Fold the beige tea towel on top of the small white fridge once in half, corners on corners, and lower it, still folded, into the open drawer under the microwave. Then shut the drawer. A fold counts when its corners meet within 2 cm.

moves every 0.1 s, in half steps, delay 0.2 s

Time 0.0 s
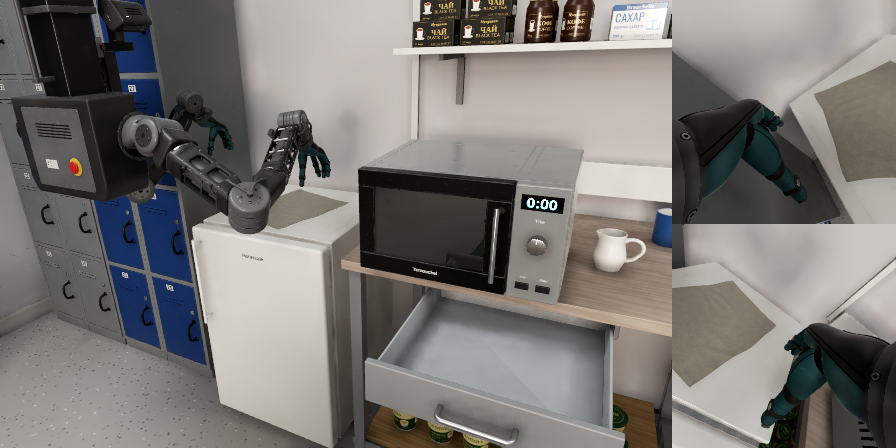C521 R480598619501600500549500587096t515488623i521606624m504606625r487607622e447587518 L391586693500600501450501413096t515512623i521394624m504394625r487393622e325608650

hold
R500496500 L500496500
R500488500e500488500 L500488500e500488500
R500476500e500476500 L500476500e498476499
R500466500e498464499 L500466500e498464499
R500458500e500458500 L500458500e500458500
R500448500e504452501 L500448500e504452501
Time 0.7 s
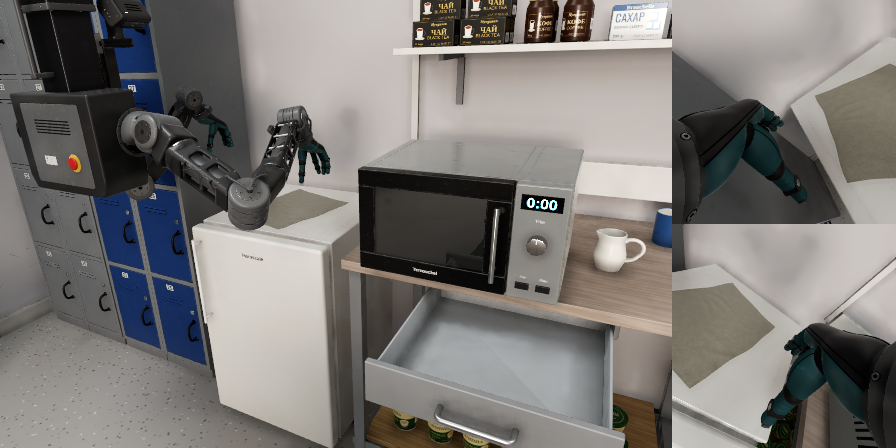C521 R480594619501600500549500587096t515488623i521606624m504606625r487607622e447585519 L391582693500600501450501413096t515512623i521394624m504394625r487393622e325605650

R500446500e506452502 L500446500e506450502
R500452500e502456501 L500452500e504454501
R500458500e500458500 L500458500e500458500
R500458500e500458500 L500458500e500458500
R500460500e500458500 L502460501e498460499
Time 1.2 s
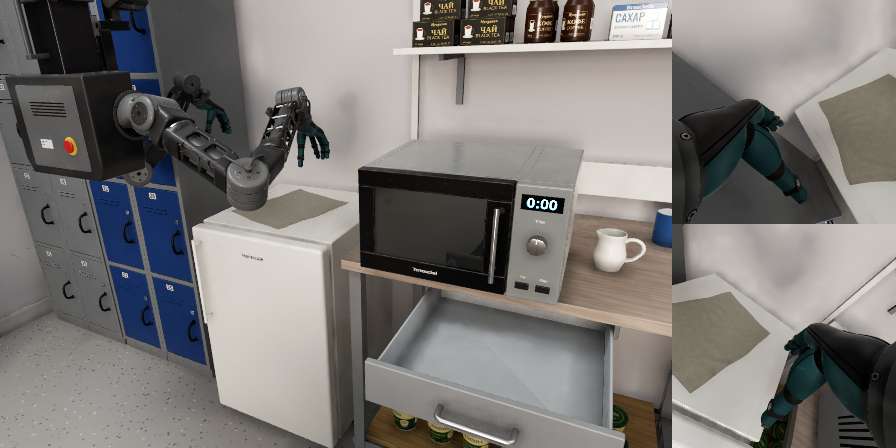C521 R480581619501600500549500587096t515488623i521606624m504606625r487607622e447573519 L391569693500600501450500413096t515512623i521394624m504394625r487393622e326593650

R500460500e500460500 L500460500e498460499
R500460500e500458500 L500460500e500458500
R500458500e500458500 L500458500e500458500
R500458500e500458500 L500458500e500458500
R500460500e500460500 L500460500e500460500
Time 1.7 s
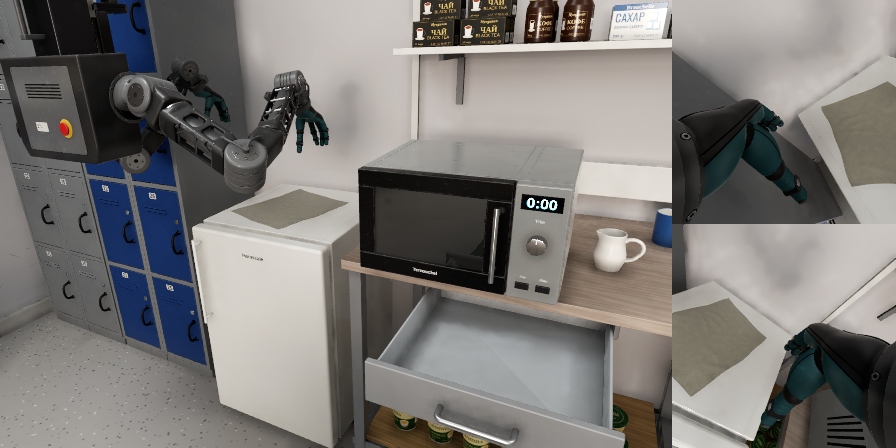C521 R480568619501600500549500587096t515488623i521606624m504606625r487607622e447559519 L391556693500600501450501413096t515512623i521394624m504394625r487393622e326579650

R500462500e500460500 L500462500e500460500
R500462500e500460500 L500460500e500460500
R500462500e498460499 L500462500e498460499
R500460500e500460500 L500460500e498458499
R500460500e498460499 L500462500e498460499
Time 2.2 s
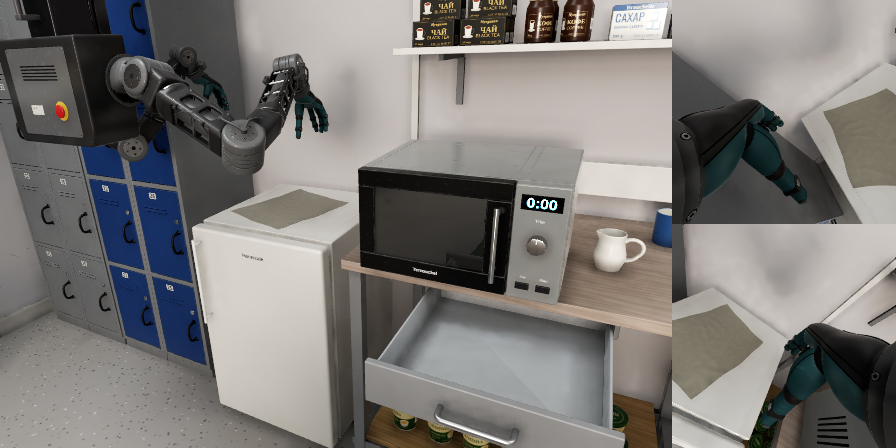C521 R480559619501600500549500587096t515488623i521606624m504606625r487607622e447550519 L391547693500600501450501413096t515512623i521394624m504394625r487393622e326570650

R500468500e496462499 L500468500e495464496
R500482500e496474499 L500482500e495476496
hold
hold
hold
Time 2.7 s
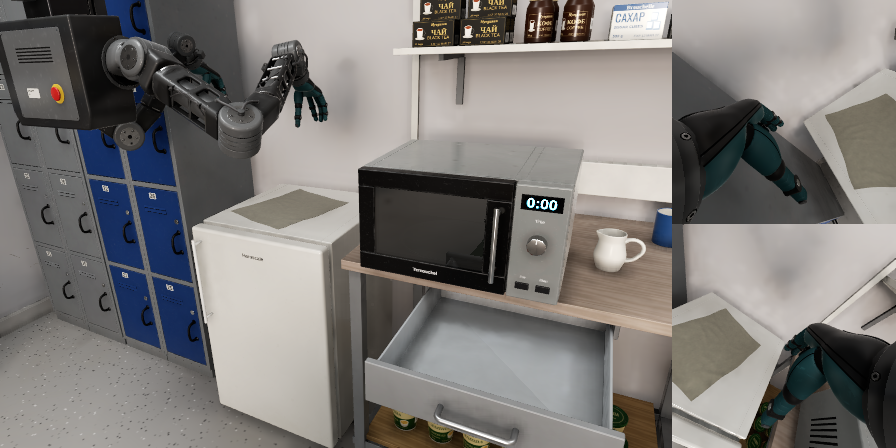C521 R480551619501600500549500587096t515488623i521606624m504606625r487607622e447541518 L391539693500600501450501413096t515512623i521394624m504394625r487393622e325561650

L500496500
hold
R497502501t500506501i500494501m500493500r500493500 L500502500t500494501i500506501m500507500r500507500
R489514511500502500500t500512501i500488501m500488500r500488500 L501518503500502500500t500489501i500512501m500512500r500512500e483508511
R478530524500504500500i500486501m500488500r500488500 L502538507500504500500t500488501i500514501m500512500r500512500e464514523
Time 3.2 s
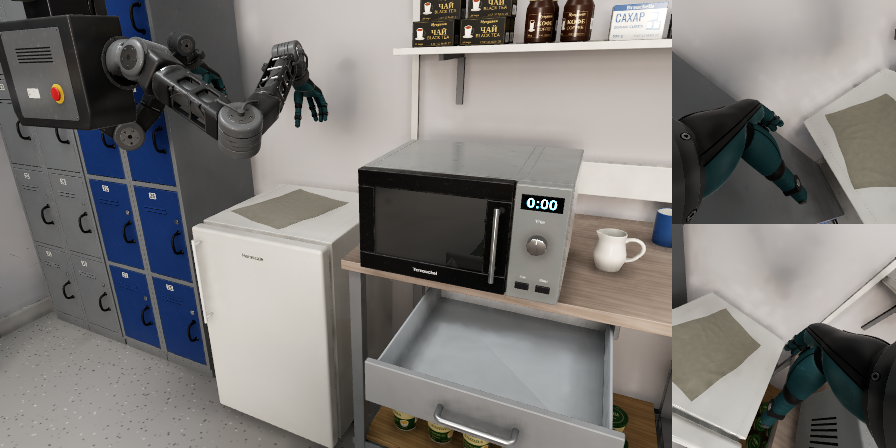C521 R480551619501600500549500587096t515488623i521606624m504606625r487607622e447541518 L391539694500600501450501413096t515512623i521394624m504394625r487393622e325561650

R465548538500506500500t500513500i500488500m500488500r500488500 L501558513500506500500t500487500i500512500m500512500r500512500e446522529
R455562545500508500500t500512500i500489500m500488500r500488500 L503574516500510500500t500488500i500511500m500512500r500512500e435524531
R450570550500510500500t500513500i500489500m500488500r500488500 L502586518500510500500t500488500i500511500m500512500r500512500e426520539
R448572553500510500500t500513500i500489500m500488500r500488500 L502588518498510499500t500487500i500511500m500512500r500512500e421512545
R447574555502510501500t500501500i500498500m500496500r500494500 L502588518498510499500t500499500i500500499m500501500r500506500e424502549
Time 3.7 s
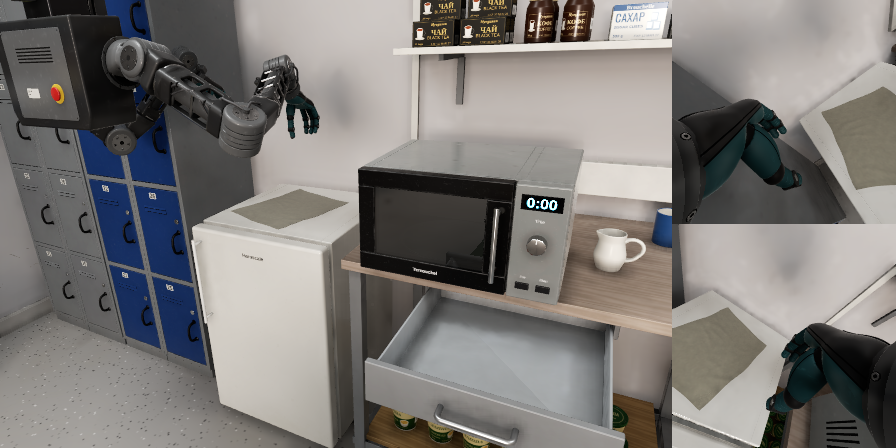C521 R472563628501600500554500584064t515507624i521586626m504587625r488587622e448541520 L392553696500600501446501416065t515493624i521414626m504413625r488413622e315565655

R447572555502510501500t500509499i500496499m500498499r500495500 L504588518498510499500t500490499i500505499m500502499r500505500e429494548
R446574554499510502500t500503500i500495500m500495500r500496500 L502588518498510499500t500497500i500505500m500505500r500504500e434486546
R447574555499510502500i500495500m500495500 L501588520498510499500i500505500m500505500r500504500e446490531
R447572555500510500500t500502500 L503586520501510498500t500498500i500503500m500504500e463502508
R446572553500510500500t501509499i500495499 L504588517501510498500t500494500i500503500e477516487
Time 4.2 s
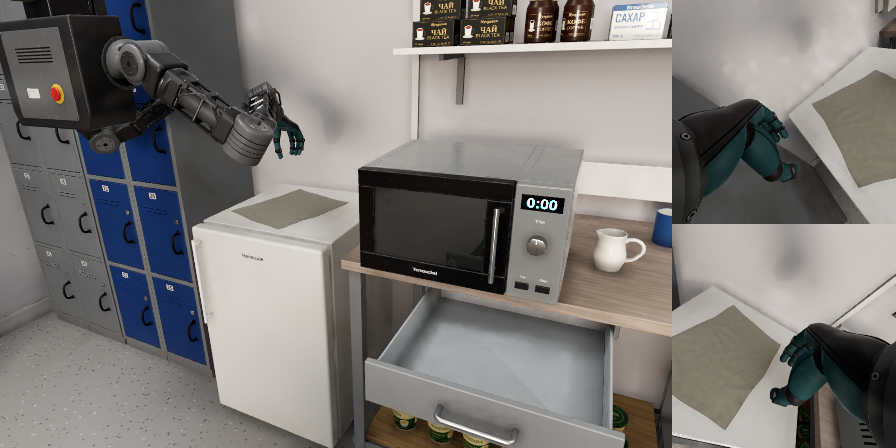C521 R458582642500600499562500579044t515518624i521576625m504578625r488577622e448548531 L393577702499600500438500421044t515482624i521424625m504422625r488423622e296565668

R448572553500510500500t501520496i500489498m500496499 L505586515498510499500t501483497i500509499m500504499e488522476
R449572551500510500500t500504500i500497500m500498500 L503586516498510499500t500496500i500502500m500502500
R451570550500508500500t499494501i500504501m500500501 L504582518501510498500t500504500i500498500
R455564547502508501500t499488502m500502500 L503576516500510500500i500495501
R465548536502506501500m500501500 L502556511500506500500
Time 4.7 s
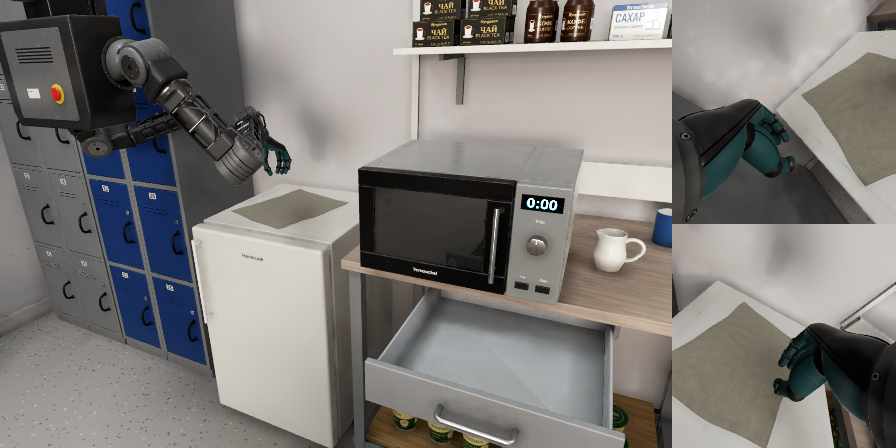C521 R444604658500600499569501572030t515527623i521570625m504573625r488575622e436567550 L394603707500600500431500428032t515474624i521429625m504426625r488425622e289568665

R479530522501504498500 L502536507501504498500
R490514509 L501518503
hold
hold
hold
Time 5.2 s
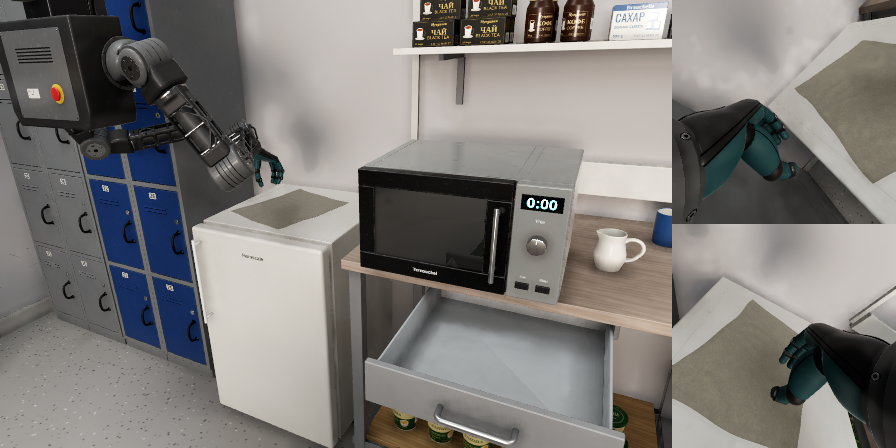C521 R438611664500600500572500570040t515520624i521574626m504574625r488575622e430571555 L394611709500600500428500431040t515480624i521426626m504426625r488425622e289569664

hold
B500498500
B500490500
B500475500
B500459500
L508500495500500500500 B500449500
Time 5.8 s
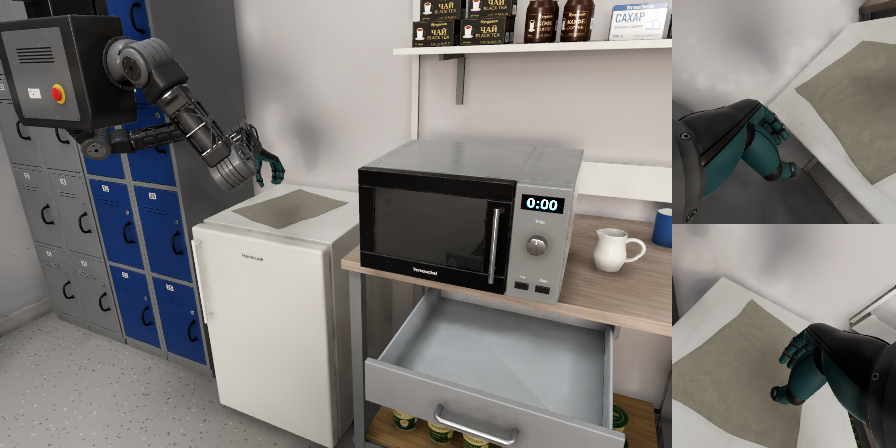C521 R441611662500600500572500570040t515520624i521574626m504574625r488575622e434571553 L397611707500600500428500431040t515480624i521426626m504426625r488425622e293569662

B500448500
B500455500
B500468500
B500485500
hold
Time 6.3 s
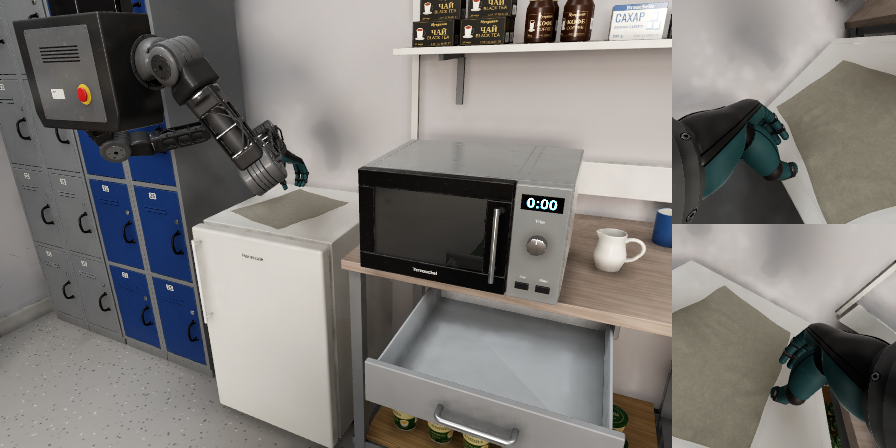C521 R464611649501600500572500570040t515520624i521574626m504574625r488575622e455571541 L420611694500600500428500431040t515480624i521426626m504426625r488425622e314569650

hold
hold
hold
hold
hold
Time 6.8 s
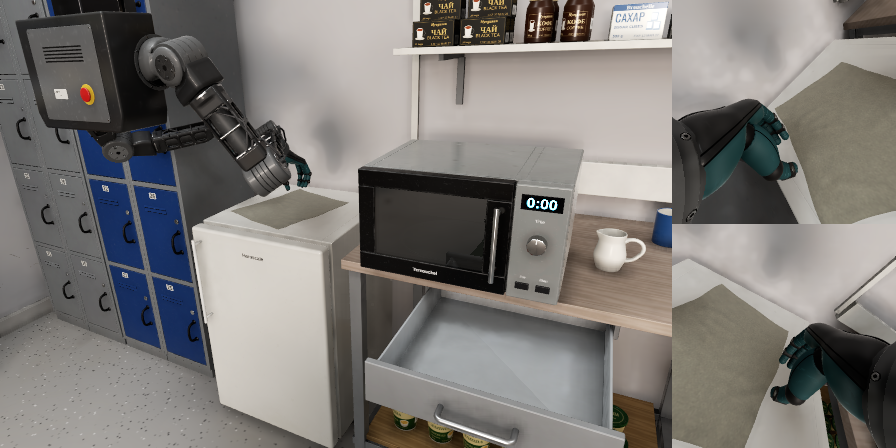C521 R464611649500600500572500570040t515520624i521574626m504574625r488575622e456571541 L420611695500600500428500431040t515480624i521426626m504426625r488425622e315569650

hold
hold
R503506503 L503506503
R513522511 L510520512
R525542520 L523534524
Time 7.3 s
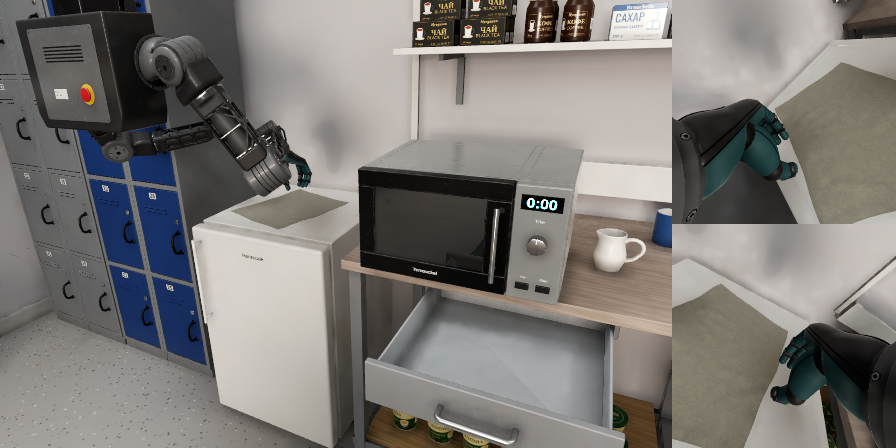C521 R464611649500600500572500570040t515520624i521574626m504574625r488575622e456571541 L420611695500600500428500431040t515480624i521426626m504426625r488425622e315569650

R538558531 L534550534500498500500
R546568536500498500500 L540558541
R546570536 L540562541
R538568529 L534558534
R527560521 L523554524
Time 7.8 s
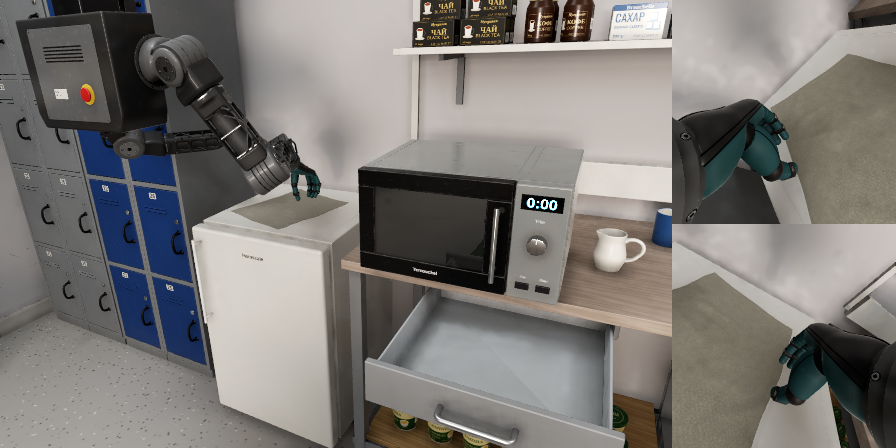C521 R473625656500600499571501570040t515520624i521574626m504574625r488575622e455572546 L428623702500600499429499430040t515480624i521426626m504426625r488425622e325567650

R517550513 L514550514
R506542507 L506548507
R502534501 L501538503
R498522499 L498524499
R498512499 L498512499
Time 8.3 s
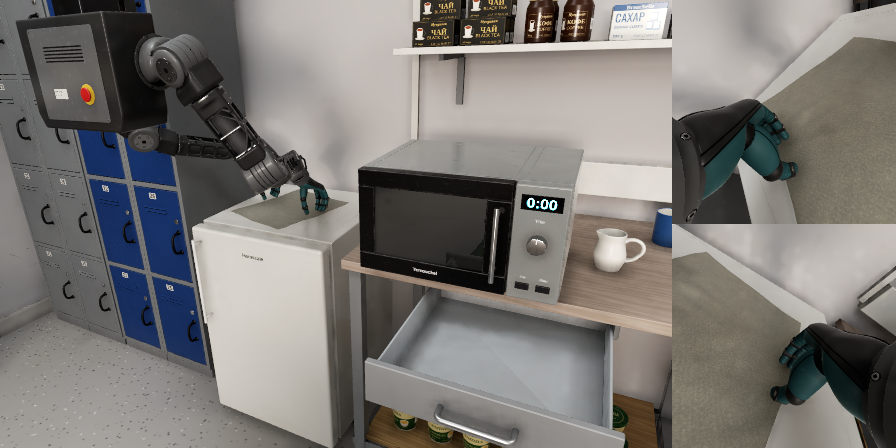C521 R478639660500600499571500570040t515520624i521574626m504574625r488575622e452573554 L433637707500600499429499430040t515480624i521426626m504426625r488425622e338561649

R499512497 L500508500
L498510499
R498510495 L496512499
Ri500502500m500502501 L495510496499498502500m500499501
Rt501501500i501503500 Li500496501
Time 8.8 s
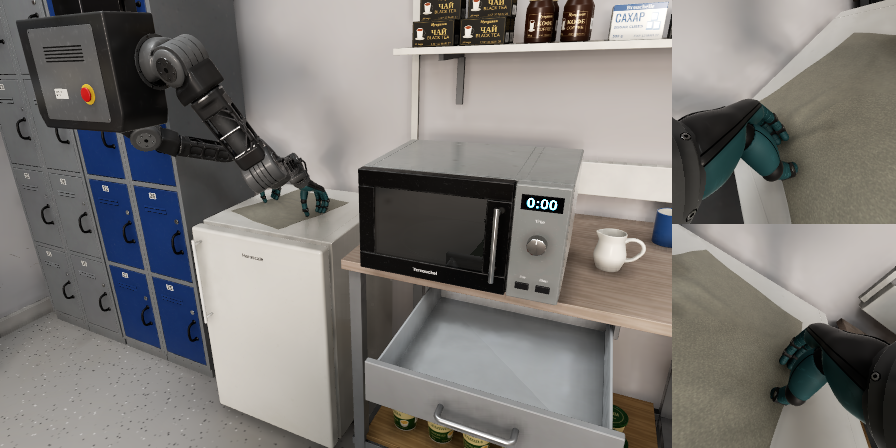C521 R478641661500600500571499570039t514518624i521573625m504573625r488575622e451573554 L433639707501600500429501430038t515480624i521428625m504427625r488425622e341560648

Li500495501m500498501
Rm500503501
Rt501502501 Li501495501
Rt502502501i500502501 Li501495501m500498501
R498508495499500502500 L495510496499500502500i501494500
Rt501506500i500496500m500497501r500495500 Lt500496500i500503500m500504500r500505500
Rt500506500i500495500m500496501 Li500504500
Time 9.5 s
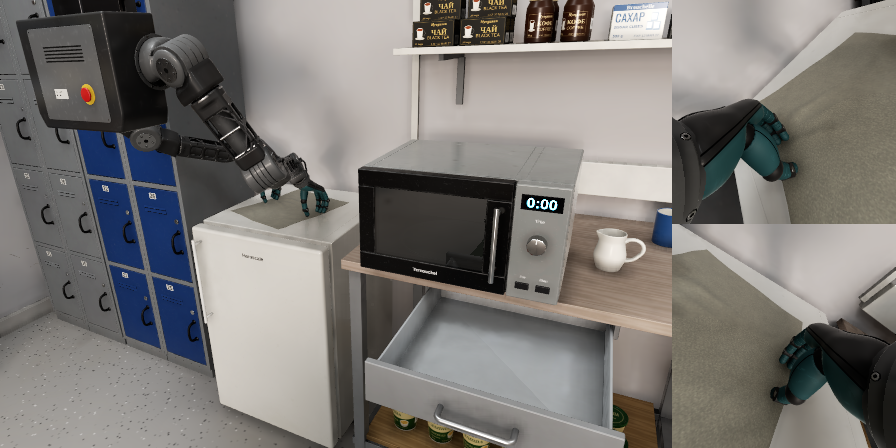C521 R478641661500600500571500570040t514519625i521575625m504574625r488575622e451573554 L433639707501600501429501430039t515480624i521427625m504426625r488425622e341560648

Rt500507500i500494500m500495500r500495500 Li500504500m500504500r500505500
Rt500506500i500495500m500495500r500495500 Lt500497500i500504500m500504500r500505500
Rt500506500i500494500m500495500r500495500 L491510495t500497500i500504500m500504500r500505500
Rt500506499i500494500m500495500r500495500 Lm500504500r500505500
Rt500506499i500494500m500495500r500495500 L493512495t500497500i500504500m500504500r500505500
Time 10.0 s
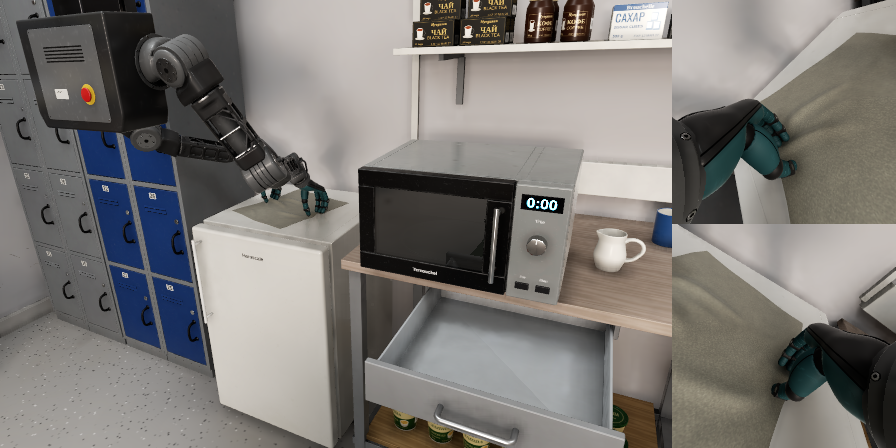C521 R478640661500600500571500570029t515525625i521569626m504569625r488569622e452573554 L433639708501600501429501430032t515477624i521429625m504431625r488431622e341560648

Rt500506500i500494500m500495500r500495500 L493512495t500497500i500504500m500504500r500505500
R496510492i500494500m500495500r500495500 Lt500497500i500504500m500504500r500505500
Rt500504500i500494500m500495500r500494500 Lt500501500i500504500m500504500r500505500
R496512492t501506500i500494500m500495500r500495500 Li500504500m500504500r500505500
Ri500494499m500495500r500494500 Li500504500m500504500r500505500
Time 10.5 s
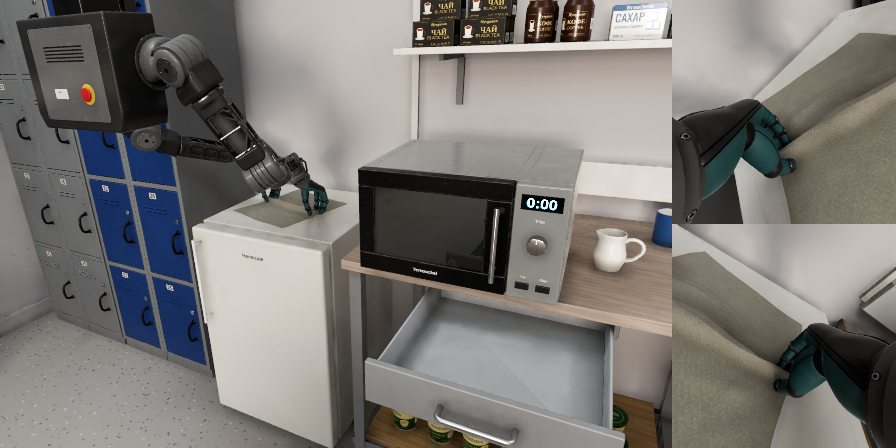C521 R478640661500600501571500570014t514532625i521560626m504561625r488561622e451573554 L433639708501600501429501430023t515474624i521435625m504437625r488439622e341560648

Rt500506500i500494500m500495500r500494500 Lm500504500r500505500
Rt500506499i500494499m500495500r500494500 Li500503501m500504501r500505500
R496510492t500506499m500495500r500494500 Li500503501m500504501r500505500
Rt501502499i500494498m500495500r500494500 Li500504500m500504500r500506500
Rm500495500 Li500505500m500505500r500506500
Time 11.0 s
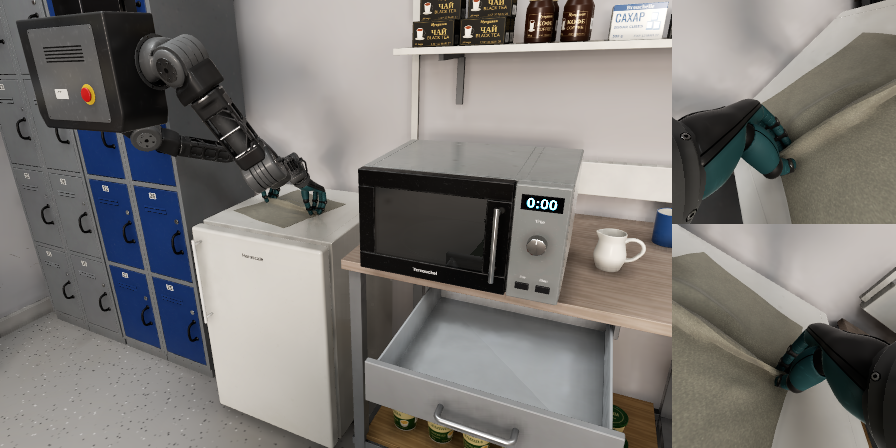C521 R478640661500600500571500570001t514537625i521552626m504554625r488553622e451573554 L433639708501600501429501430018t515475624i521440625m504443625r488446622e341560648

Rt501506498i499498499m500499499 Li500505500m500505500
Rt502519494i498492497m500497498 Li500504500
Rt503531487i498486493m501494496 Li500505500m500504500
Rt505536482i498481491m501491495 Li500504499m500503500
Li500504499
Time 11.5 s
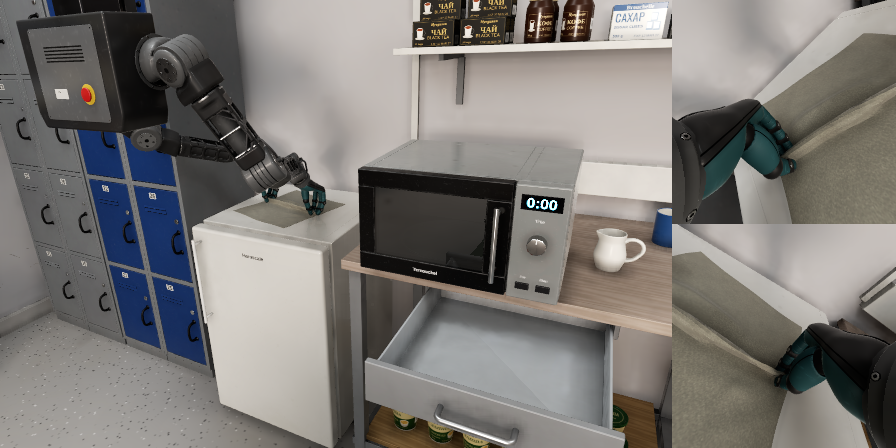C521 R478641661500600500571500570000t515537625i521551625m504550625r487547622e451573554 L434639708501600501429501430011t515475624i521448625m504450625r488453622e341560648

R498510495i494483492 L491512495t501487498i500504498m500501499
R498512493i496481491 Lt502474493i499508496m500504498
Rt505533483 L493512497500500500500t503464487i498513493m501508496
R498510493 Lt504465486i498514493
L494510498t504466486i498515492m501506497
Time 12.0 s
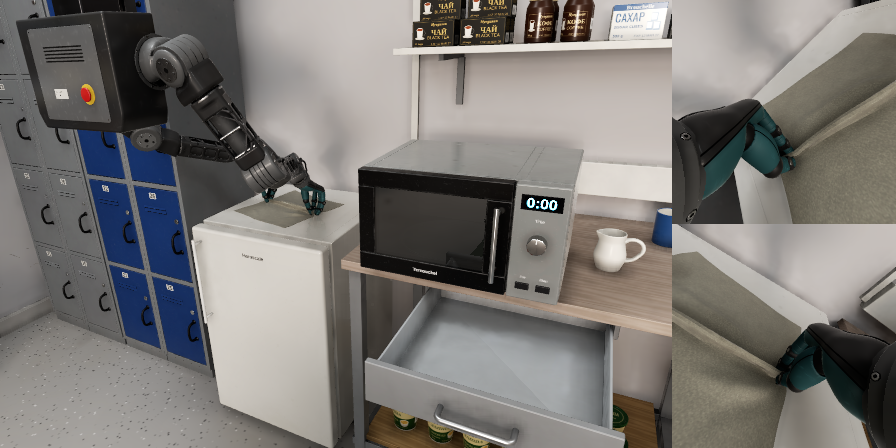C521 R478641661500600501571500570000t514540624i523551626m505551625r488547622e451573554 L433640707500600500429500430000t515471624i520457623m504454624r488454622e341560648

Lt503466485i497517490
hold
Lt503466485
Li497519490
hold
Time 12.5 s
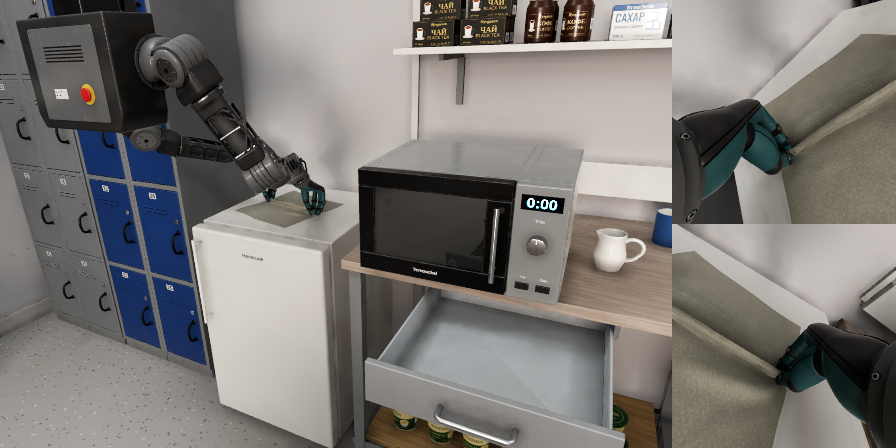C521 R478641661500600501571500570000t514540624i523551626m505551625r488547622e451573554 L433640707501600500429501430000t516466624i522453624m504457623r488454622e341560648

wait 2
R496492492 L493490497
R496470492 L493470495e470506519
R497444497 L496446494e463502525
R500426500498500499500 L499430497m501507496e464502521
R500422496 L498424493497500501500
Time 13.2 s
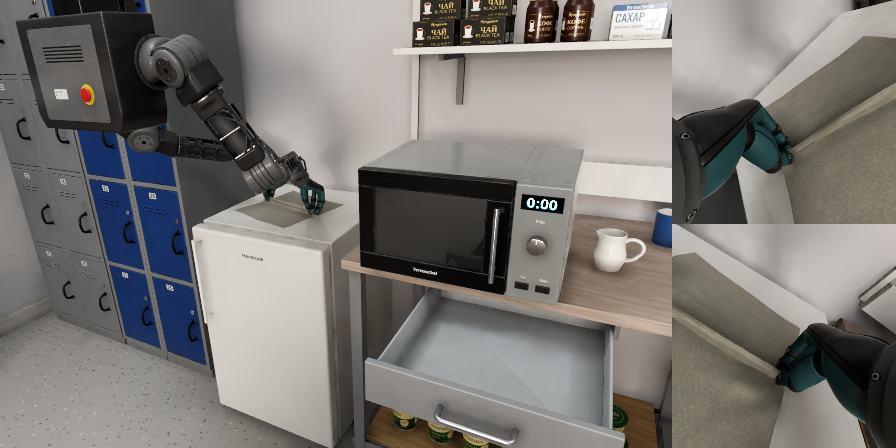C521 R477638660499600500571500570000t514540624i523551626m505551625r488547622e452573553 L432637706500600501429501430000t516465624i521452625m504456624r488454622e337561649

R498424493 L494424487497498501500
R495424492500496500500 L490422481499496502500
R495420490500492500500 L484422475500494500500
R493422485500490500500 L478422466500490500500
R490428481500488500500 L472428460499488502500
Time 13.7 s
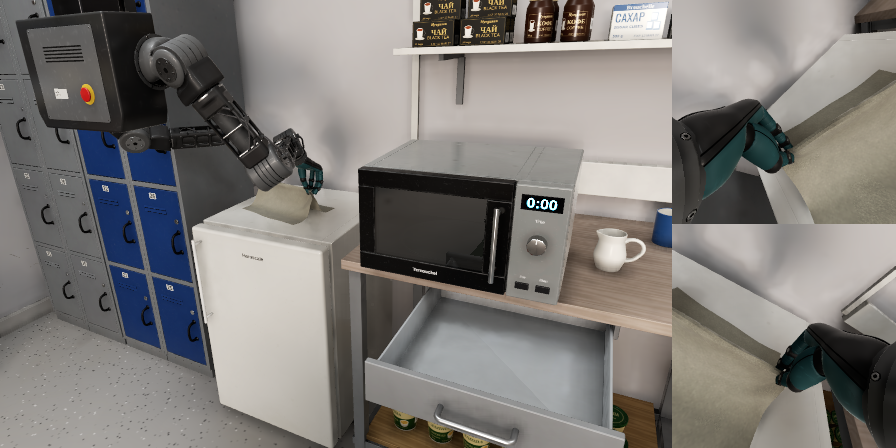C521 R477618659500600500570500571000t514540624i523551626m505551625r488547622e457570550 L431617704500600500430500429000t516465624i521452625m503457623r488454622e328562653

R482440474497488501500 L464438453499488502500
R473450469497486501500 L458450446500488500500
R468464465500486500500e518486464 L451466443500486500500
R465476461500488500500 L450476441499488502500
R463484463500488500500 L448484440499488502500
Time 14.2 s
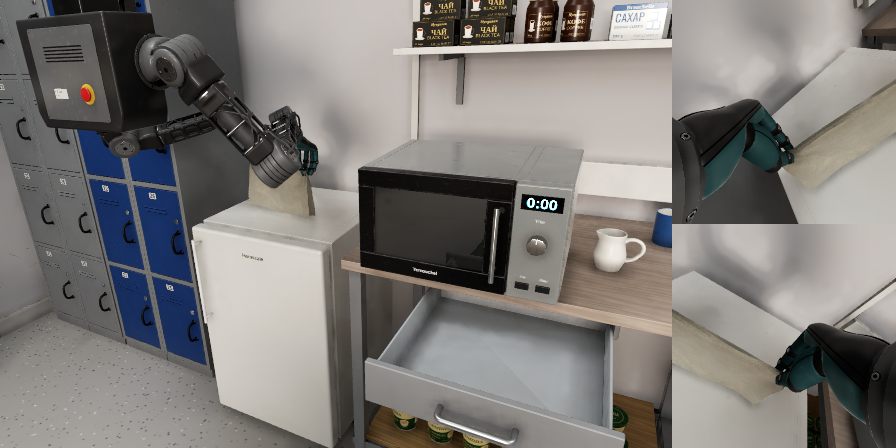C521 R473600653500600499562501578000t514540624i523551626m505551625r488547622e462567544 L423599692500600501438501422000t516465624i521452625m503457623r488454622e319566652

R460488464499488502500 L448488440497488501500
R461492462499490502500 L448490440497488501500
R463492463500490500500 L450492445500490500500
R469494469500492500500 L459494455500492500500
R478496479499494502500 L471496468499494502500
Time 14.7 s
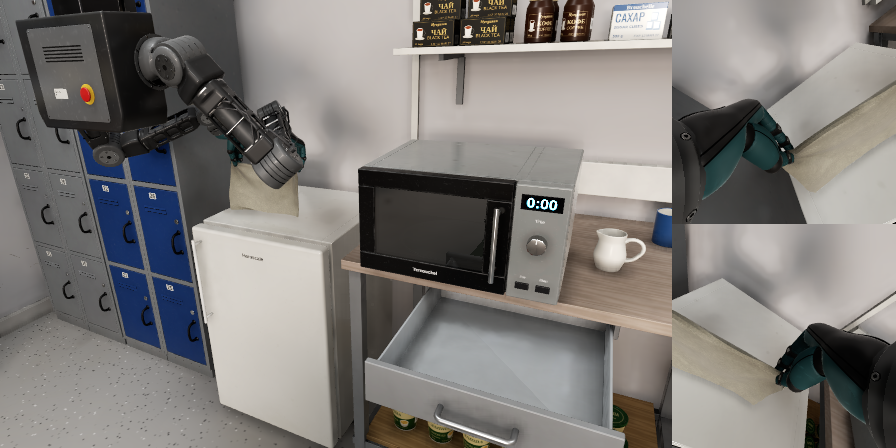C521 R463595643500600499553501585000t514540624i523551626m505551625r488547622e464564534 L408594676500600500447500415000t516465624i521452625m503457624r488454622e307572646

R491498490 L487496484
R498498499500498500500
R499500502
hold
hold
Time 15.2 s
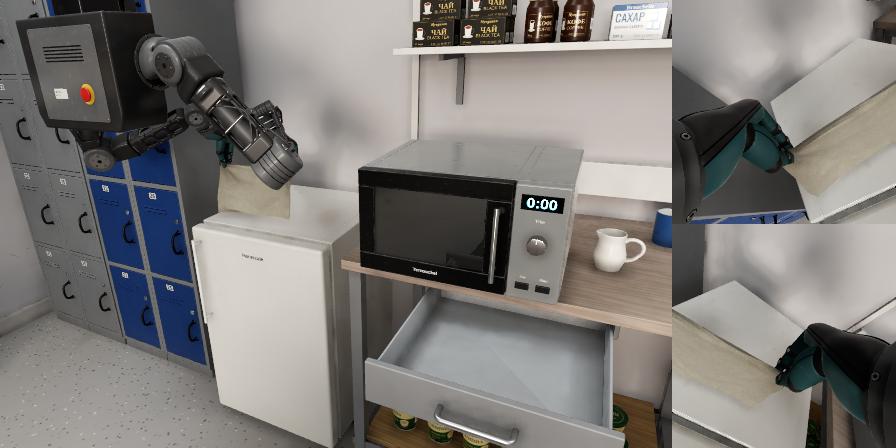C521 R458594638500600499549501587000t514540624i523551626m505551625r488547622e464563529 L402593669500600500451500413000t516465624i521452625m503457624r488454622e303574643

hold
hold
hold
hold
hold
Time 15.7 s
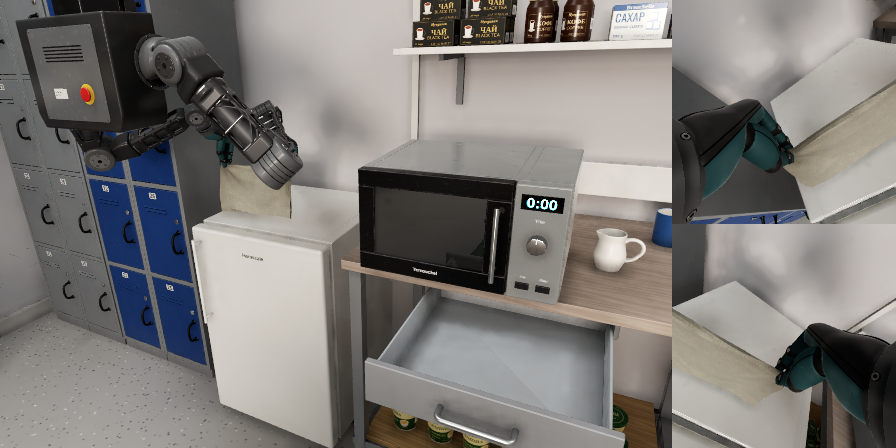C521 R458594638500600499549501587000t514540624i523551626m505551625r488547622e464563529 L402593669500600500451500413000t516465624i521452625m503457624r488454622e303574643

hold
hold
hold
R504518506 L504520506
R508538512 L510538514
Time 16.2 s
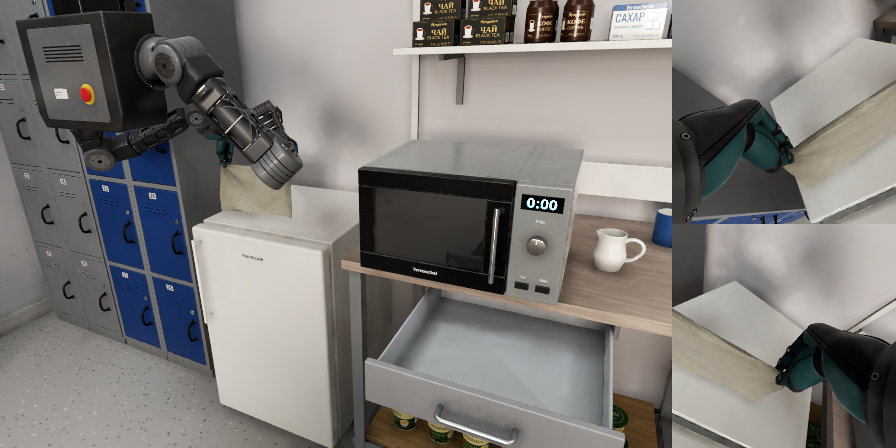C521 R458594638500600499549501587000t514540624i523551626m505551625r488547622e464563529 L402593669500600500451500413000t516465624i521452625m503457624r488454622e303574643

R512552524502500501500 L514550525501500498500
R519556535 L519556535
R526560546 L526562546
R531564554 L531564554
R532566557 L534566557
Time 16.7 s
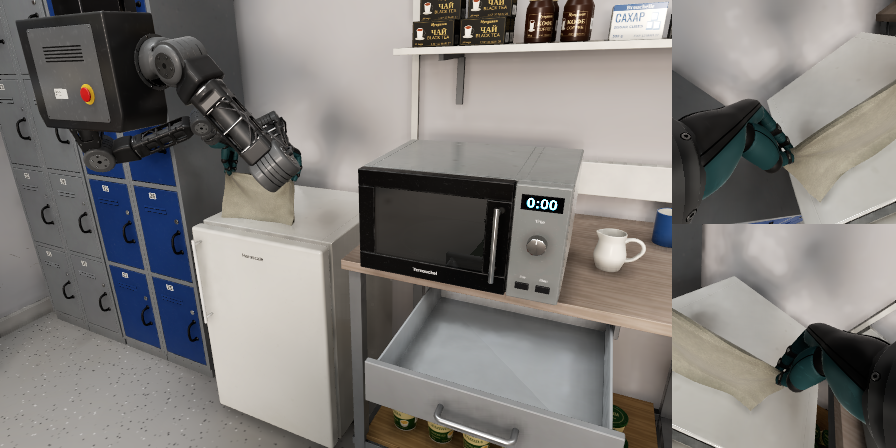C521 R460604643500600500549501587000t514540624i523551626m505551625r488547622e462566532 L405603674500600500451500413000t516465624i521452625m503457624r488454622e303575642

R532564559 L532566559
R532564559 L532564559
R533564559 L532564559
R531562554 L532560557
R530556552 L530556552
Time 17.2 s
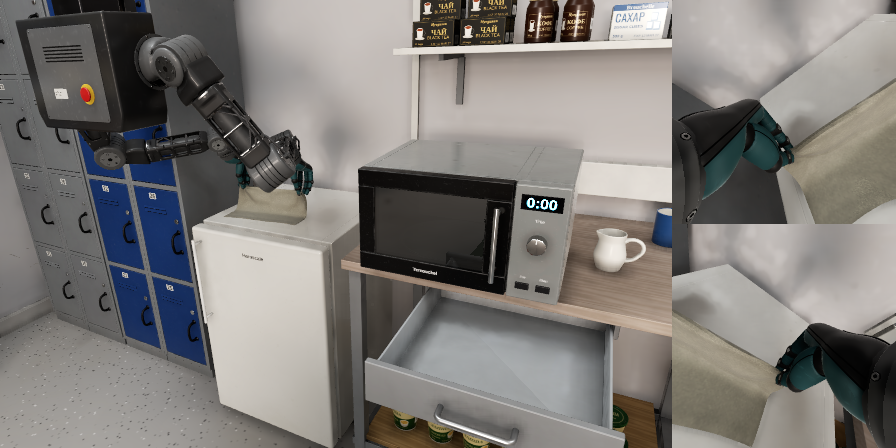C521 R469621658499600499549501587000t514540624i523551626m505551625r488547622e458570546 L413621689500600500451500413000t516465624i521452625m503457624r488454622e312573644

R527548548 L527548548
R524540543 L524540545
R521530536 L520530537
R516522527 L517524528
R509512516 L509514516
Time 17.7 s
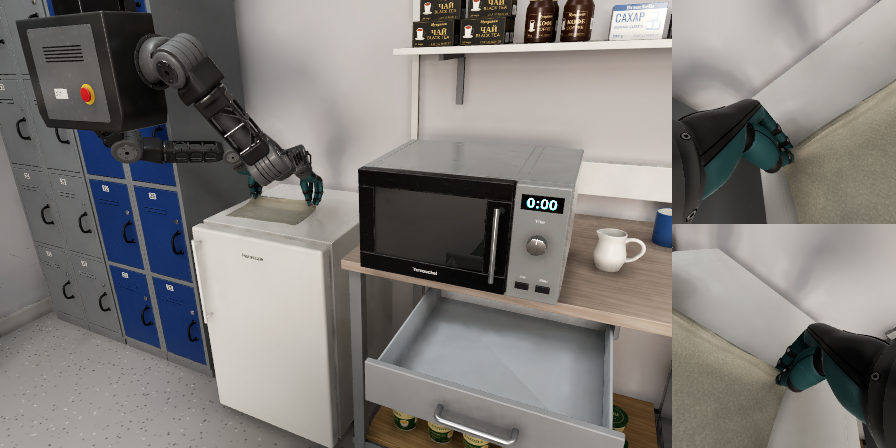C521 R477636672499600499549501587000t514540624i523551626m505551625r488547622e454570562 L421635703500600500451500413000t516465624i521452625m503457624r488454622e326569646

hold
hold
R501500498501500498500
hold
hold
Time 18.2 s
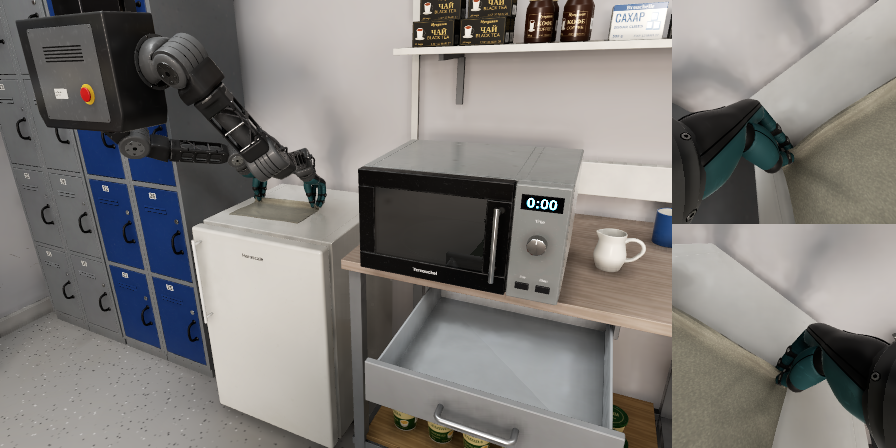C521 R479639676499600500549501587000t514540624i523551626m505551625r488547622e453569567 L423638707500600500451500413000t516465624i521452625m503457624r488454622e331566647

R492488486e511500481 L492486486
R483472472 L485470471502500501500e459516502
R467454456504502500500 L470454455504500500500
R456440447508502496500 L458440446508500496500
R447432442511500493500 L448434440511500493500
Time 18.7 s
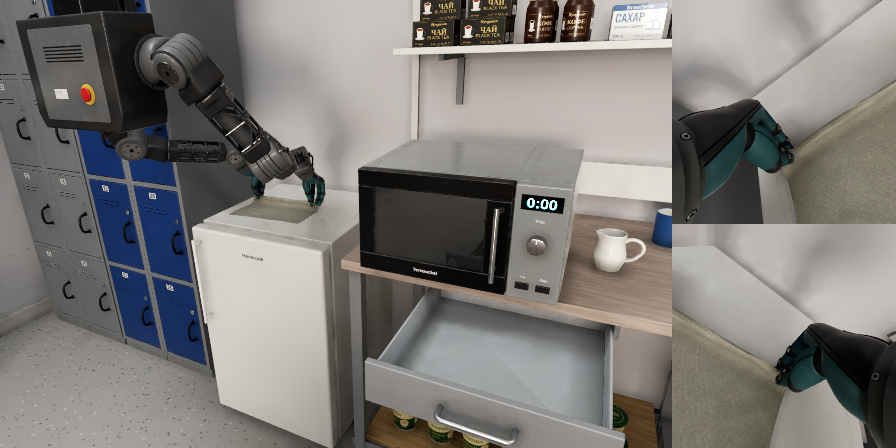C521 R477636673500600500549500587000t514540624i523551626m505551625r488547622e455569563 L422635704500600501451501413000t516465624i521452625m503457624r488454622e327568647

R445430441514500492500 L445430441514500492500
R443430440516500491500 L442428442516500491500
R442430442516500491500 L442428442516500491500
R442432442516500491500 L443430440516500491500
R442432442516500491500 L442432442516500491500e425500483
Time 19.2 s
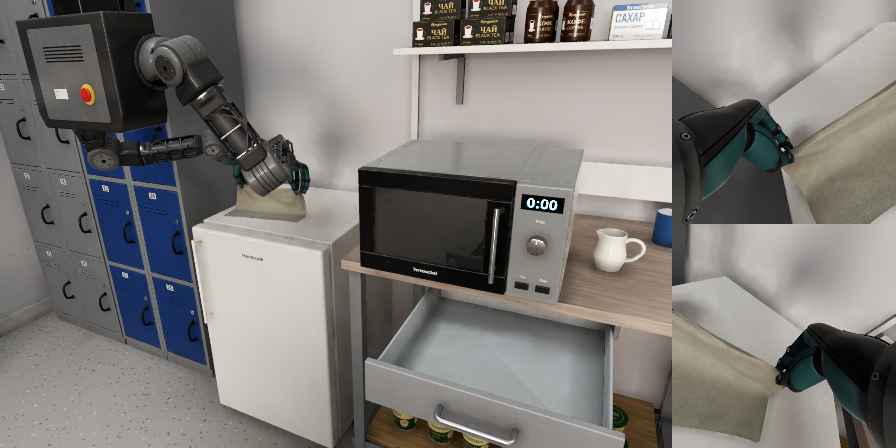C521 R464618658507599511549487586000t514540624i523551626m505551625r488547622e455572540 L409617690506599512452514414000t516465624i521452625m503457624r488454622e303575642

R440438437516500491500 L439438439516500491500e423496482
R437446434518500492500 L436444436516500491500e424494474
R432456430519500490500 L435454429518500492500e423490467
R432464426519500490500e469482418 L432464426519500490500m502506496e420486464
R430476423517500489500e466478415 L429474422519500490500e417482460
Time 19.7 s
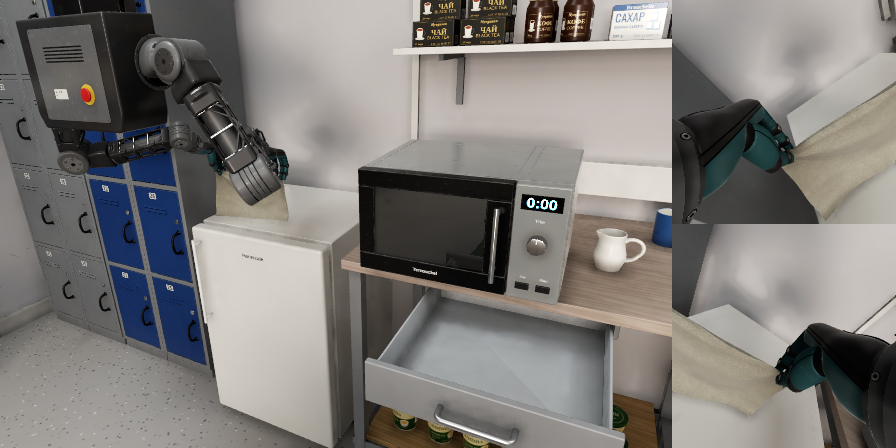C521 R448600642515595527547469583000t514540624i523551626m505551625r488547622e451570520 L393599674515595527453531417000t516465624i521452625m503457624r488454622e283575636

R429486420517500489500e457472414 L429484420519500490500e419476459
R427496420519500490500e451464414 L430492419519500490500e422468458
R430502419519500490500e454458417 L430500419517500489500e427464460
R431504417514500490500e461454426 L430502419514500490500e434462465
R433502417512500492500e472452438 L433502417513500494500e442462468
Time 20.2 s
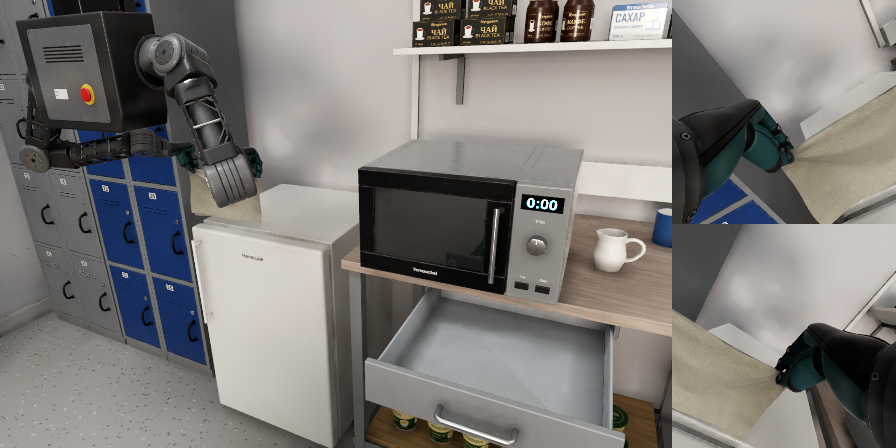C521 R430594622524587543543451576000t514540624i523551626m505551625r488547622e440564497 L375593653524587543457549424000t516465624i521452625m503456624r488454622e261569626

R434502418508500495500e481450448 L434502418510500495500e452464469
R435504416506500496500e490452458 L437504417e457466471
R438504415501500498500e500456466 L438502415e464468472
R440502416497500501500e518464481 L440502416497498503500e470470472
R442502414492500504500e530472494 L442502414492498505500e472474472
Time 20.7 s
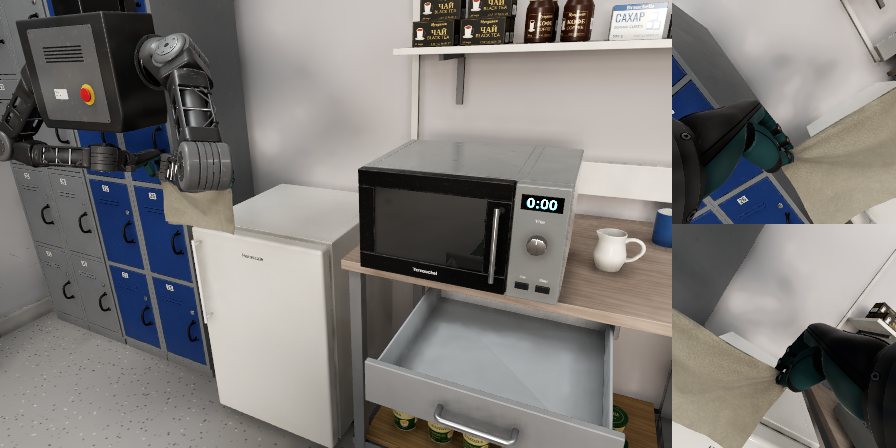C521 R411594600529581551540441570000t514540624i523551626m505551625r488547622e434551481 L357593631529581551460559430000t516465624i521451625m503456624r488454622e245559617

R447504414489500507500e529478496 L446502416489500507500
R447504412484500509500e530484500 L447504414486500510500
R447504412479500511500e528488506 L447504412481500510500
R451502414479500511500e517486500 L450502411479500511500
R451504414479500511500e511488498 L451502414478500513500
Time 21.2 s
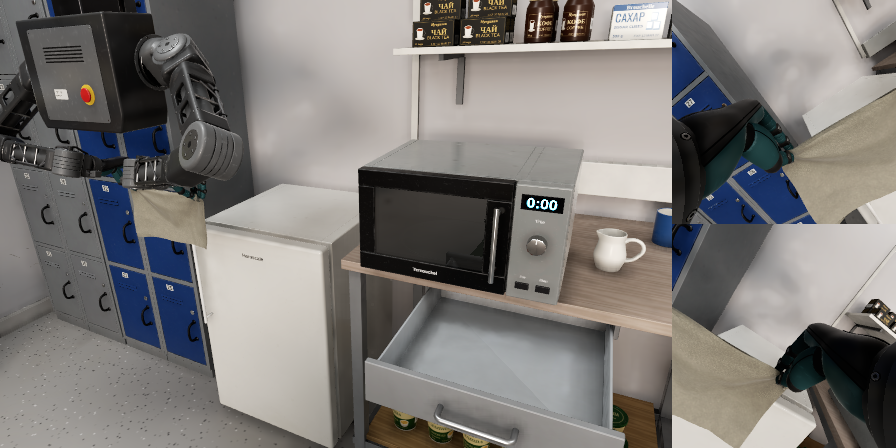C521 R396595576525586545542449575000t514540624i523551626m505551625r488547622e440543478 L341594607525586545458551425000t516465624i521452625m503456624r488454622e238552610

R451504414476500512500e506490496 L453502414478500513500
R456504422479500511500e504496500 L456502422479500511500
R467504441484500509500e500498500 L467502441484500509500
R478502462489500507500e499496497 L478502462489500507500
R488500481 L490502481494500504500
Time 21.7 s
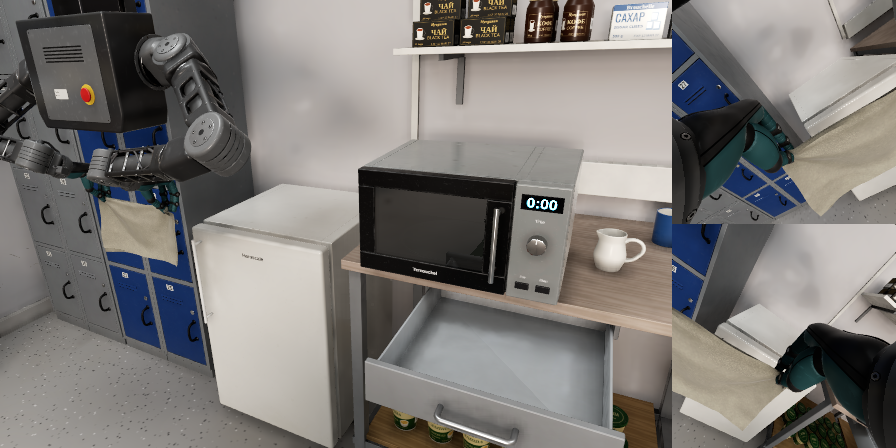C521 R382597553515595527547469583000t514540624i523551626m505551625r488547622e443540478 L328596584515595527453531417000t516465624i521452625m503456624r488454622e234546602

R496500494497500501500
hold
hold
hold
hold
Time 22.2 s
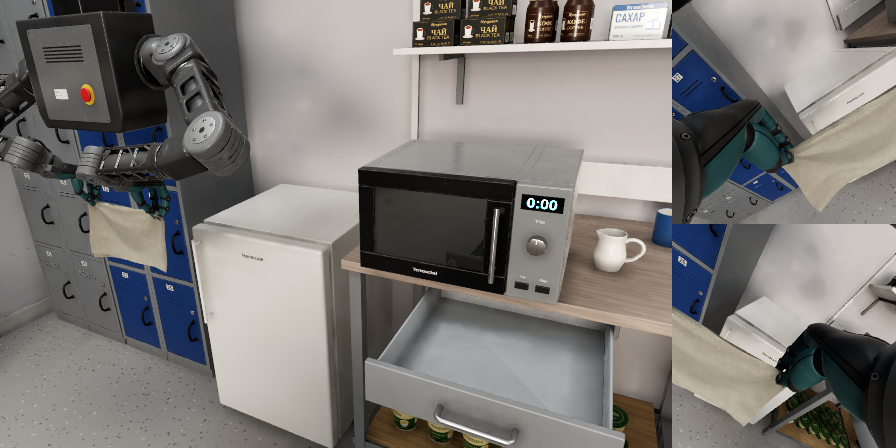C521 R379597547512597522548475584000t514540624i523551626m505551625r488547622e443540478 L324596578512597522452525416000t516465624i521452625m503456624r488454622e233545600

hold
hold
hold
hold
hold
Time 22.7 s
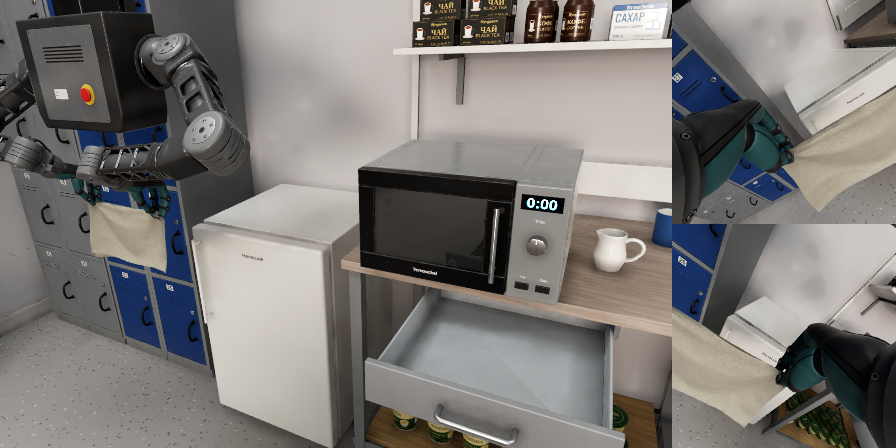C521 R379597547512597522548475584000t514540624i523551626m505551625r488547622e443540478 L324596578512597522452525416000t516465624i521452625m503456624r488454622e233545601

hold
hold
hold
B500498500
B500494500
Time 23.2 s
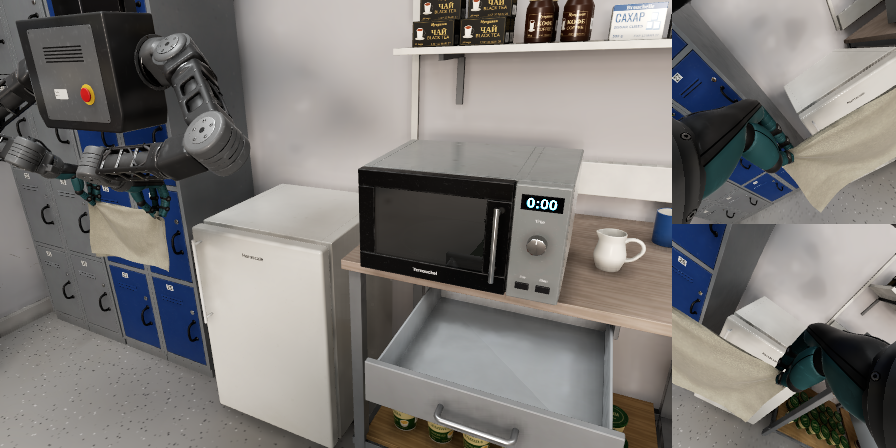C521 R379597547512597522548475584000t514540624i523551626m505551625r488547622e443540478 L324596578512597522452525416000t516465624i521452625m503456624r488454622e233545601

B500489500
B500484500
B500478500
B500473500
B500469500
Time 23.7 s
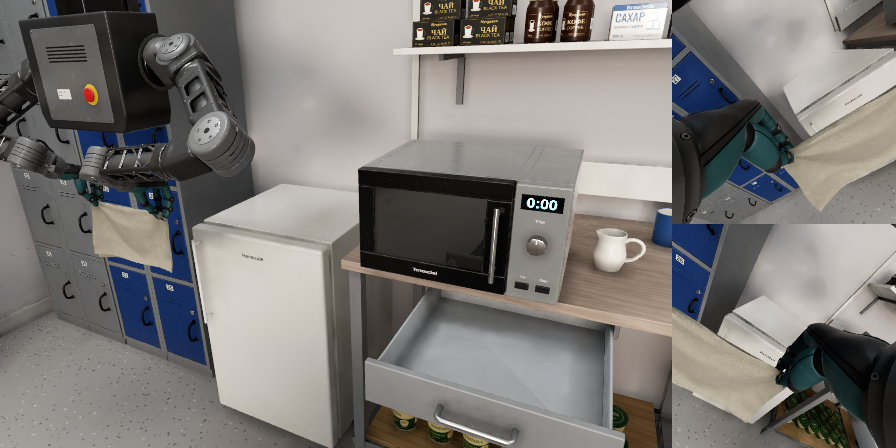C521 R383597545512597522548475584000t514540624i523551626m505551625r488547622e446540476 L328596576512597522452525416000t516465624i521452625m503456624r488454622e237545598

B500465500
B500460500
B500456499
B500452499
B500449500
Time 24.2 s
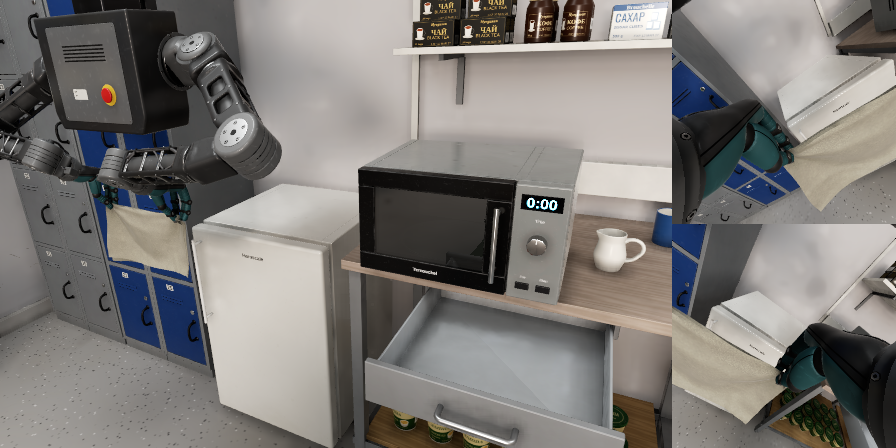C521 R400597536512597522548475584000t514540624i523551626m505551625r488547622e466540464 L345596567512597522452525416000t516465624i521452625m503456624r488454622e256545588

B500445500
B500441500
B500438500
B500436500
B501433499
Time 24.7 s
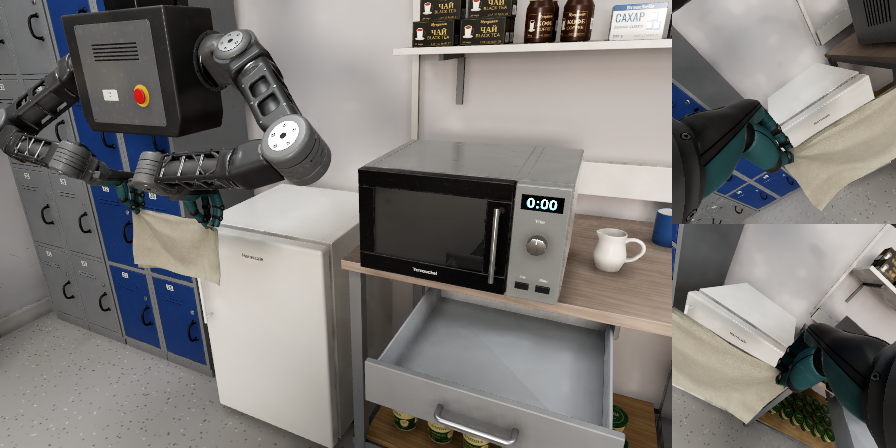C521 R423597523512597522548475584000t514540624i523551626m505551625r488547622e486540453 L368596554512597522452525416000t516465624i521452625m503456624r488454622e277545576

B501431499
B500429500
B500427500
B500426500
B500425500
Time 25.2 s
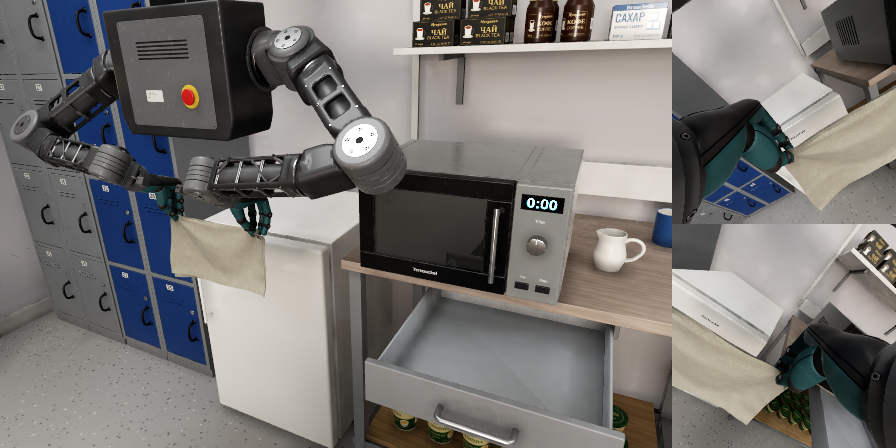C521 R455597505512597522548475584000t514540624i523551626m505551625r488547622e518540435 L400596536512597522452525416000t516465624i521452625m503456624r488454622e309545559

B500425500
B500424499
B501424499
B501424499
B500425500
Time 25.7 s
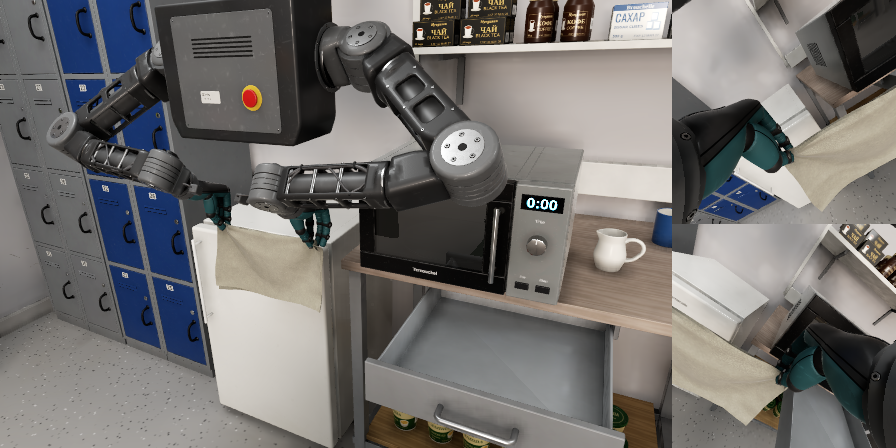C521 R490597485512597522548475584000t514540624i523551626m505551625r488547622e553540415 L435596516512597522452525416000t516465624i521452625m503456624r488454622e344545539

B500426500
B501428500
B501430500
B500431500
B500433499
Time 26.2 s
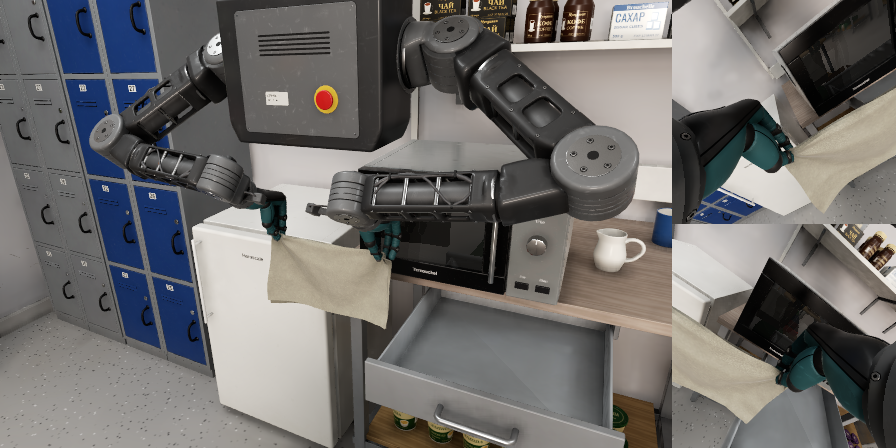C521 R525597466512597522548475584000t514540624i523551626m505551625r488547622e588540396 L470596497512597522452525416000t516465624i521452625m503456624r488454622e379545520

B500436499
B500439500
B501442500
B501446500
B500449500
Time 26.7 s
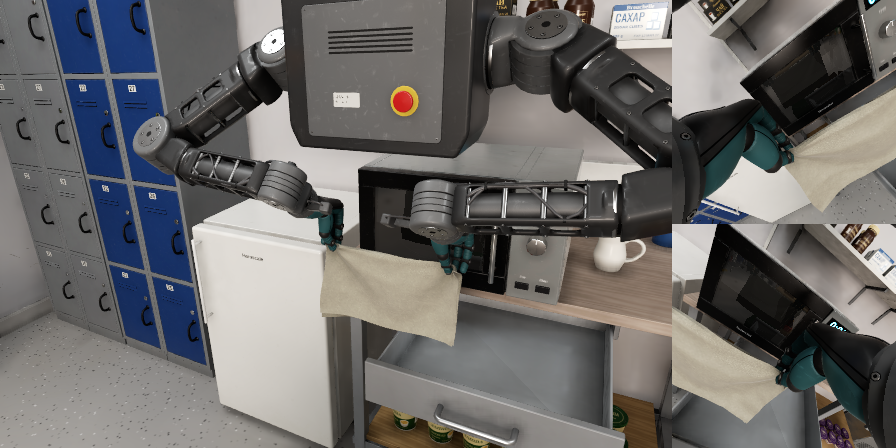C521 R556597448512597522548475584000t514540624i523551626m505551625r488547622e619540378 L501596480512597522452525416000t516465624i521452625m503456624r488454622e410545502

B500453500
B500457499
B500461499
B501465500
B501470500
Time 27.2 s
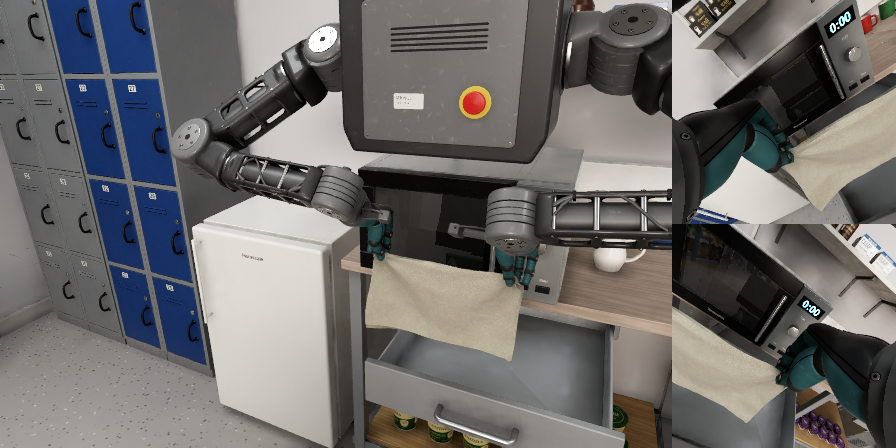C521 R579597435512597522549475584000t514540624i523551626m505551625r488547622e642540365 L525596467512597522452525416000t516465624i521452625m503456624r488454622e433545489

B500475500
B500480500
B500485500
B500489500
hold
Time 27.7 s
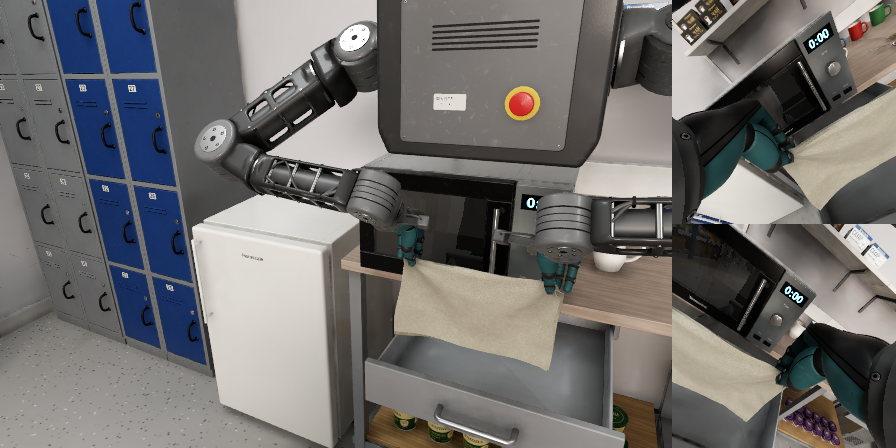C521 R592597428512597522549475584000t514540624i523551626m505551625r488547622e655540357 L538596459512597522452525416000t516465624i521452625m503456624r488454622e447545482

hold
hold
hold
hold
hold
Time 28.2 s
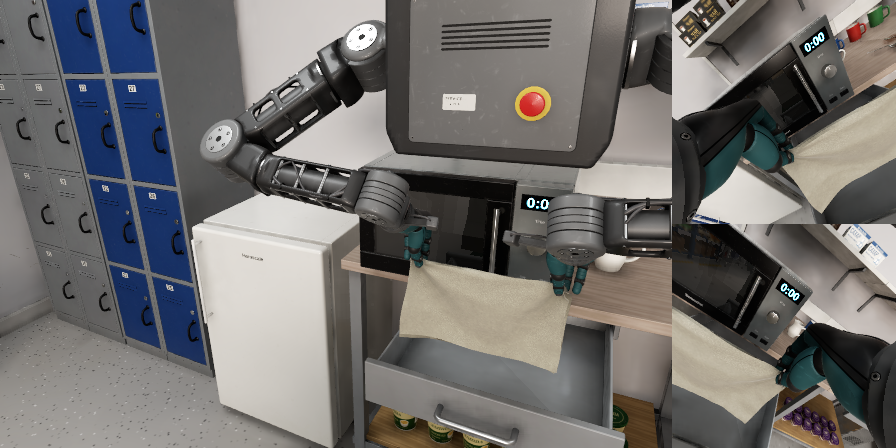C521 R594597427512597522549475584000t514540624i523551626m505551625r488547622e658540356 L540596458512597522452525416000t516465624i521452625m503456624r488454622e449545481

hold
hold
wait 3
R503520503497500501500 L501520503497500501500
R507544505495498502500 L503544503495500502500
R509568505492498505500 L505568504490498505500
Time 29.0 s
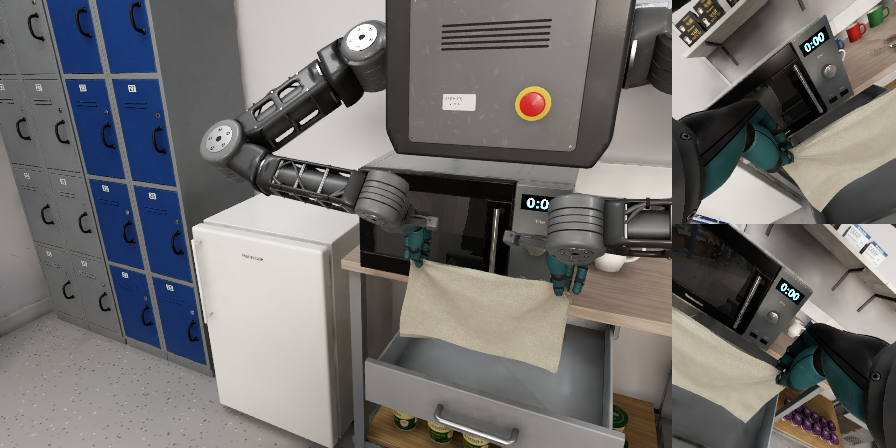C521 R595597426512597521549475584000t514540624i523551626m505551625r488547622e658540356 L540596458512597522452525416000t516465624i521452625m503456624r488454622e449545481

R509582503489498507500 L506582502487498506500
R506588502486498508500 L503588499486500508500
R501586498484500509500 L498586495484500509500
R500584496484500509500 L497584497484500509500
R501582503486500508500 L501582503486500508500
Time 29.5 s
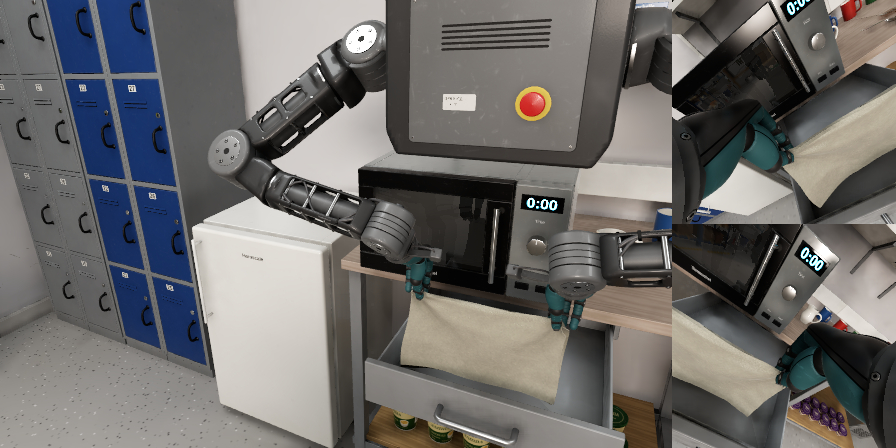C521 R596618427507599512548486586000t514540624i523551626m505551625r488547622e658544359 L541617458507599512451514414000t516465624i521452625m503456624r488454622e452549482

R511580521490500505500 L514580520490500505500e520528514
R523576541492500504500 L522578538492500504500
R529572554 L527574553
R530570556497500503500e502536535 L530570556497500501500
R531570554 L530568556497500501500
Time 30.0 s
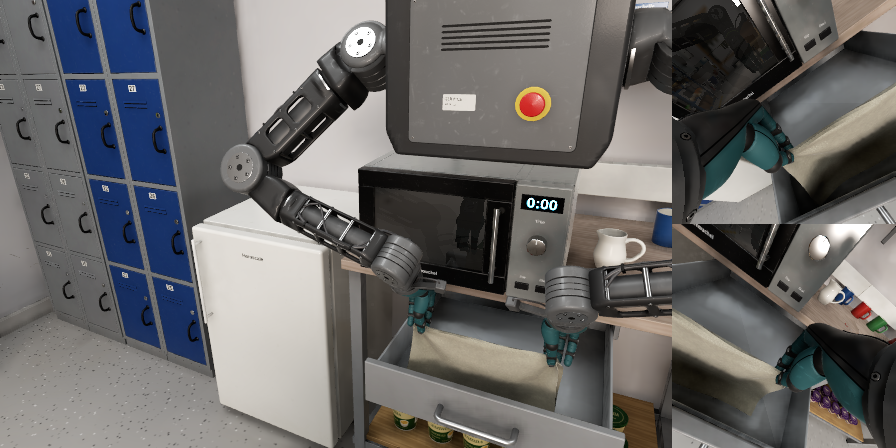C521 R599639432502600502549497587000t514540624i523551626m505551625r488547622e656552364 L544639463501600503451503413000t516465624i521452625m503456624r488454622e457556484

R533568559 L532568557497500501500
R532564557497498501500 L531566554497500501500
R529560554 L530562552497500501500
R527552548 L529552549e532526518
R523542543 L524542543
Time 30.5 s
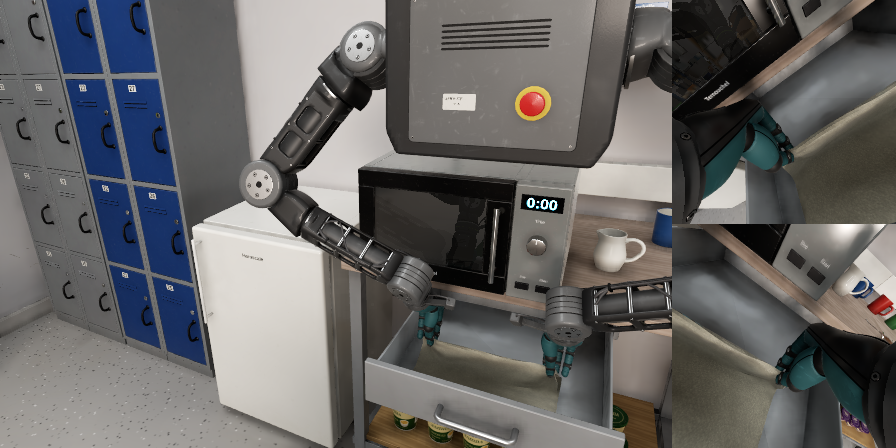C521 R609659449500600500548500587000t514540624i523551626m505551625r488547622e655563375 L553658480500600500451500413000t516465624i521452625m503456624r488454622e466565488

R520532537 L519532535
R517524528 L516524527
R510512514 L511514517
R502502505
R500500500
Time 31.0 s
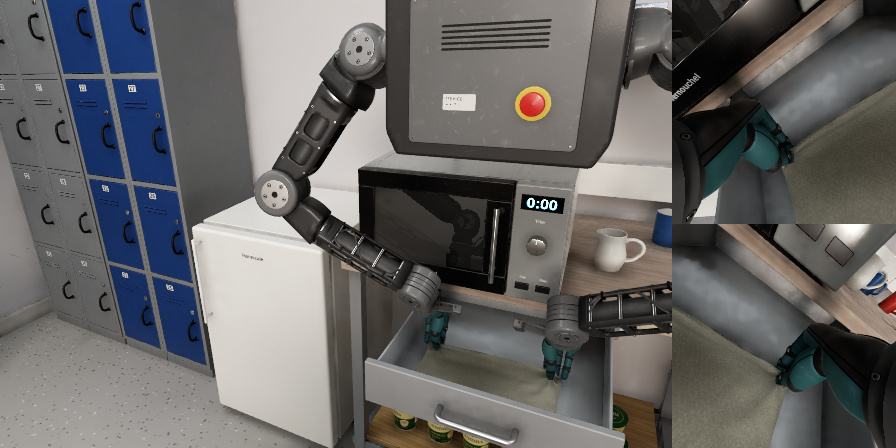C521 R613667457500600500548500587000t514540624i523551626m505551625r488547622e654568380 L558666488500600500452500413000t516465624i521452625m503456624r488454622e471569491

hold
hold
R501500503500502500500 L499498502500502500500
R500500504t504526487i497486493m500495496r500504500 L499500504t503474489i498515493m501502498r500496500
R502500507t502506496i499505500m499507499r499514501 L502500507t501492496i500498499m500489501r499486502
R505500508t501486500i498516500m499514500r499525502 L504500508t499509500i500483501m500478502r499475502
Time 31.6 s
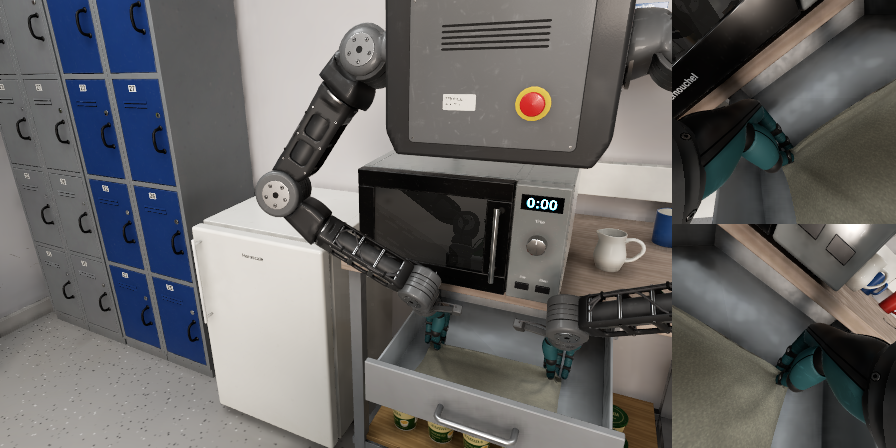C521 R614667458500600500549500587000t514540624i523551626m505551625r488547622e653568381 L558666489500600500451500413000t516465624i521452625m503456624r488454622e472569491

R507500509t501480501i498519500m500518501r500517500 L507500511t499515501i500479501m501475502r500482500
R507500511t500477502i498517499m500516501r501509499 L507500511t499519502i499481500m501482501
R508498514t500489501i500508500m500509501r501505498e509502510 L508498514t500510501i499489499m501490500r501495498
R507496515i500502500m500503500 L508496514t500503500
R510492514503500499500 L509492516502500501500m500499500
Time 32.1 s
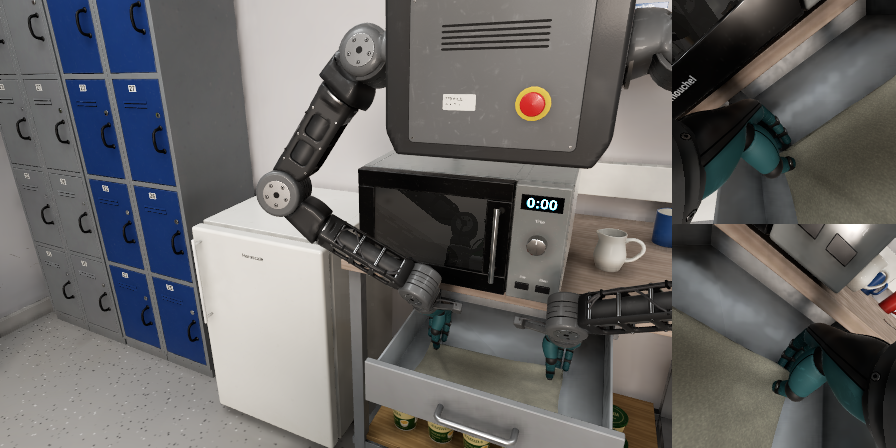C521 R615667460500600500549500587033t515522624i521571625m504571625r487568622e654569382 L559666491500600500451500413032t515478624i521431626m504430625r487432622e472569492

R507486511504500500500t500501500 L506486513504500500500
R502476505505500498500 L504474506506500496500r500499500
R500464500508500496500 L500464500508500496500
R496448494508500495500 L496448494508500496500
R495436485508500495500 L492436486508500495500e475480504
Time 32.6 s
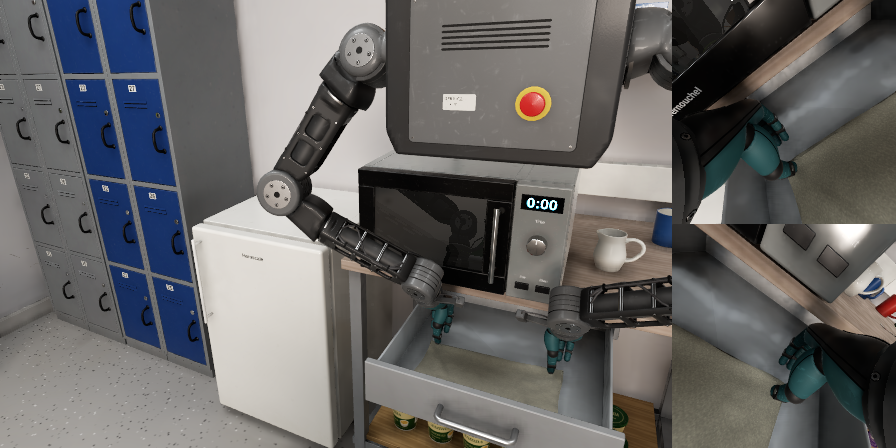C521 R617664463501600503549497587035t515522624i521572626m504572625r488572621e655568382 L561663494501600503451503413036t515479624i520428625m504428625r488428622e472568493

R486428474508500496500 L486426475508500495500e471476502
R478422462508500496500 L480422463508500495500
R469424446508500495500 L470424444508500496500
R461432432508500495500e503466463 L461432432508500496500
R456446422506500496500e500468466 L458444425506500496500
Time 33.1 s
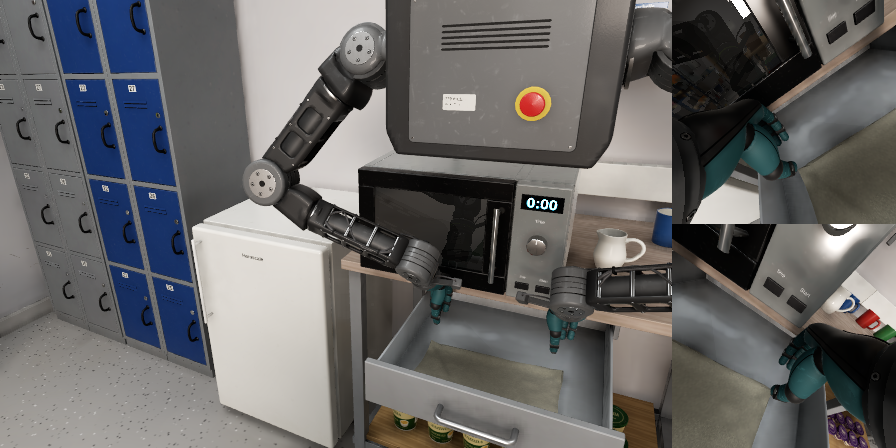C521 R614646458505599510549489587035t515522624i521572626m504572625r488572621e658561374 L558645490506599510451512414036t515479624i520428625m504428625r488427622e464563493

R456460422503500497500e492472469 L456458422505500498500
R462474435 L463474433
R472486453 L472486453
R488494476 L489494479
L496498492500500500500
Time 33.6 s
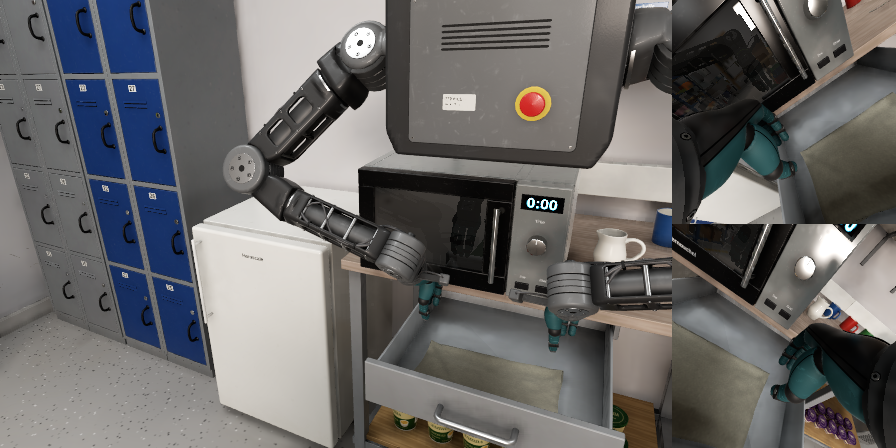C521 R603633440508599515548483586035t515522624i521572626m504572625r488572621e658553366 L548632471508599515451517414036t515479624i520428625m504428625r488427622e457556486

hold
hold
hold
hold
R490502481503500499500
R480502461
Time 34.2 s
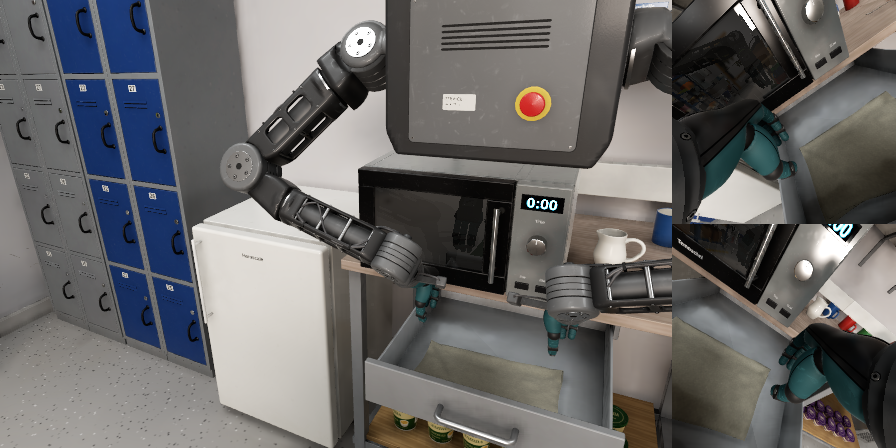C521 R602632437508599515548483586035t515522624i521572626m504572625r488572621e657552364 L546631468508598515451517414036t515479624i520428625m504428625r488427622e457555484

R468504432505500498500
R463506416508500496500
R456506407508500496500
R455506404506500496500
R455508404506500496500
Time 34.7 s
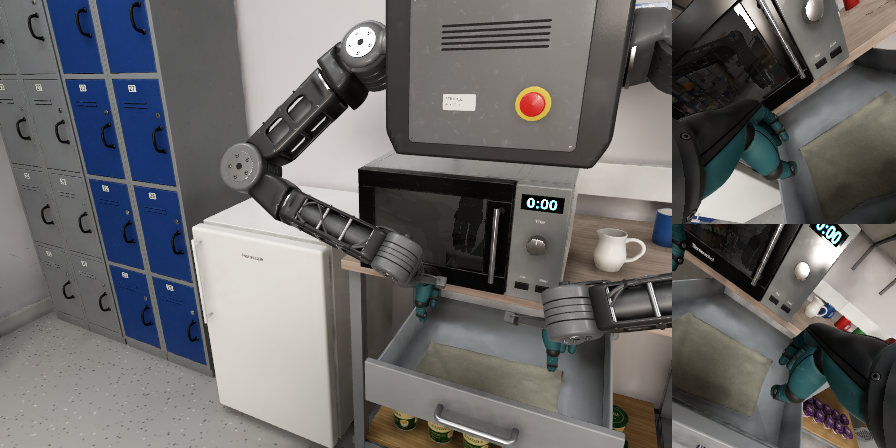C521 R596633424510598519548479585035t515522624i521572626m504572625r488572621e654550361 L546631468508599515451517414036t515479624i520428625m504428625r488427622e457555484

R456514405508502495500
R458528407511502493500
R461544415511500493500
R472566438514500492500
R485586465514500490500
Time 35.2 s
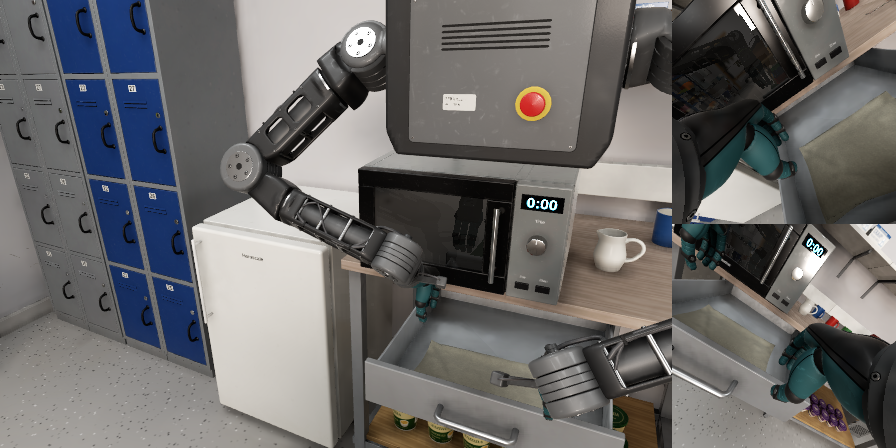C521 R584637399515595527547469583035t515522624i521572626m504572625r488572621e641550357 L546631468508599515451517414036t515479624i520428625m504428625r488427622e457555484

R498592493514500490500
R507586511514500492500
R516566525511500493500
R522544534507500494500
R526524539507500494500
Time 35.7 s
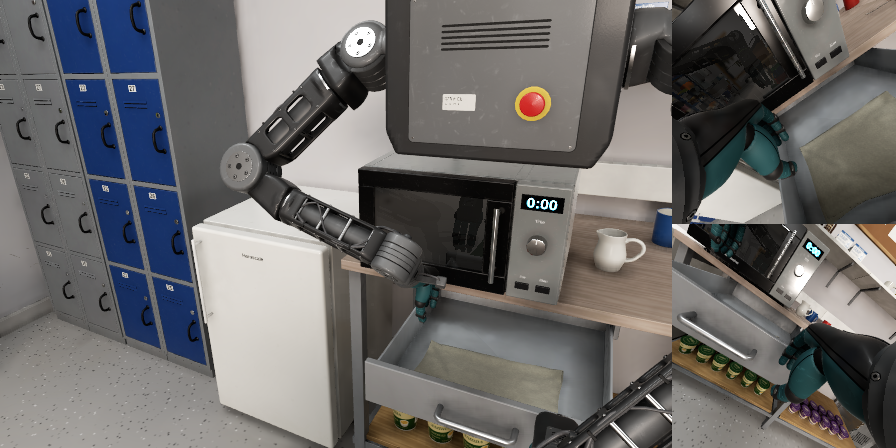C521 R581657392522589540544454577035t515522624i521572626m504572625r488572621e621562366 L546631468508599515451517414036t515479624i520428625m504428625r488427622e457555484

R528512547506500496500
R531506554506500496500
R538506563508500495500
R545508579508500495500m500505501
R549508586511500493500
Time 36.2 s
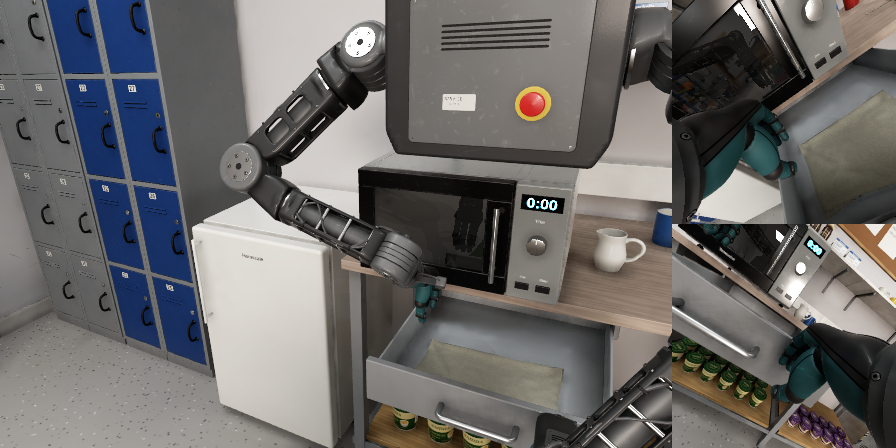C521 R587663402526585546542447574033t515522624i521572626m504568624r488572621e621567372 L546631467508599515451517414036t515479624i520428625m504428625r488427622e457555484

R551508587511500493500m500506502
R551508587511500493500m500507502
R551508587511500493500
R551508587511500493500m499507501
R551506587511500493500m499506501
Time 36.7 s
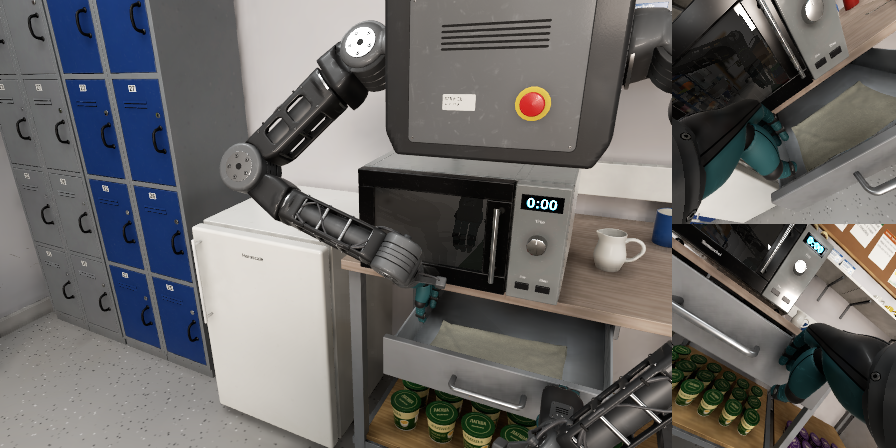C521 R599664423531578554539438568034t515522624i521572626m504570625r488572621e628571377 L546631468508599515451517414036t515479624i520428625m504428625r488427622e457555484

R551506587511500493500
R553506588511500493500
R553508588511500493500
R551508587511500493500
R550506583511500493500
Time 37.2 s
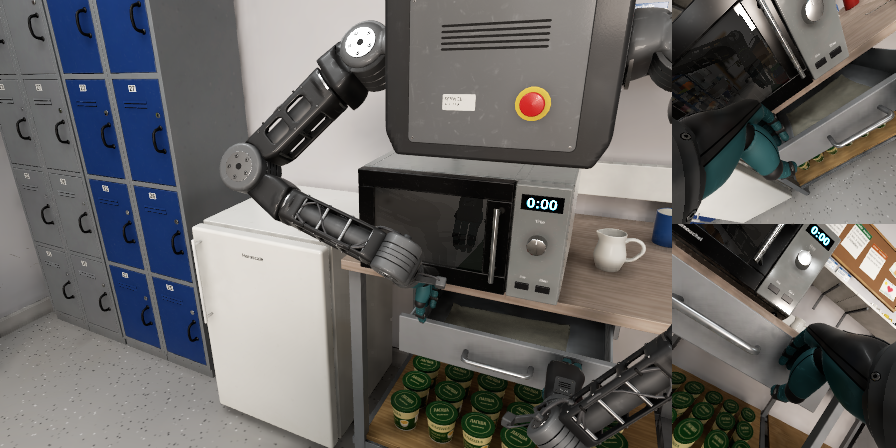C521 R611666445535570562535429561035t515522624i521572626m504572625r488572621e633576386 L546631468508599515451517414036t515479624i520428625m504428625r488427622e457555484

R543504569508500495500
R535504556508500496500
R529504547505500498500
R526504544505500498500
R526502544506500496500
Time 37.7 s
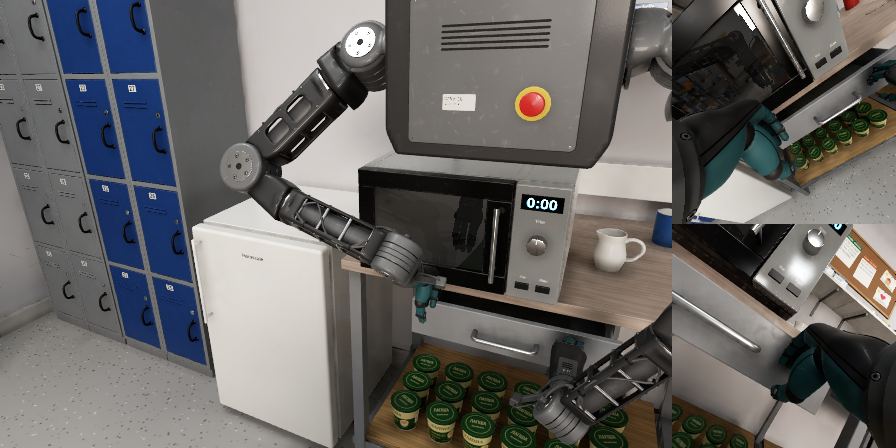C521 R622667464539562569531421554035t515522624i521572626m504573625r488572621e636580396 L546631468508598515451517414036t515479624i520428625m504428625r488427622e457555484

R527502542506500496500m500502501
R524502539505500498500m500502501
R521502536505500498500
R515502523
hold
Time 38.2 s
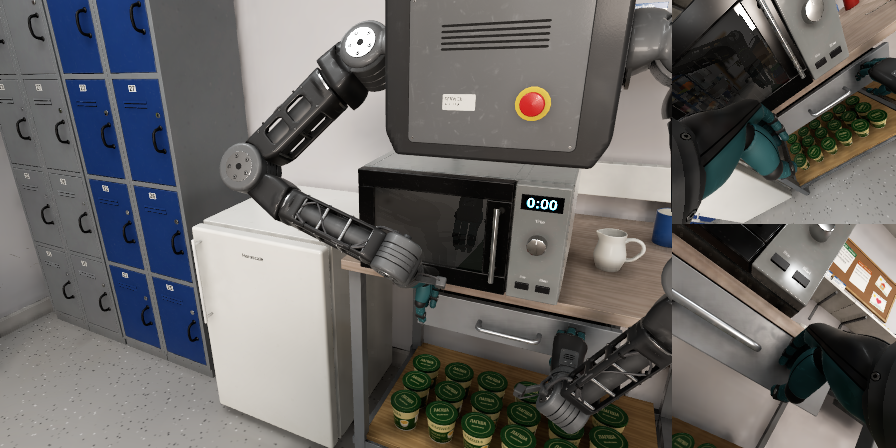C521 R628667474540557572528418549035t515522624i521572626m504573625r488572621e636582403 L546631468508599515451517414036t515479624i520428625m504428625r488427622e457555484

Rm500501500
Rm500498499
hold
Rm500498499
R501500503
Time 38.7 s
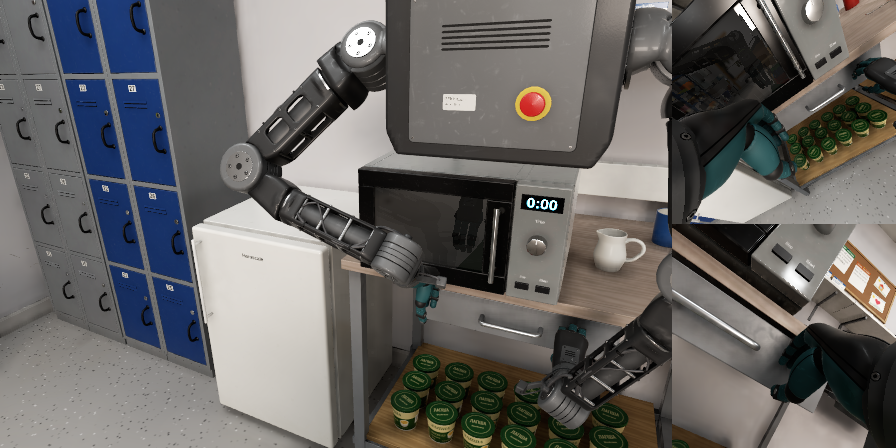C521 R629667477541555573527417548035t515522624i521572626m504573625r488572621e636582405 L546631468508598515451517414036t515479624i520428625m504428625r488427622e457555484

R504500506m500499500
R505500510
R505500510
R505500510
R505500508
R507500509
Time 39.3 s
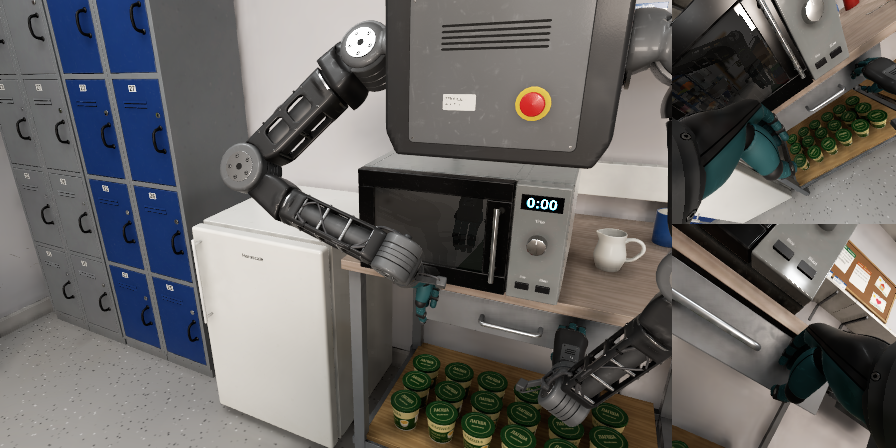C521 R630667479541556573527417548035t515522624i521572626m504572625r488572621e636582406 L546631468508598515451517414036t515479624i520428625m504428625r488427622e457555484

R507500511
R508500514
R501500503i500502500
Rm500502501
Ri500503500
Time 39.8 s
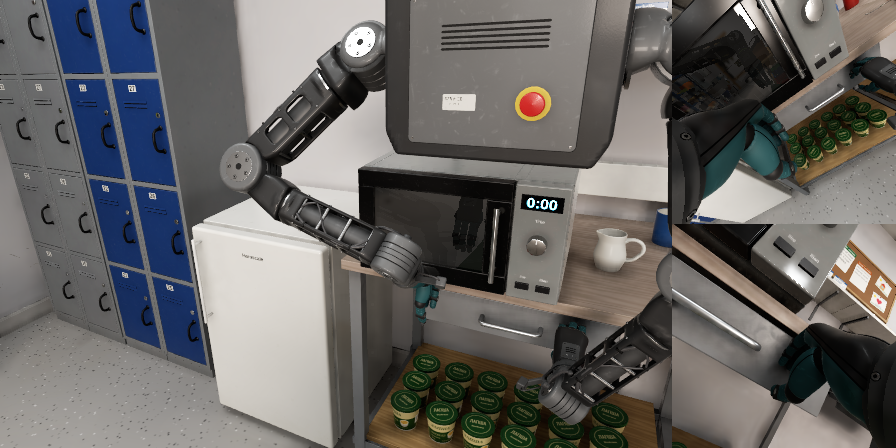C521 R631667480541555573527417548033t515522624i521570625m504570625r488572621e636582406 L546631467508599515451517414036t515479624i520428625m504428625r488427622e457555484

hold
Rm500502500
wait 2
R497498497
R491496484i500503501
R478492462i500501500
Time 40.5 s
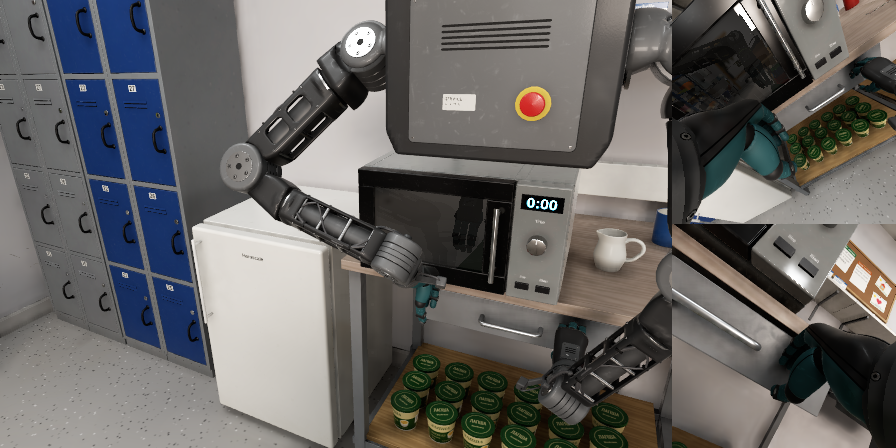C521 R631667480541555573527417548035t515522624i521572625m504572625r488572621e636582406 L546631468508599515451517414036t515479624i520428625m504428625r488427622e457555484

R467488439i500499500m500499500
R461484428
R461482428
R464486437
R472490449
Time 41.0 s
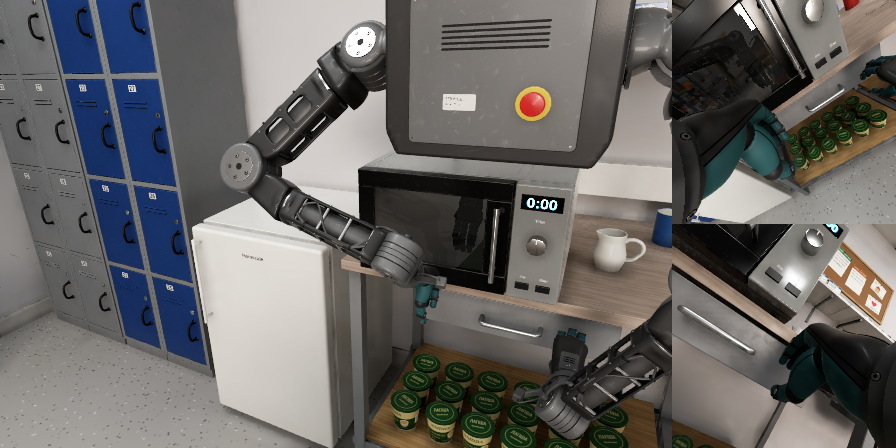C521 R623664467541556572528417548035t515522624i521572625m504572625r488572621e636581399 L546631468508599515451517414036t515479624i520428625m504428625r488427622e457555484

R481492470
hold
hold
hold
R500500500
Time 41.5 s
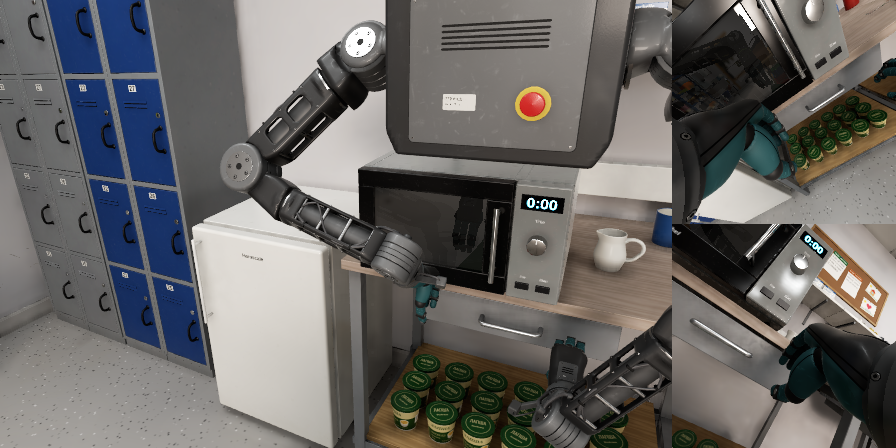C521 R618662458541556573527417548035t515522624i521572625m504572625r488572621e634579393 L546631468508599515451517414036t515479624i520428625m504428625r488427622e457555484

hold
hold
hold
hold
hold
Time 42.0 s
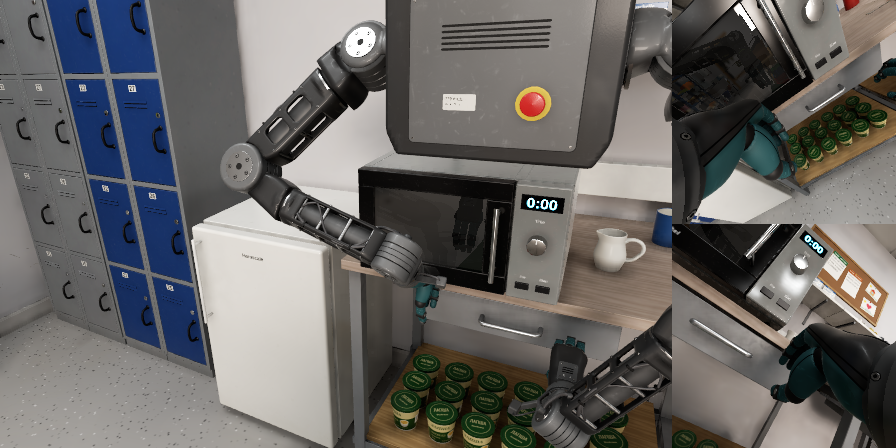C521 R618662458541555573527417548035t515522624i521572625m504572625r488572621e634579393 L546631468508598515451517414036t515479624i520428625m504428625r488427622e457555484

hold
hold
hold
hold
hold
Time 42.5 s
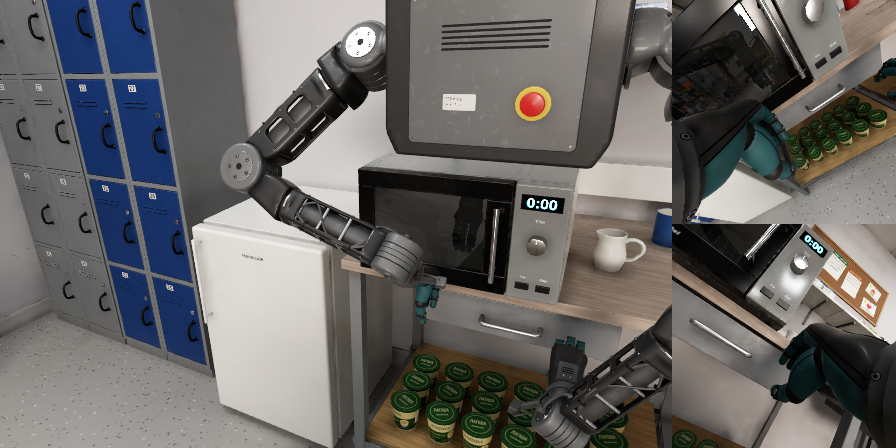C521 R618662458541555573527417548035t515522624i521572625m504572625r488572621e634579393 L546631468508598515451517414036t515479624i520428625m504428625r488427622e457555484

done
